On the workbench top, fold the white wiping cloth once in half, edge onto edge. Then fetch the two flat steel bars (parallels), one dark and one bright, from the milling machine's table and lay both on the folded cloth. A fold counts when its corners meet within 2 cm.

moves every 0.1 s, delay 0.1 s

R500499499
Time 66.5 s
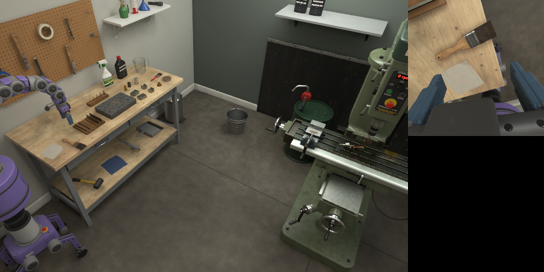C541 R267799631500600500573500432094e235705591

B500498502
B499493508
B497486517
B496478525
B495471533
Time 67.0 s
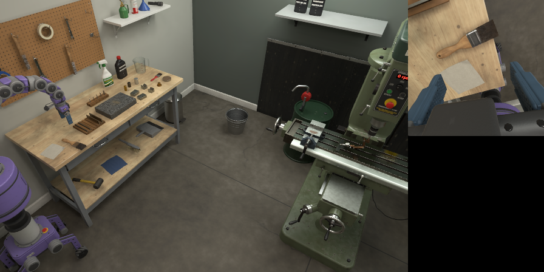C541 R265800631500600500576499435094e235705590

R503498496 B494465540
B494459548
B493454555
B492449561
B492444566
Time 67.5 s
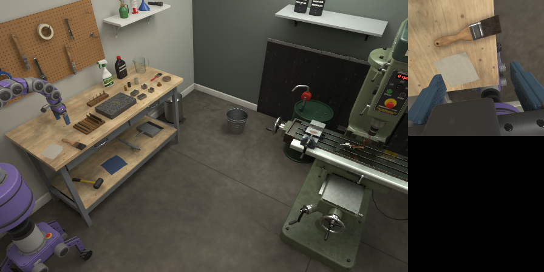C541 R259799629500600500586500449094e237705583

B492441570
B492437575
B492434577
B491432579
B491431581
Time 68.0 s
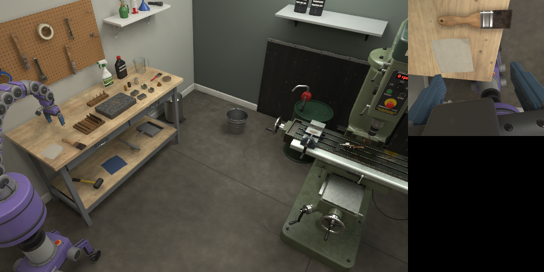C541 R250799623500600500597500475094e240705574

B491430582
B491430582
B492431580
B492433578
B492436576
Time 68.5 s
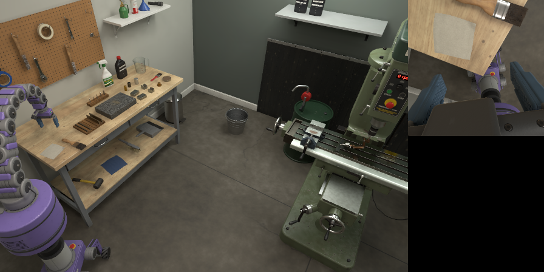C541 R242799614500600500600500506094e247705564

B492439573
B492442568
B492447562
B493451558
B494457551
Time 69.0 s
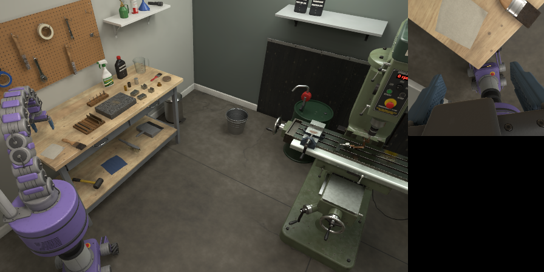C541 R237799605500600500595500531094e255705558

B494462544
B495468537
B496476529
B497483521
B498490512
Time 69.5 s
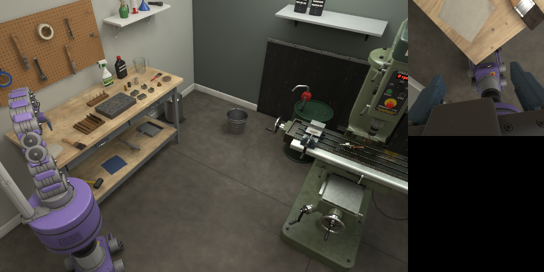C541 R236799600500600500589500545094e260705556

hold
hold
R499500499500499500460 B500500500
R499509506500495500460
R499520514500491500460
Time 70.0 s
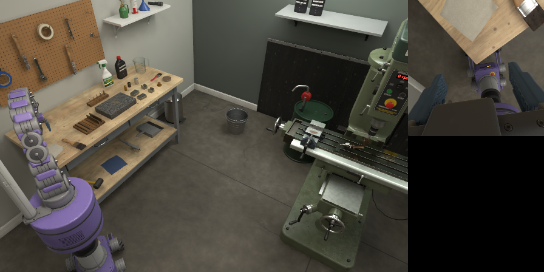C541 R235800600500600500588500548085e261705555

R497532522500487500460
R496538526500483501460
R496541527500481501461
R495541528500481501500
R495542527500481501500
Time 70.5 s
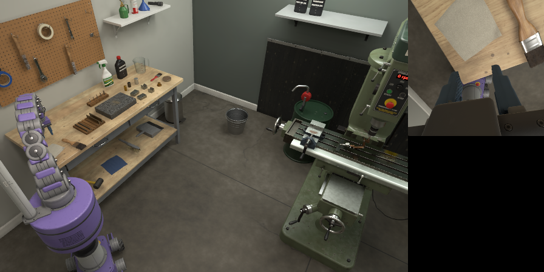C541 R233820613500600499571501571040e258720569

R495542529501481501500
R495542528500481501500
R495540527500482501500
R497537521501486501500
R498531513501491501500
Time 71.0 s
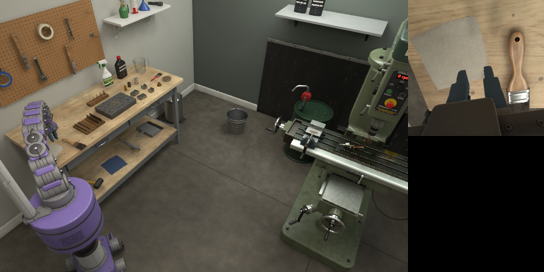C541 R230843628500600497543503590024e252745584

R499526506
R499520502
R500512499
R500503498
hold
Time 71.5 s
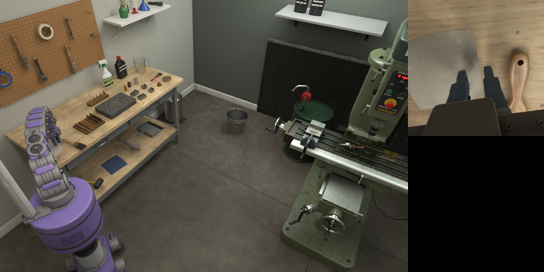C541 R229855631499600497538503592024e251757588

hold
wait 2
R501497499
R502497499
hold
hold
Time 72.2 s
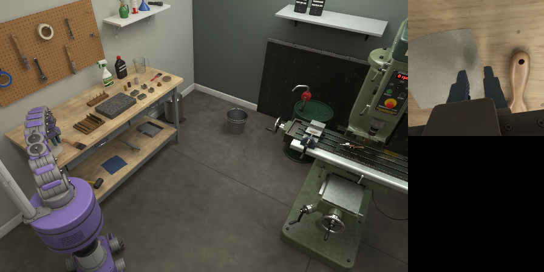C541 R229855630499600497538503592024e251757587

hold
R501503500501499500500
R501508500
R501509500
R501507500500500501500
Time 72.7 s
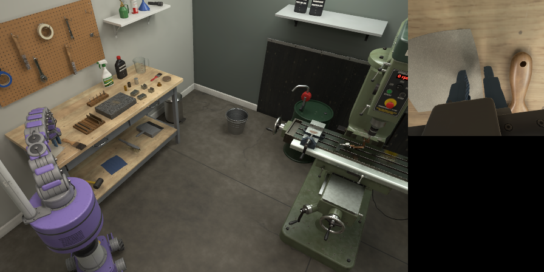C541 R230857630500600498537502593024e251758588

R501504500
R501502500
hold
hold
R501500500500500500493
hold
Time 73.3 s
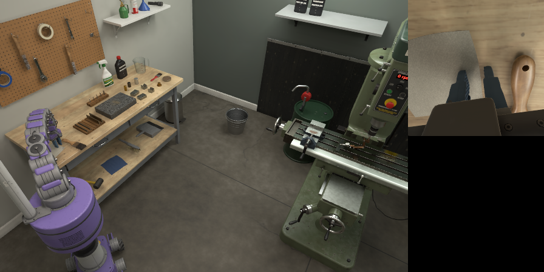C541 R230859630499600498537503593024e251760588

hold
R501500500501500500493
hold
R501500499500500500497
hold
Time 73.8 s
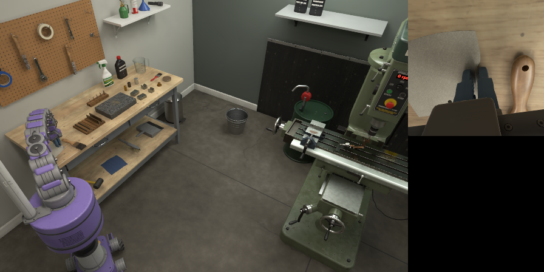C541 R230859630499600498537502593010e251760588

R501500500500500500497
hold
hold
R501498499501500500500
R501494499503500499500
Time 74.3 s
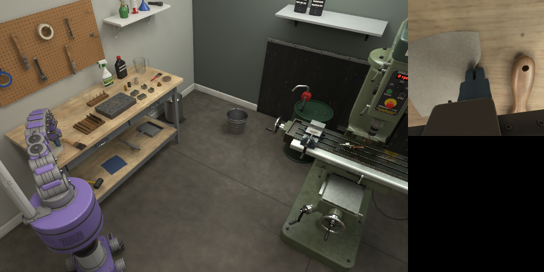C541 R230859630499600498538502593002e251760588

R500489498505500498504
R500486496506500498500
R500486492507500497500
R499484491508500497500
R497484488508500496500
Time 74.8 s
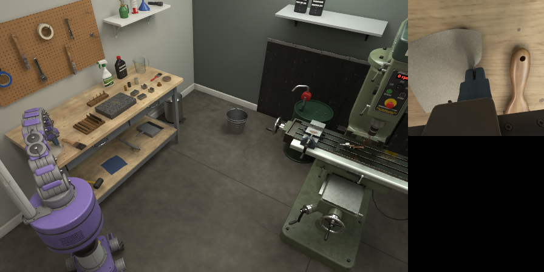C541 R229854629503600509537491592002e249753583

R496487485508500496500
R495489483508500496500
R495490482508500497500
R497494485506500498500
R499496494503500499500
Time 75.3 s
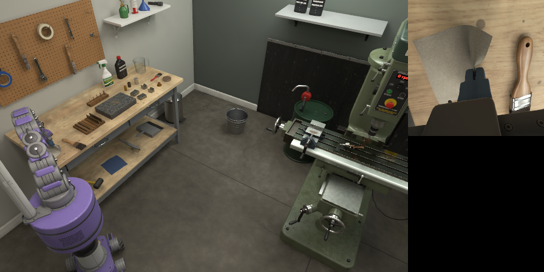C541 R226848620509597524536474590002e242743571

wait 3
R502498499
hold
hold
R502498499
R502498499501500500500
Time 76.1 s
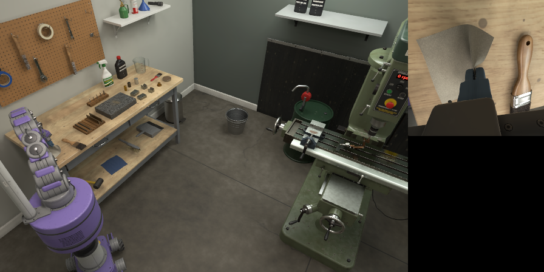C541 R226848619510596525536473589002e241742569

hold
hold
R498499493503500499500
R496499485507501497500
R495499481509502496500
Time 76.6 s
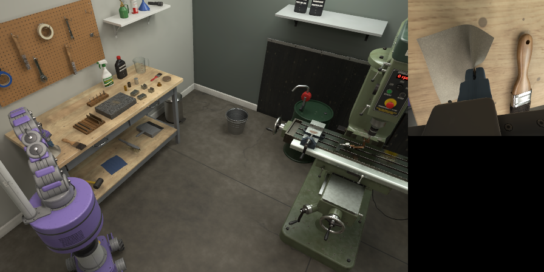C541 R226848618511596527536471589002e239742567

R497502482508502496500
R498505485508502497500
R497506487508502497500
R497508489508502497500
R498509491508502497500
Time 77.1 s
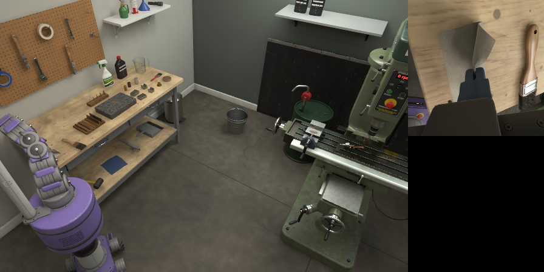C541 R223851609519589541536455581002e228746551

R500511495508502496500
R500511496508501496500
R500507498
hold
hold
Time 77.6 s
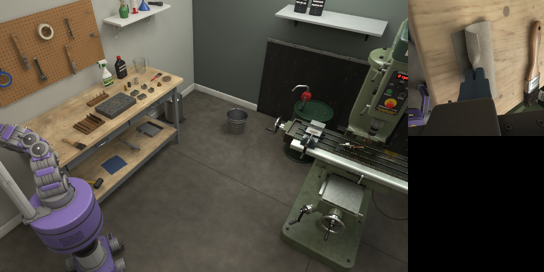C541 R221856606525582552535442574002e222756542

hold
hold
R502498499501500500512
hold
hold
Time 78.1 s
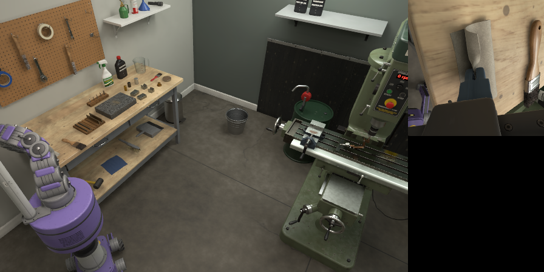C541 R222856606525582552535442574007e222756541

R501499500
R501497499
R499490493
R497482488499500501500
R499476486499502503500
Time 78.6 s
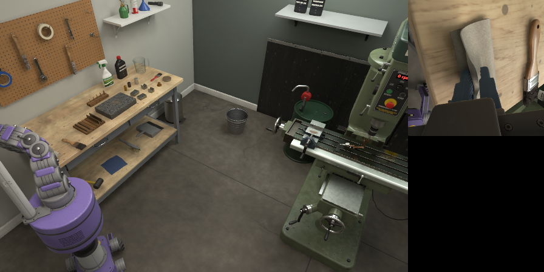C541 R222856606525581552535442574014e222755540

R503474486498504506540
R511472485496507510540
R516470484495509513540
R518468483495509514540
R518469483494509514540
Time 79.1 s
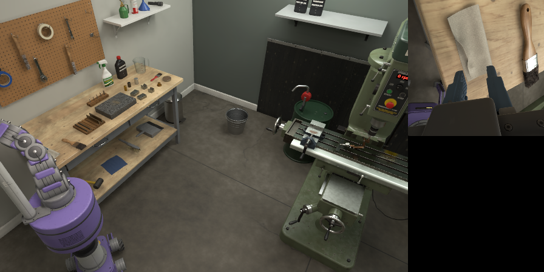C541 R224841597517587546550452572036e226737535

R517469483494510515540
R518468484494510515536
R517468484494510515500
R517468485494510515500
R517468485495510514500
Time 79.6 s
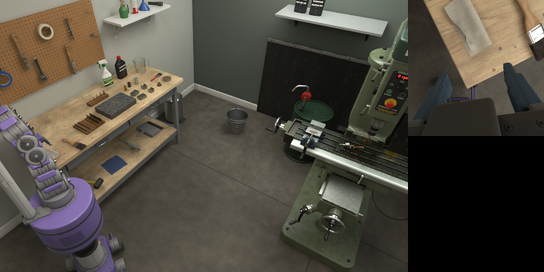C541 R233824588499593536572476565081e248714536

R516469486495509513500
R513475488495507511500
R510483493497505508500
R505490498
hold
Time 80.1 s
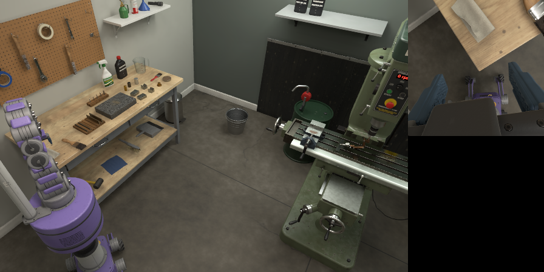C541 R240811581482594530584498555090e271702534

hold
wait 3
R501499500
hold
R501499500
hold
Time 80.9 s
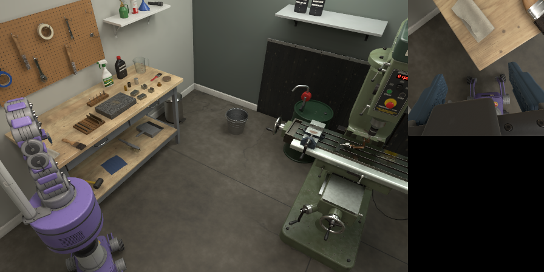C541 R240810581482594530584499554090e272702534

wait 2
B500498499
B501495497
B502490495
B502486493
B502483491
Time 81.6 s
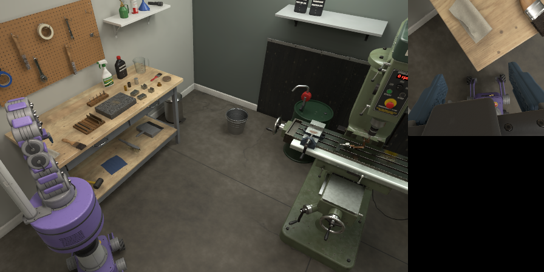C541 R242810583483594530584499554090e274702536

B503480489
B503477487
B504473486
B504470484
B505466482
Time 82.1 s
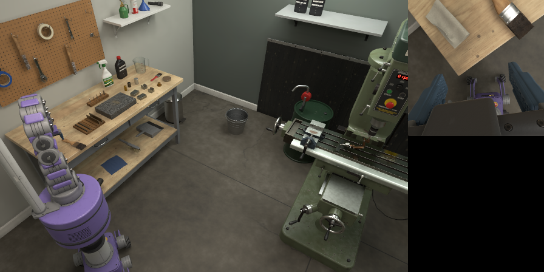C541 R257810592484594531587499550090e287702544

B505463479
B505459478
B505457477
B506454475
B507451473
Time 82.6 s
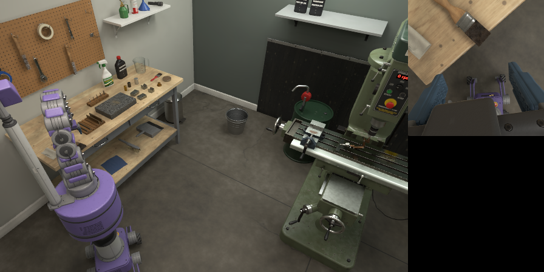C541 R284810608486594532590499543090e310702557

B507448472
B507446471
B507443469
B507440468
B508439467
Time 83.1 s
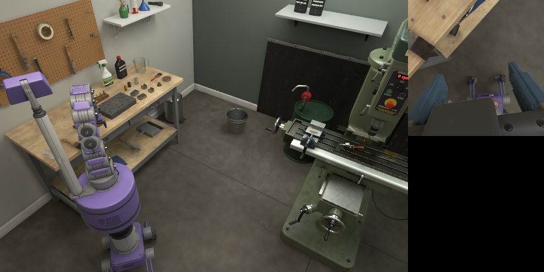C541 R323810625490594533595499533090e344702572

B508437465
B508435464
B508433464
R501498499 B508431463
B508430463
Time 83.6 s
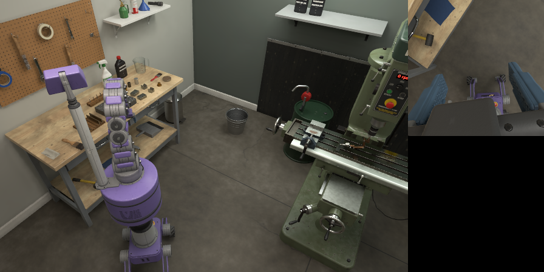C541 R373810641494594534598499520090e387702585

B509428461
B509427460
B508426460
B508425460
B509425459
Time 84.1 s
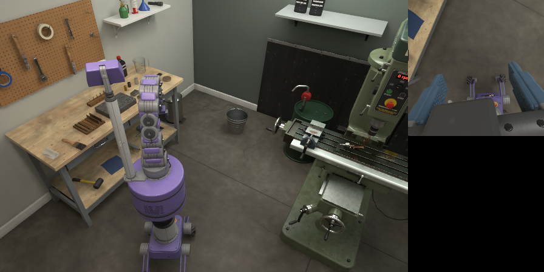C541 R431810650499594535600499505090e436702593

B509425459
B509424459
B509424459
R502498498500500501500 B509425460
B508426460
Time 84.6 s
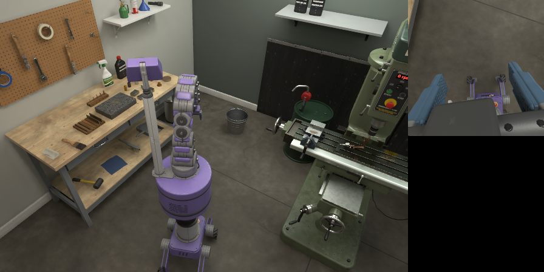C541 R493810651505594534599499489090e488702594

R499499499 B508426460
B509426460
B509427460
B508428461
B508430462
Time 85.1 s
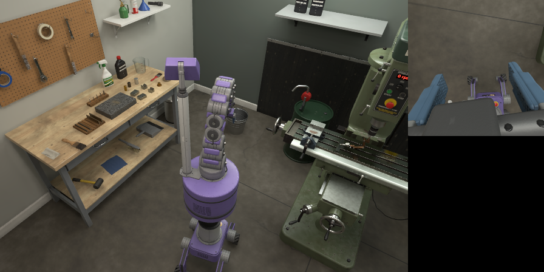C541 R552810642509594533597500474090e540702586

B508431463
B508432464
B508434464
B508436465
B508438466
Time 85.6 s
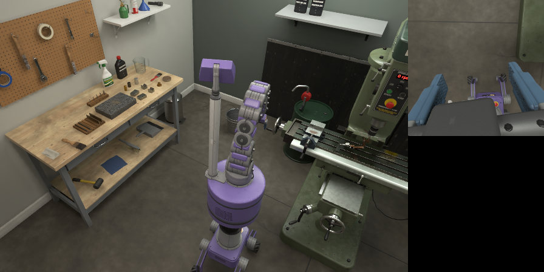C541 R605810625514594532592500461090e585702572

B508440468
B507443469
R499498499 B507445470
B506448472
B506450473
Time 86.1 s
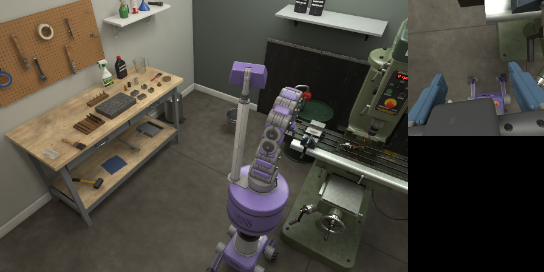C541 R649810605517594530587500450090e622702555

B506453475
B506456476
B505459478
B505463480
B505466481
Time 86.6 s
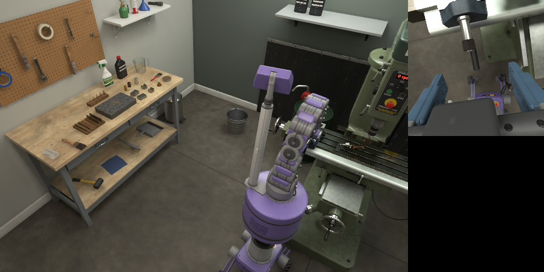C541 R682810586520594528582500442090e650702539

B504469483
B504472485
B504476487
B503480489
B502483491
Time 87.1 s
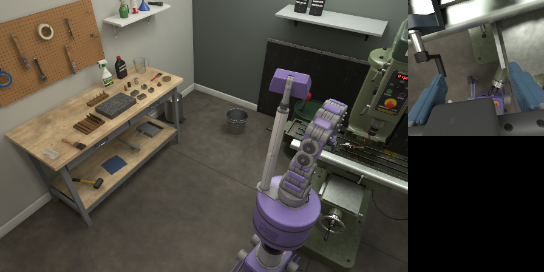C541 R700810573522594527578500438090e667702527

B502487493
B502490494
B501493496
hold
hold
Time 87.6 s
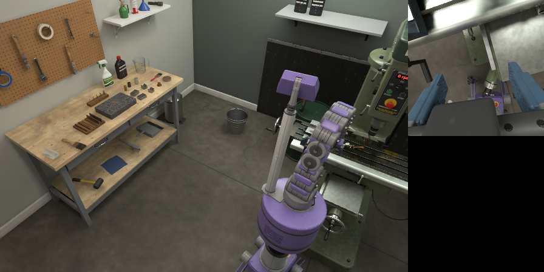C541 R710810566522594526576500435090e674702522

hold
hold
hold
hold
hold
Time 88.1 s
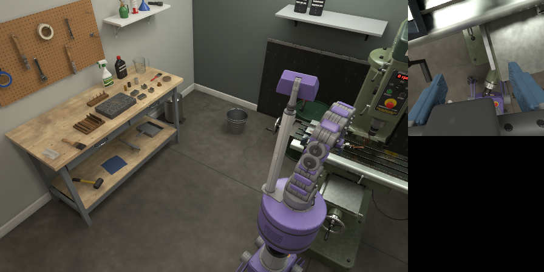C541 R709810566523594526576500435090e674702522

R507503506500500500460
R515508515500499500460
R523513524500499500460
R527516528500499500460
R530517531501498500500
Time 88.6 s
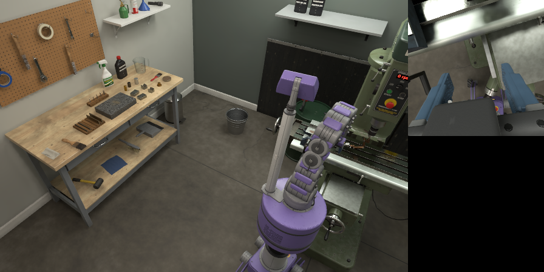C541 R717815574522594526577500436066e680706527

R529519531
R530517531501498499500
R530518532500498499500
R531518532
R531518532501499500500
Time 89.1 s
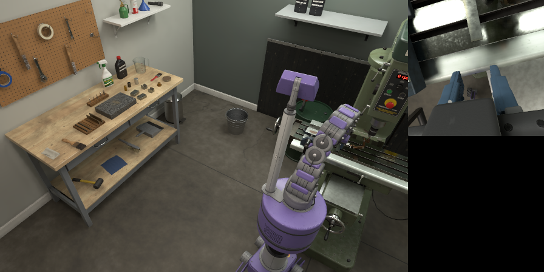C541 R734825592521594527579500439040e695720541

R529518530501498500500
R525518527
R518518520
R512519513
R508517509
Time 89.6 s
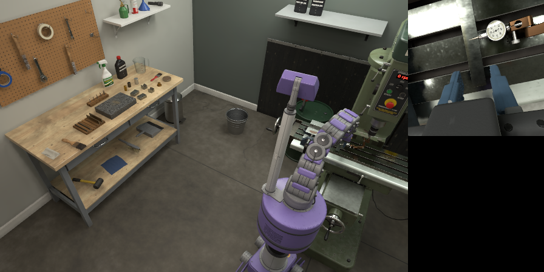C541 R748836607520594527580500440040e705736553

R504517505
R501509502
R500501500
hold
hold
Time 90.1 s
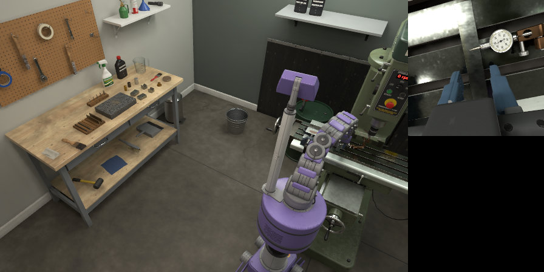C541 R749842609520594527580500440040e707743557

R501504500500499499500
R501510501
R501509501
R500505500501500500500
hold
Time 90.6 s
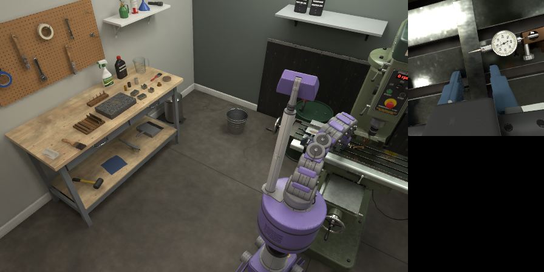C541 R750846610521594527581500441040e707746558

hold
R501499499500500500460
hold
hold
hold
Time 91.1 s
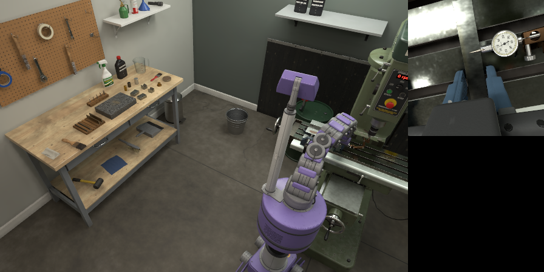C541 R750846610521594528581500441026e707747558

hold
hold
hold
hold
R494498502
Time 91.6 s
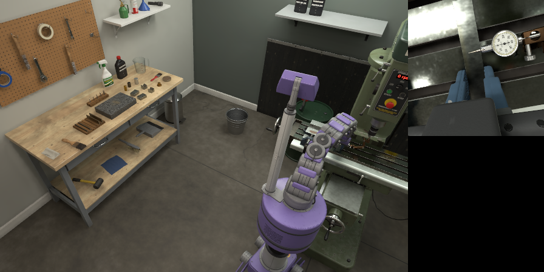C541 R750846610521594528581500441025e707747558

R489499506
R487498508
R487495506
R488486500
R489477492
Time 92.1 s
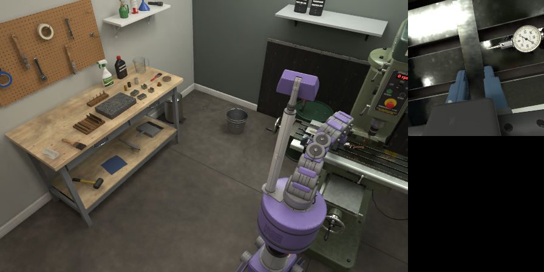C541 R744845614521594528581500441025e704746561

R488471484
R487469480500501500500
R482468471500502500500
R479466464500503501500
R477465460500503501500
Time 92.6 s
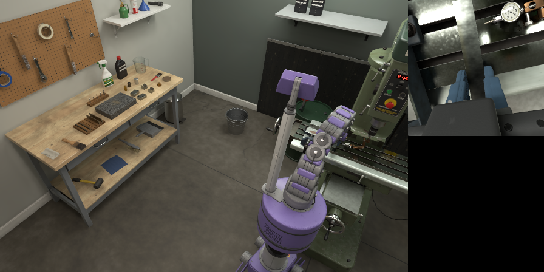C541 R736831603522594528579500439025e698730553

R477464460500503500500
R478465461499503500500
R478466462499502501500
R483473469500502501500
R488480477
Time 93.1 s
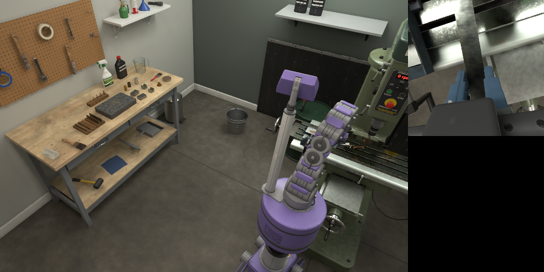C541 R724813583523594527576500435025e686710535

R493489488
R497496495
hold
hold
hold
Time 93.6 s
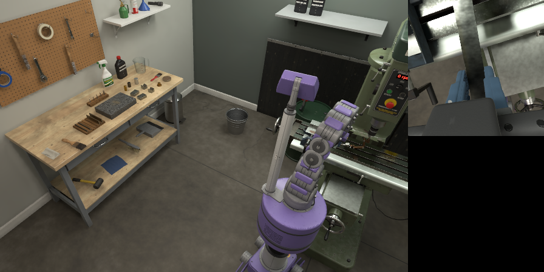C541 R722809579523594526575500434025e683705530

hold
hold
R499498499
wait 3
B500502502
B499508508
B498517517
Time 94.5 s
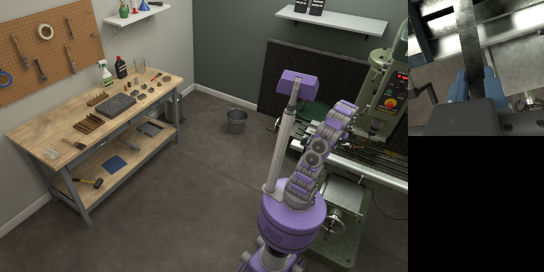C541 R721809579523594526576500435025e682705530

B497526526
B496534534
B495541542
B494548549
B493553556
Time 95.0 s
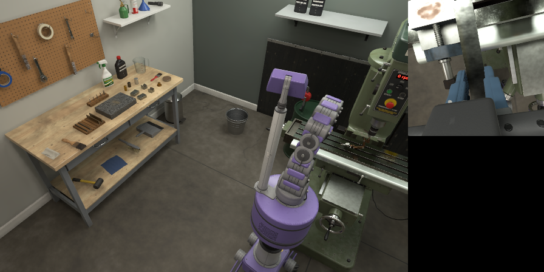C541 R697809598519594529582500443025e662705546

B492558561
B491562565
B490566568
B489568571
B489569572
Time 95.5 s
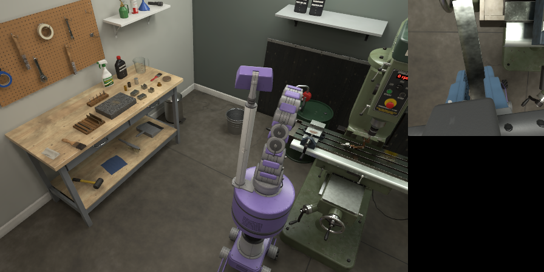C541 R639809630512594532593500464025e617705571

B489568571
B490567570
B490565568
B491562565
B492557559
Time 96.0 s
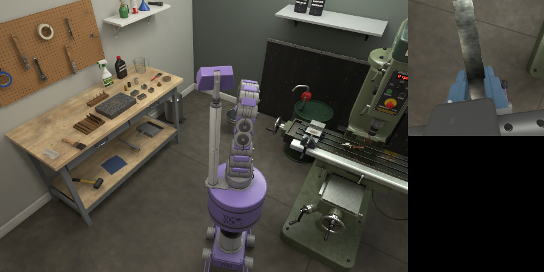C541 R564809648503594534599500490025e560705585

B493552554
B493546548
B495539540
B496532533
B497523525
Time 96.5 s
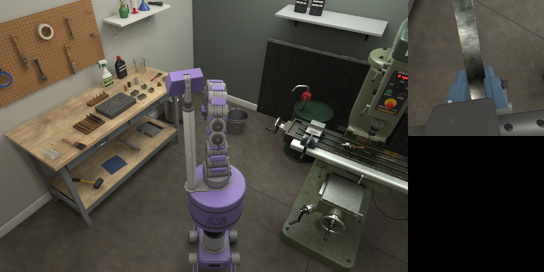C541 R508809648497594535600500510025e518705586

B498514515
B500507507
B503504505
B508507510
B514513519
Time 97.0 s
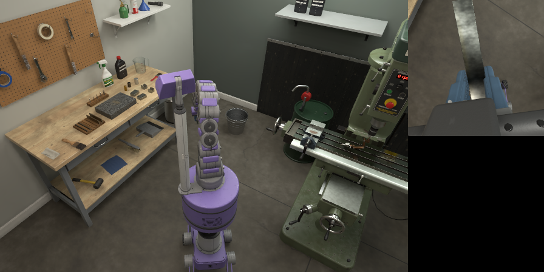C541 R493809647494594534599500515025e507705585

B520520528
B525526536
B530531543
B535534550
B539538556
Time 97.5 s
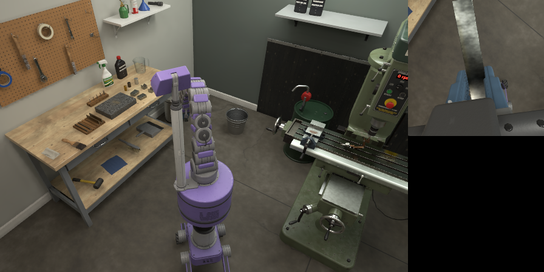C541 R465809654490594533596500527025e482705594

B542542562
B544545565
B546547568
B547549571
B549551573
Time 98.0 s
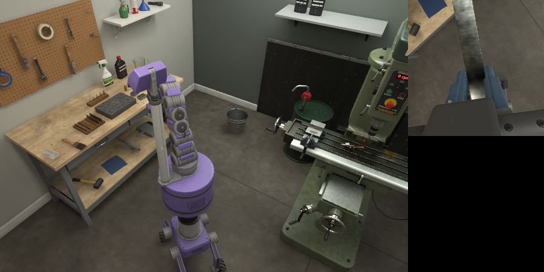C541 R405809658483594530588500548025e436705604

B549551572
B548551572
B546549569
B545547566
B542543562
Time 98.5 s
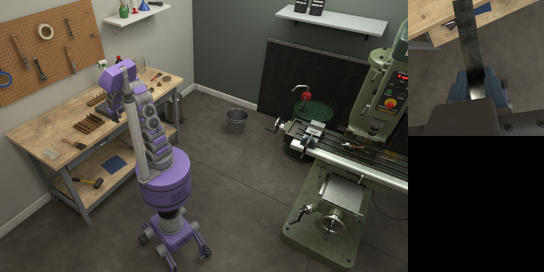C541 R336809645476594525571500570025e381705602

B539540558
B535536552
B531531546
B527526539
B522521531
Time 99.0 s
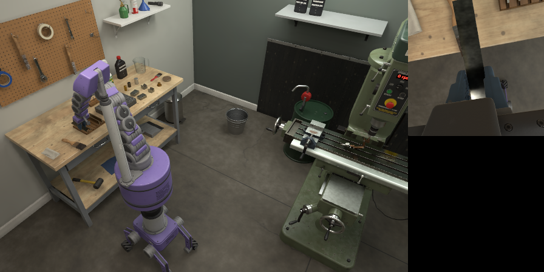C541 R286809622471594519555500584025e341705590

B516516523
B510510515
hold
hold
hold
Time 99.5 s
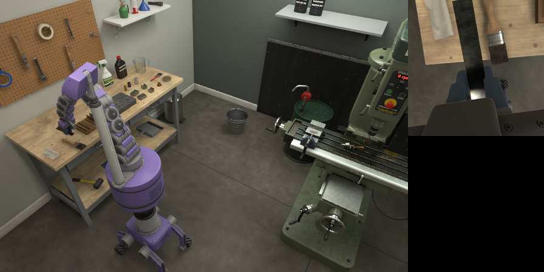C541 R270809611470594517548500588025e327705584

hold
hold
hold
hold
hold
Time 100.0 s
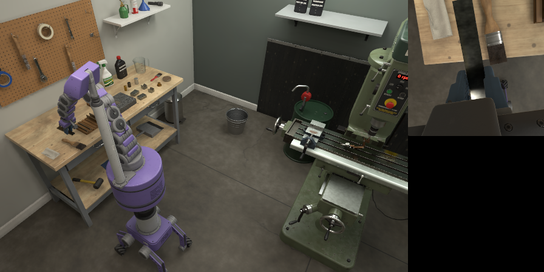C541 R270809612470594517548500588025e327705584

hold
hold
R492506498
R482515497
R472525495
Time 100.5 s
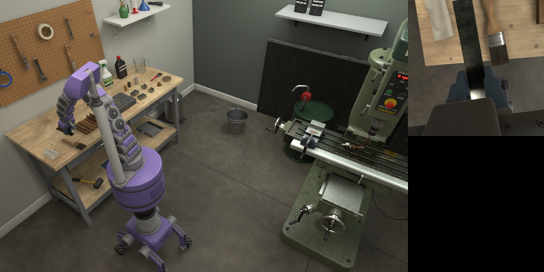C541 R268812611470594517548500588025e325706584

R465528494
R462531493
R462531494
R462531494
R462530494
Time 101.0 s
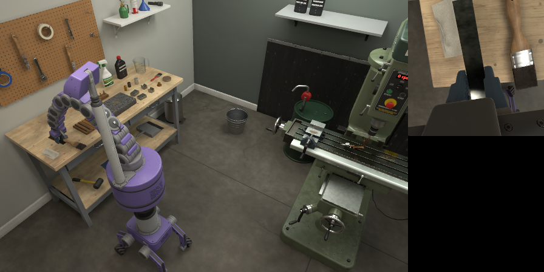C541 R250828608471594516548500588025e305722583

R465529494
R470528494
R476524495
R484522497
R489518498500500501500
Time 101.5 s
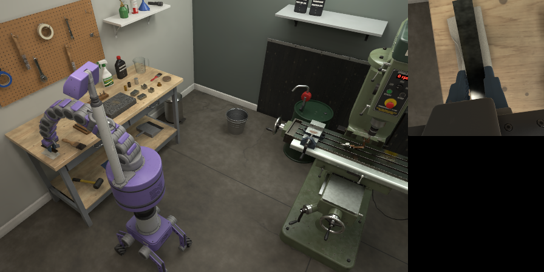C541 R231846605470594516548500588025e289740581

R491514498
R495506499
hold
hold
R502498500
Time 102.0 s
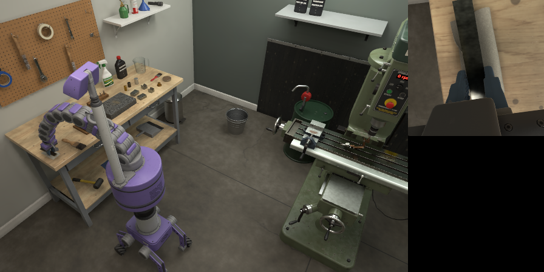C541 R228852604470594516548500588025e285747581

R501499499
R500502496
R499506493500499500500
R499509494
R500509497
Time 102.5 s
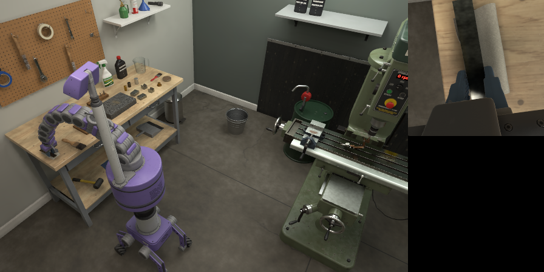C541 R227855602470594516547500588025e284749579

R502506499
R502502500
R502501500
hold
hold
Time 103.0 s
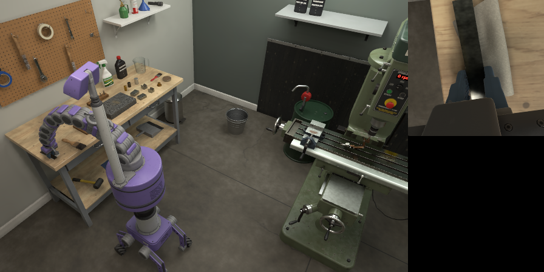C541 R227858601470594516547500588025e283752579

hold
hold
R501498501500500500510
R501498501500500500504
R501497500
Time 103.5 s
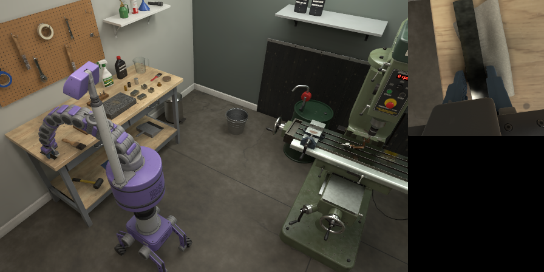C541 R227858602470594516547500588034e283752579

R503489499
R505481498
R508475498
R512473498500499500540
R518466498500498500540
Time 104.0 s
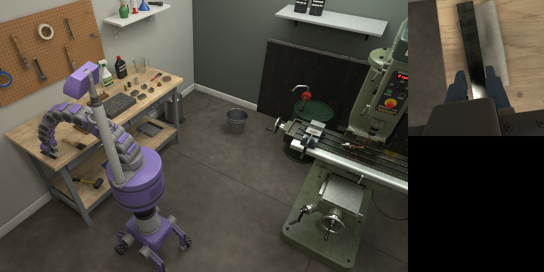C541 R229850601470594516547500588029e285746578

R524461497500497500540
R528460496500496500536
R527459496500496500500
R527459496500496499500
R527459496500496499500
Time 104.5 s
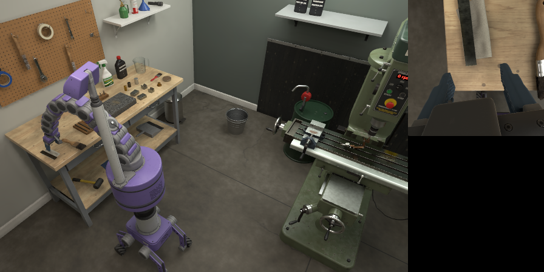C541 R243830599468594514542500591070e298726577

R528460496500497499500
R527462497500497499500
R521469498499497499500
R514479499
R507490500500499500500
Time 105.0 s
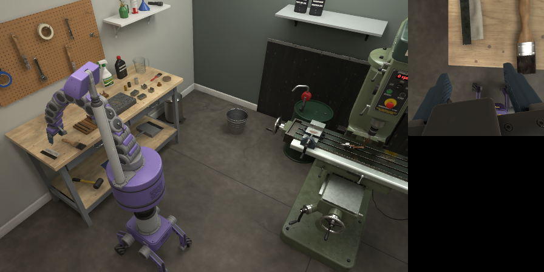C541 R255811597468594512536500593076e315709576

R503496500
hold
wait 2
B498498498
B494496496
B491493495
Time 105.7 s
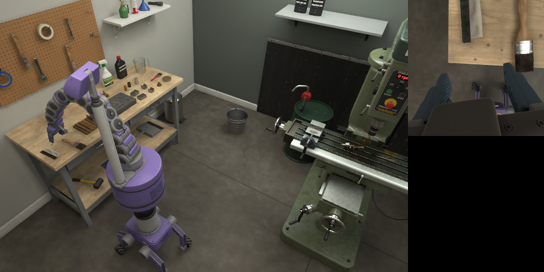C541 R256810597468594513536500593076e317707576

R503498501500500500500 B488491493
B486489491
R503498501 B483487489
B480484488
B477483486
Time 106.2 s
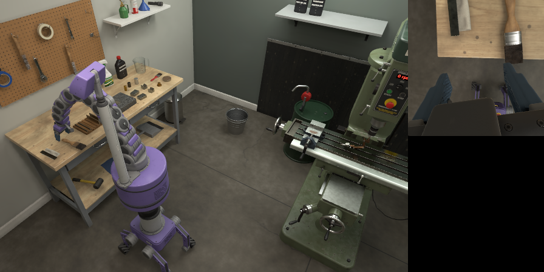C541 R267810602469594513538500592076e327707579

B474481484
B472479482
B470477481
B467475480
B464473478
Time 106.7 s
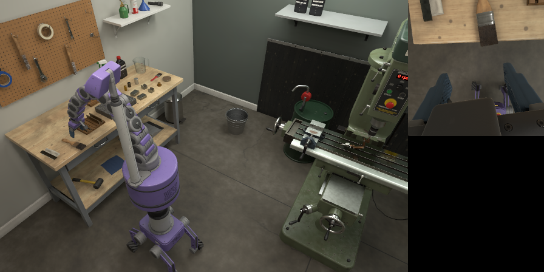C541 R289809610470594515544500590076e348707584

R502498500 B461472476
B460470475
B458469474
B455467472
B453465471
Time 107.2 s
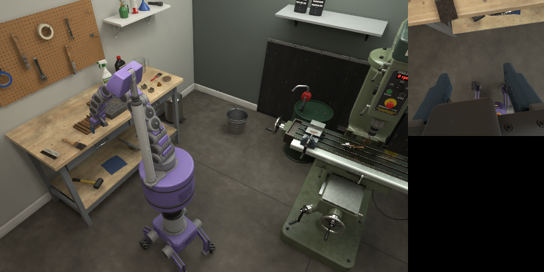C541 R322810621471594518552500585076e378707589

B451464470
B450463469
B448462467
B446461467
B445460466
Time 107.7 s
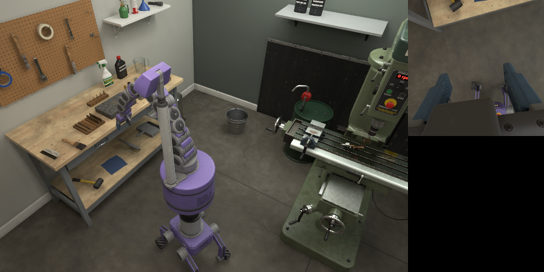C541 R366809629473594521562500579076e418707591

B443459465
B443459465
B442458465
B441457464
B439456463
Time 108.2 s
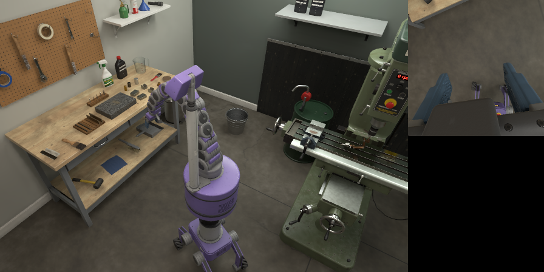C541 R416809632476594525572500570076e462707587

B439456462
B439456462
B438455462
B439455462
B439456462
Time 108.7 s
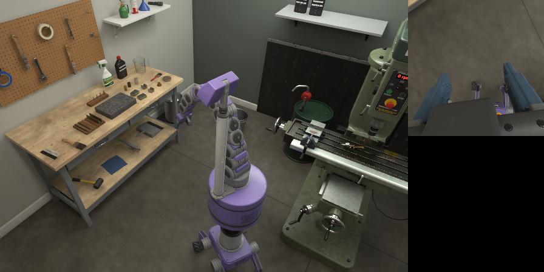C541 R470810629480594528581500559076e509707577

B439456463
B439456463
B439456463
B439457463
B441458464
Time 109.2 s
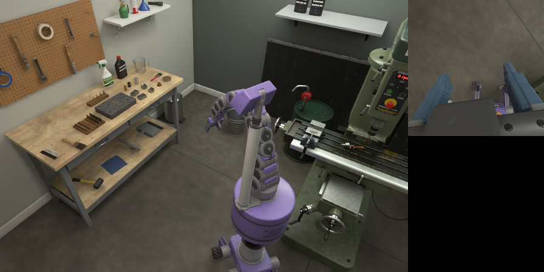C541 R523810617484594530589500546076e555707561

B442458464
B443458464
B444459465
B446460467
B446461467
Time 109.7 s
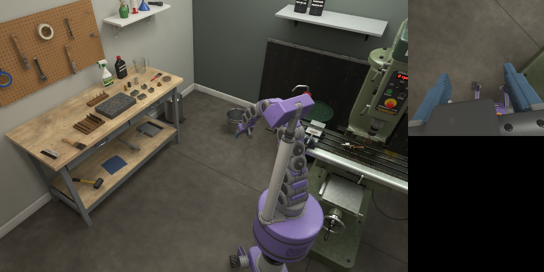C541 R572809599489594532594500534076e595707539

B448463468
B450464469
B452465470
B454466471
B456467473
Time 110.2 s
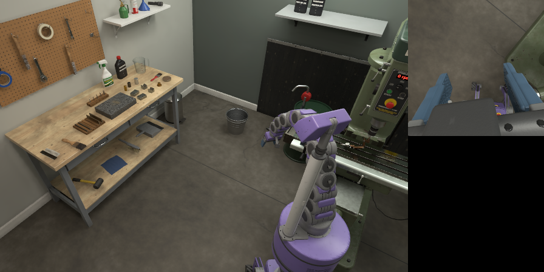C541 R612809578493594533597500522076e628707515

B457468474
B460470475
B463472477
B465474478
B467476479
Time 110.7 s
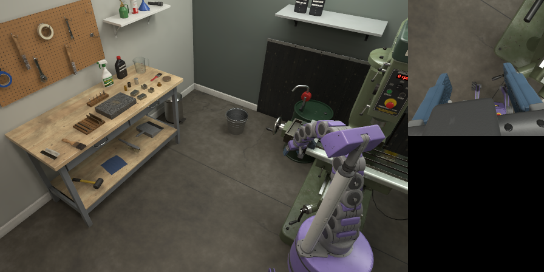C541 R644809557496594534599500513076e653707493

B470478481
B472479483
B475481485
B478483486
B481485488
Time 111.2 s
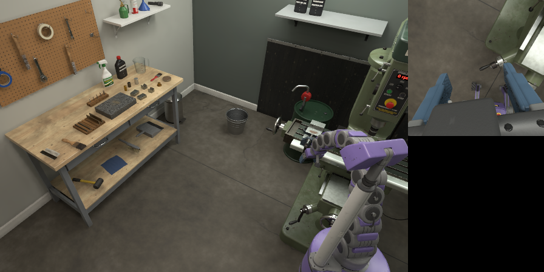C541 R664809540498594534600500506076e669707476

B484488490
B487490492
B489492493
B492494495
B495496497
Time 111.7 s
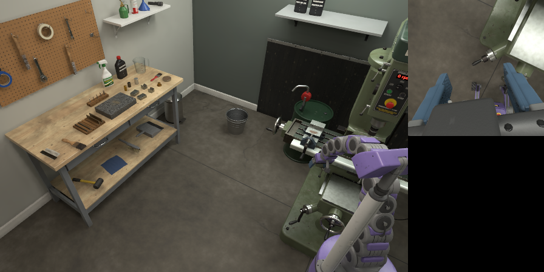C541 R675809531500594534600500502076e677707466

hold
B501496500
B505490502
B509481503
B512472505
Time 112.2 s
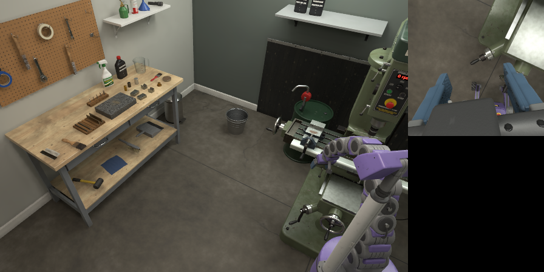C541 R676810530500594534600499502076e680707465

B515464506
B518458507
B520452508
B522448509
B525443510
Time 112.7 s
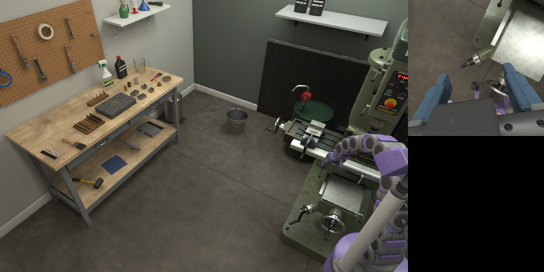C541 R696810534499594534600500504076e701707469

B527441510
B528438510
B527437511
B527436511
B527438510
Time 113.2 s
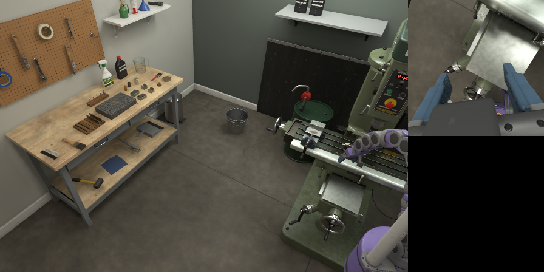C541 R725809542498594534600500508076e732707478

B526441510
B525444510
B523448509
B521453508
B518459507
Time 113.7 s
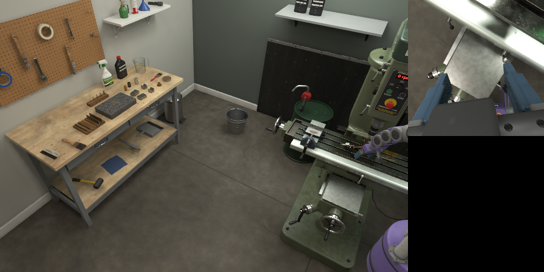C541 R753809551496594534599500512076e761707487

B515466506
B511473504
B508481503
B504489502
hold
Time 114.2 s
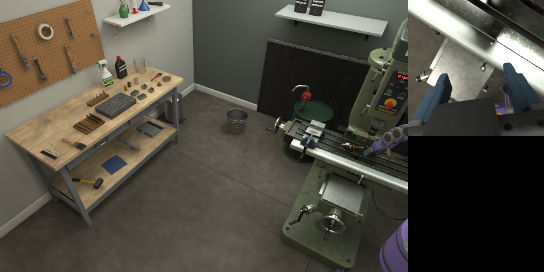C541 R768809556495594534599500514076e777707493

hold
hold
hold
hold
R511503498500496500464
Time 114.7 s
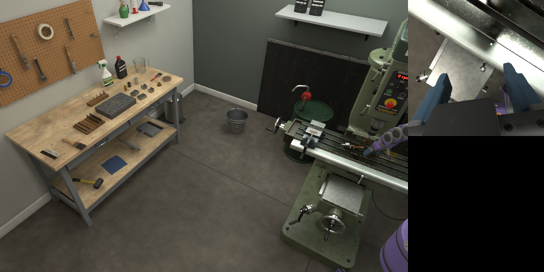C541 R768810556496594534599500514076e778707493

R521508498500492500500
R533512498500488501500
R540514497500485501500
R543516497500483500500
R543516497501483500500
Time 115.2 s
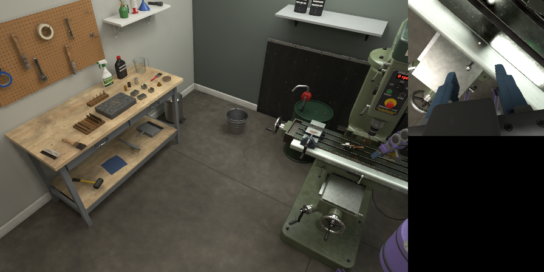C541 R781815555489594532595500531049e796711494

R542516499501483500500
R540516501500483500500
R537515505500483500500
R535513510500483500500
R531514514500483499500
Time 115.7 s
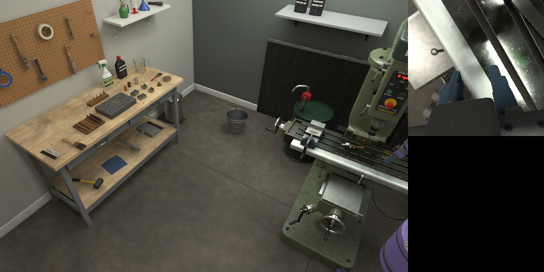C541 R803824556479594528580500560040e823725494

R529514520500484499500
R524510525500485499500e492520533
R520508529500485499500e489517542
R517507532501485499500e491520543
R515506532501486500500e496525540
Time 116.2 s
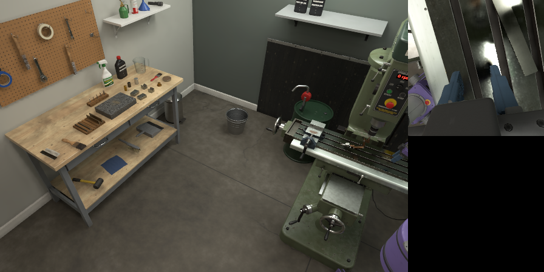C541 R819832567472594519559501581040e826738507

R514507530501487500500e498532537
R511510528501488500500e499538532
R507512524501491500500e502537525
R503514516501496500500e504528517
R500513509
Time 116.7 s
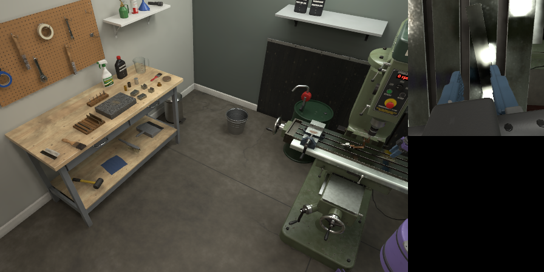C541 R826838583468594512538501592040e825755525

R499505503
hold
hold
hold
hold
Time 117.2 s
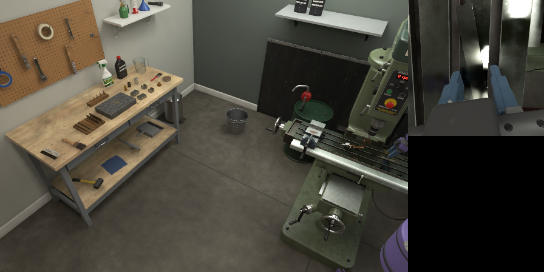C541 R826842586468594513538500593040e826759527

hold
hold
R499499500
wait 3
R497504498
R496510498501500499500
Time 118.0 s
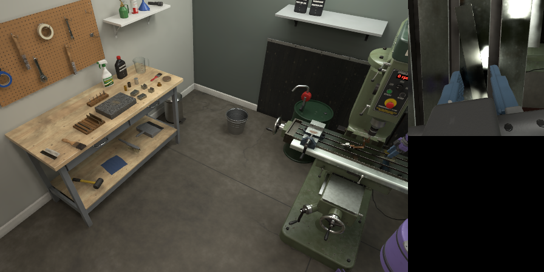C541 R826842586468594513538500593040e826759527

R496509499
R498505499501500499500
R499503498
hold
hold
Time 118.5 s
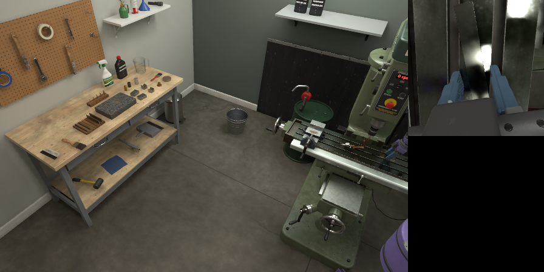C541 R825846586469594514538498593040e825760527

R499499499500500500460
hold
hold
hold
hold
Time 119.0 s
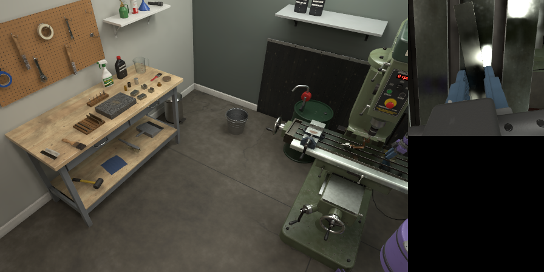C541 R825846586469594514538499593025e825760527

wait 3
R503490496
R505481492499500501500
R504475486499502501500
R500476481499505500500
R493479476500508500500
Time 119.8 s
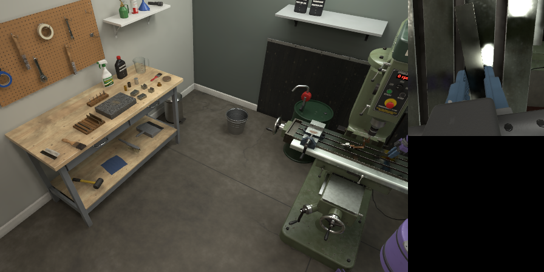C541 R826840583469594513539500592025e826754524

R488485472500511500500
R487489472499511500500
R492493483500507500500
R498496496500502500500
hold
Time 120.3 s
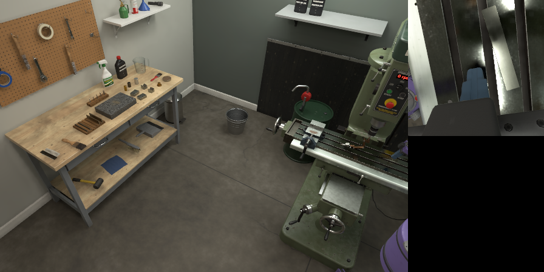C541 R822833571472594519554499584000e827737512

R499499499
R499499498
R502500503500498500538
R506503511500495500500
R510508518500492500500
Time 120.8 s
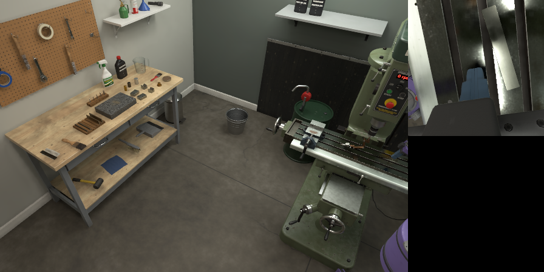C541 R822833571471594518553500585000e827738513

R512512523500490500500
R511515521501491500500
R506516515501495500500
R502511508
R499506502
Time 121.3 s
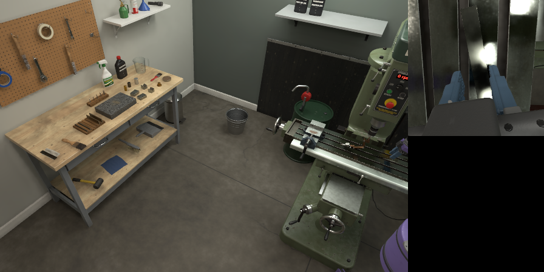C541 R827841582468594513540500592038e827754524

R499499500501500500500
R500497499
hold
hold
R496501500500500500494
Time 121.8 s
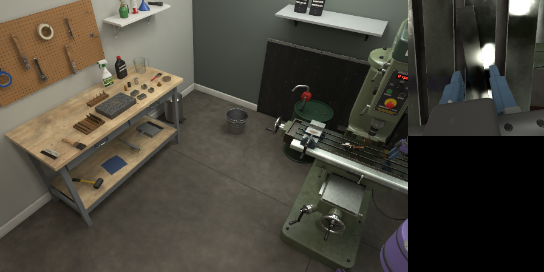C541 R827843583468594514539500592038e827756525

R492504501
R494506501
R498506500
R499504500
R499502500
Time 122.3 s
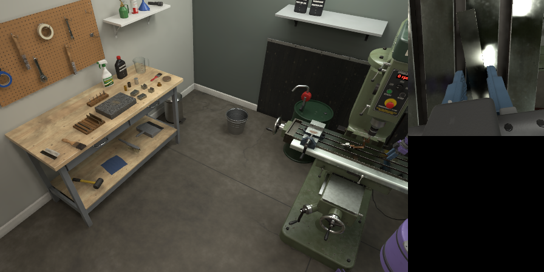C541 R825845583468594513539500592032e826758526

R500500499
R500500499500500500468
hold
hold
hold
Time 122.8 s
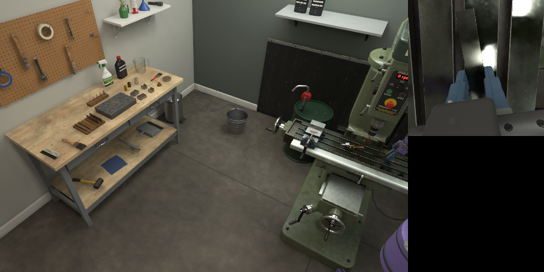C541 R825846584468594514539500592025e825759526

hold
hold
R502491496
R505482493
R504476490500502500500
R501476486500504500500
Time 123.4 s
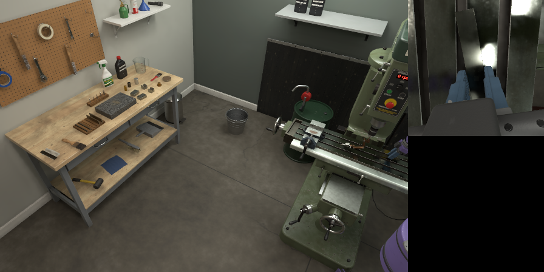C541 R826841582469594514540500592025e826755525

R494481478500508500500e499473480
R488483473500511500500
R483486469499512500500
R484485467499513500500
R483484467500514500500
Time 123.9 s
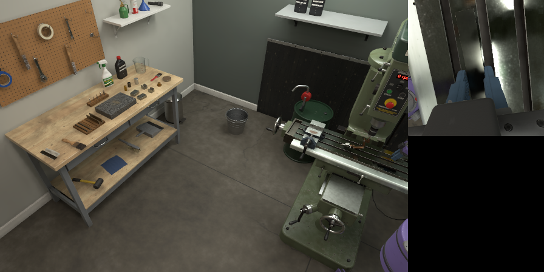C541 R821833569472594520556499583025e827738512

R480482469500516500500
R477480471500517501500e495475471
R476479473500517501500e490476474
R475477476499517501500
R476476480499517500500
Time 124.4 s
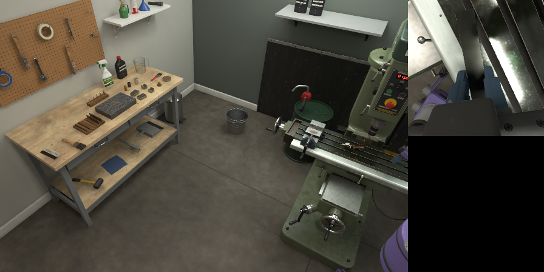C541 R809823554479594528579499561025e825722495

R475476485500517500500
R473475486500516500500
R475476489500516500500
R481481491499513501500
R487487494499508501500
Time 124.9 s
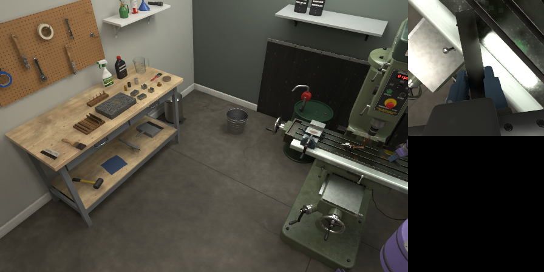C541 R796811546489594532594499534025e806707487

R494493497500504500500
hold
hold
hold
hold
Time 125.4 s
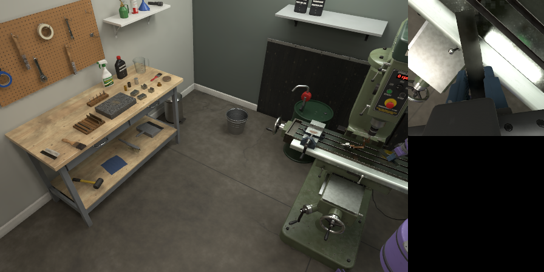C541 R793809545491594532596500529025e800705485

R501497499
R502497499
hold
hold
hold
B499503499
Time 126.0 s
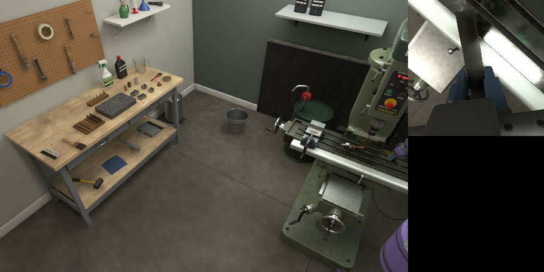C541 R794809545491594532596500529025e800704485

B495509495
B490518490
B485527485
B481535481
B478542477
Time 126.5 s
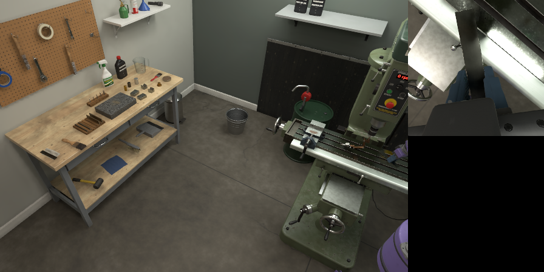C541 R790809541491594533597500525025e795704481

B475548474
B472553471
B471556469
B470558468
B469559468
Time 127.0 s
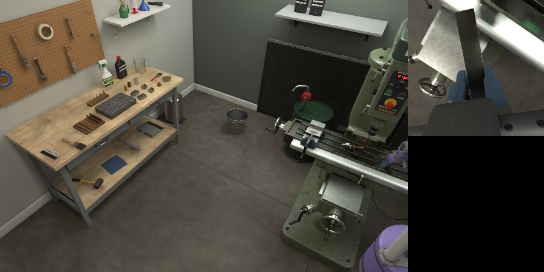C541 R774809529495594533599500515025e773704469

B469560468
B470558468
B472554470
B474550472
B477544476
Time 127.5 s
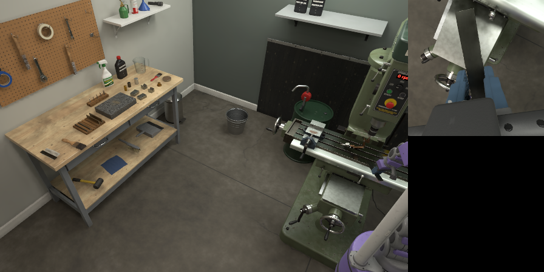C541 R755809517500594534600499503025e748704457

B480538480
B484530484
B488522488
B492513492
B497505497
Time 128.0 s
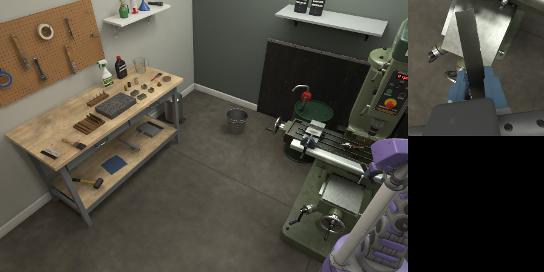C541 R744809512502594534600499496025e733705452

B501502501
B503504503
B504508503
B506512505
B508515506
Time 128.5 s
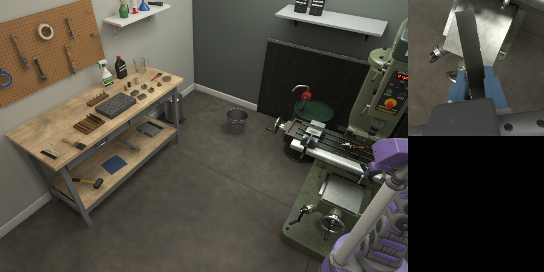C541 R743809513501594534600500497025e730704453

B509517508
B510519509
B512522511
B513525512
B515528513
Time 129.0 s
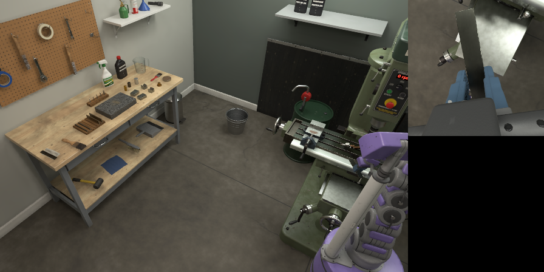C541 R730809524500594534600500500025e720704463

B516531515
B517533516
B519536517
B520539518
B521541520
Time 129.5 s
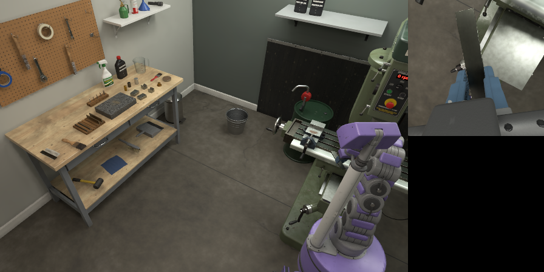C541 R709809542498594534600500506025e703704480

R498498499 B522544521
B524546522
B525548522
B526550523
B526552525
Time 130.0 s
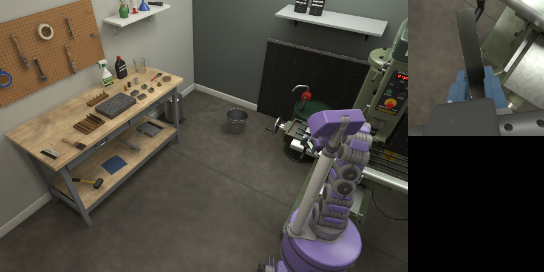C541 R677809564495594533599500515025e677704501

B527554526
B529556527
B530558527
B530560528
B530560528
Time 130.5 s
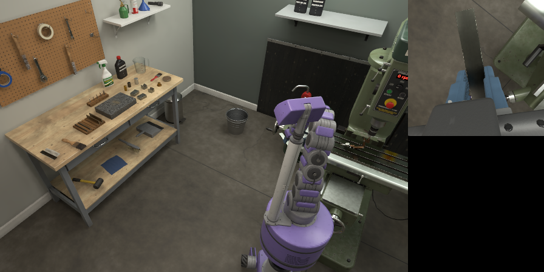C541 R637809588492594533597500524025e643704525

B531561529
B532563530
B532564530
B533566531
B533567531
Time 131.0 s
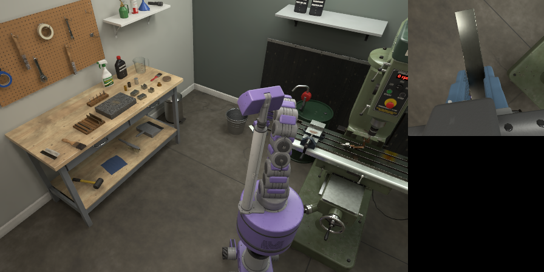C541 R589809609488594532594500535025e603704547

B534567531
B534567532
B534567532
B534567532
B534568532
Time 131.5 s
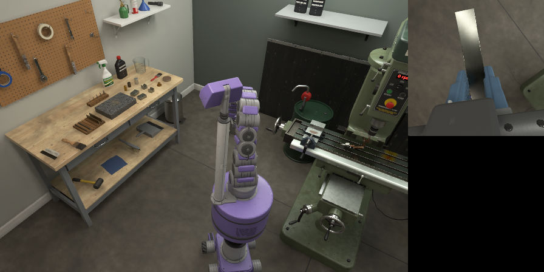C541 R534809626485594530589500546025e557704566

B534568532
B534568532
B533567532
B533567531
B533566531
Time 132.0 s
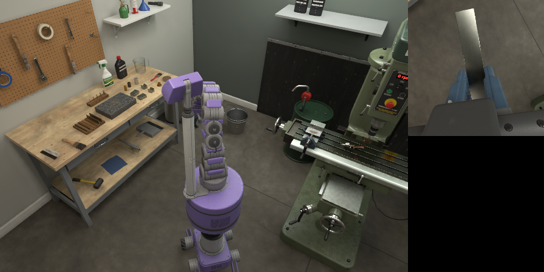C541 R478809636481594528582500557025e507704580

B533566531
B533565531
B532564530
B532562529
B531562529
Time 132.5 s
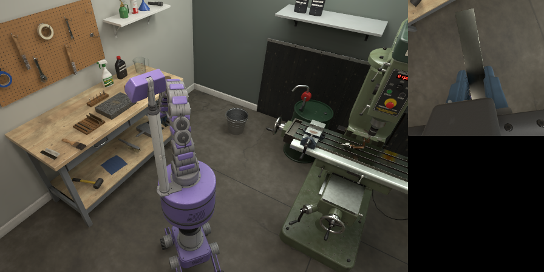C541 R423809640478594525575500566025e459704587

B530560528
B530559528
B529557527
B528556527
B528554526
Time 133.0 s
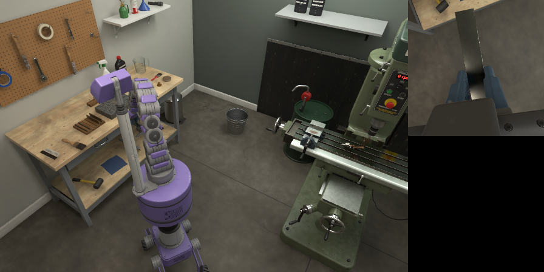C541 R374809637476594523568500574025e415704588

B527552524
B525550523
R502498499500500501500 B524548523
B523545522
B523543521
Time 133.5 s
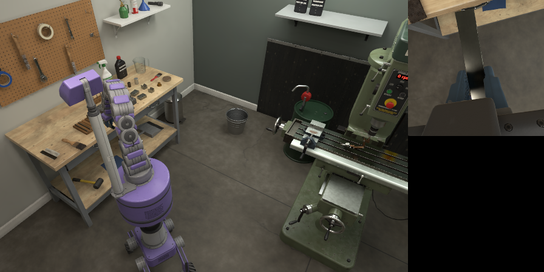C541 R332809630473594521561500580025e377704586

B521540519
B520538518
B518536517
B517533516
B516530514
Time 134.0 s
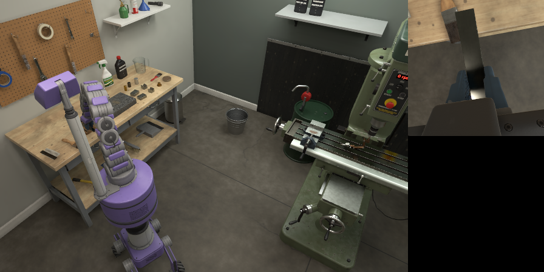C541 R300809623472594519555500584025e347705581

B515527513
B513525512
B511522510
B509519508
B508515507
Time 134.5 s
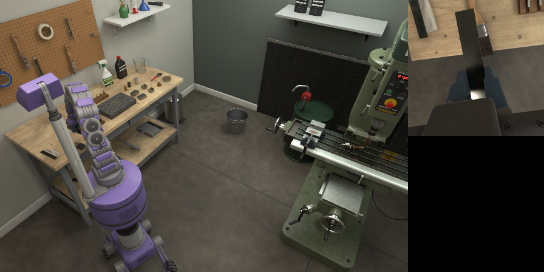C541 R280809617471594517551500586025e328705577

B507513506
B506510505
B504507504
hold
hold
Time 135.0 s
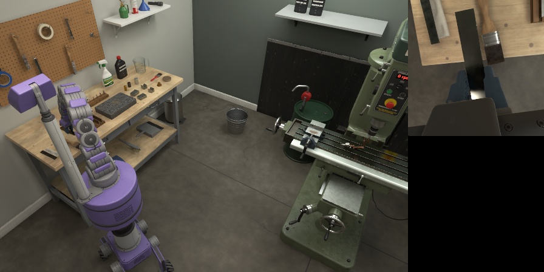C541 R271809614471594517549500587025e319705575

hold
hold
hold
hold
R492506498
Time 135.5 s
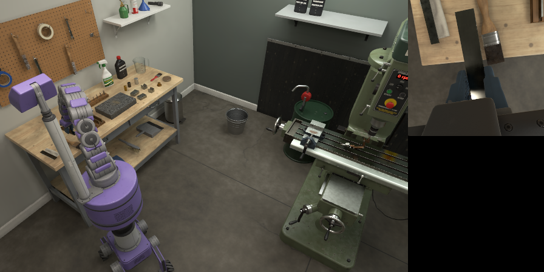C541 R272809614470594517549500587025e319705575

R482515498
R471524497
R465530495
R462532495
R462532495501499501500
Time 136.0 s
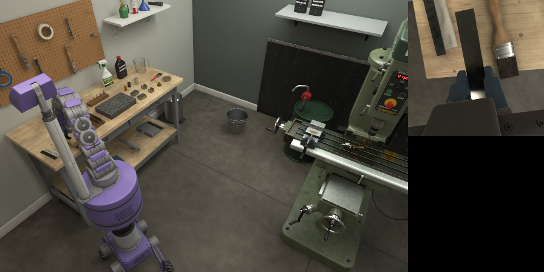C541 R257821613471594516549500587025e306712577

R462531495
R463532495
R465532496
R469530497500499500500
R477526499
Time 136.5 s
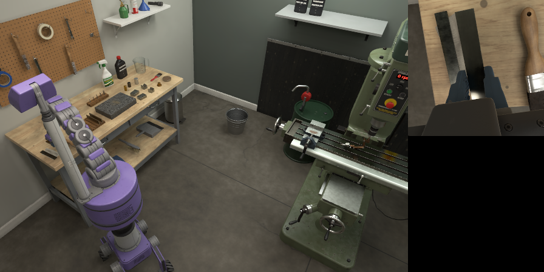C541 R236840611470594517548500588025e285729579

R487524501500500501500
R492520503
R495517503
R498509502
R501501501
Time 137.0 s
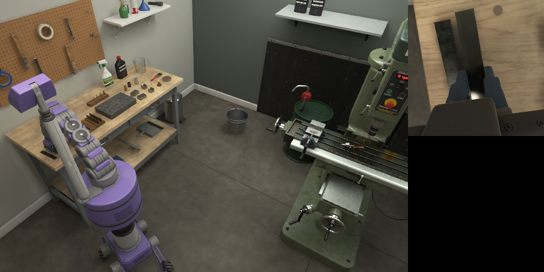C541 R229852612470594516548500588025e276742581

hold
hold
R502502500
R502507499
R502509499
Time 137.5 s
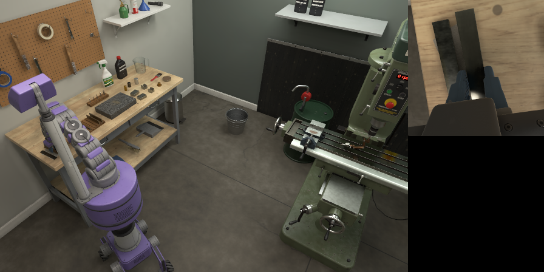C541 R229854612470594516548500588025e276743582

R502508499
R502506499
R502504499
hold
hold
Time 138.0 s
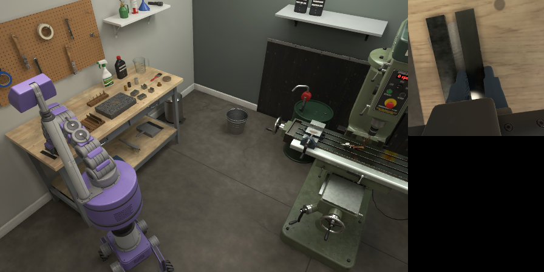C541 R229858612470594517548500588025e275747583

hold
hold
R501499500500500500510
R501499500500500500504
R501497500
R503489499
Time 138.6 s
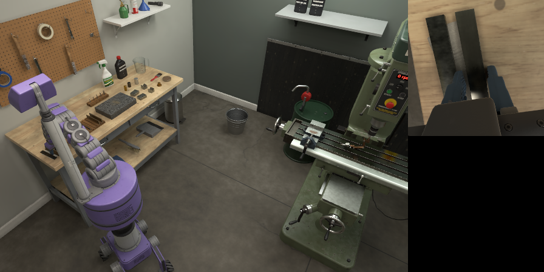C541 R229858612470594517548500588033e275747583

R505481497
R508475495
R510471493500501500540
R515465488500502500540
R520461482500503500540
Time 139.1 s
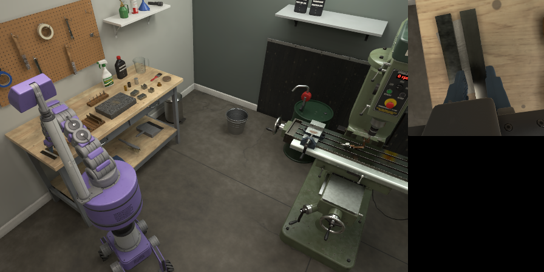C541 R232848610470594517549500587029e278738579

R523459479499503500538
R523460479499503499500
R523460479500503499500
R522458480500503500500
R523460479499504500500
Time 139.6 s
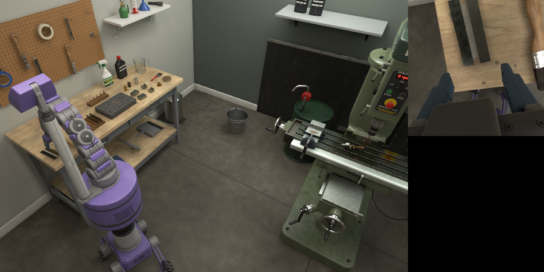C541 R243827599471594519553500585074e289718566

R521462481499504500500
R516469485
R512479489500501499500
R507489495500501499500
hold
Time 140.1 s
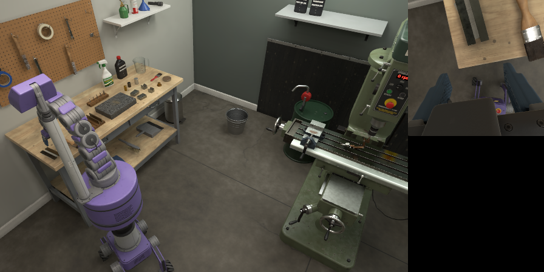C541 R252810590471594520557500582076e300704553

R501499500
hold
hold
hold
hold
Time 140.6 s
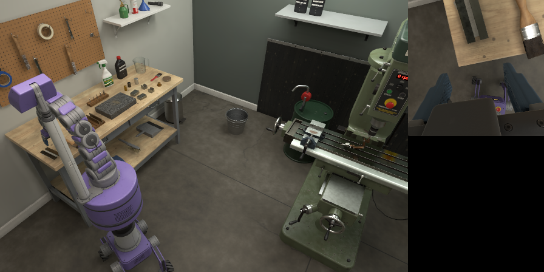C541 R253809589472594520558500582076e300703552

hold
hold
hold
hold
hold
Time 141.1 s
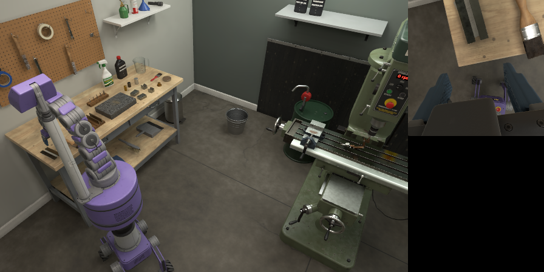C541 R253809590472594520558500582076e300703552

hold
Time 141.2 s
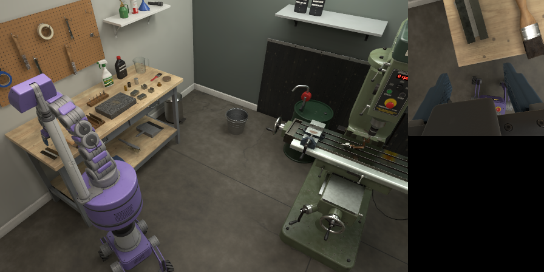C541 R253809590472594520558500582076e300703552

hold
hold
hold
hold
hold
hold
hold
hold
hold
hold
hold
hold
hold
hold
hold
hold
hold
hold
hold
hold
hold
hold
hold
hold
hold
hold
hold
hold
R501498500
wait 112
done
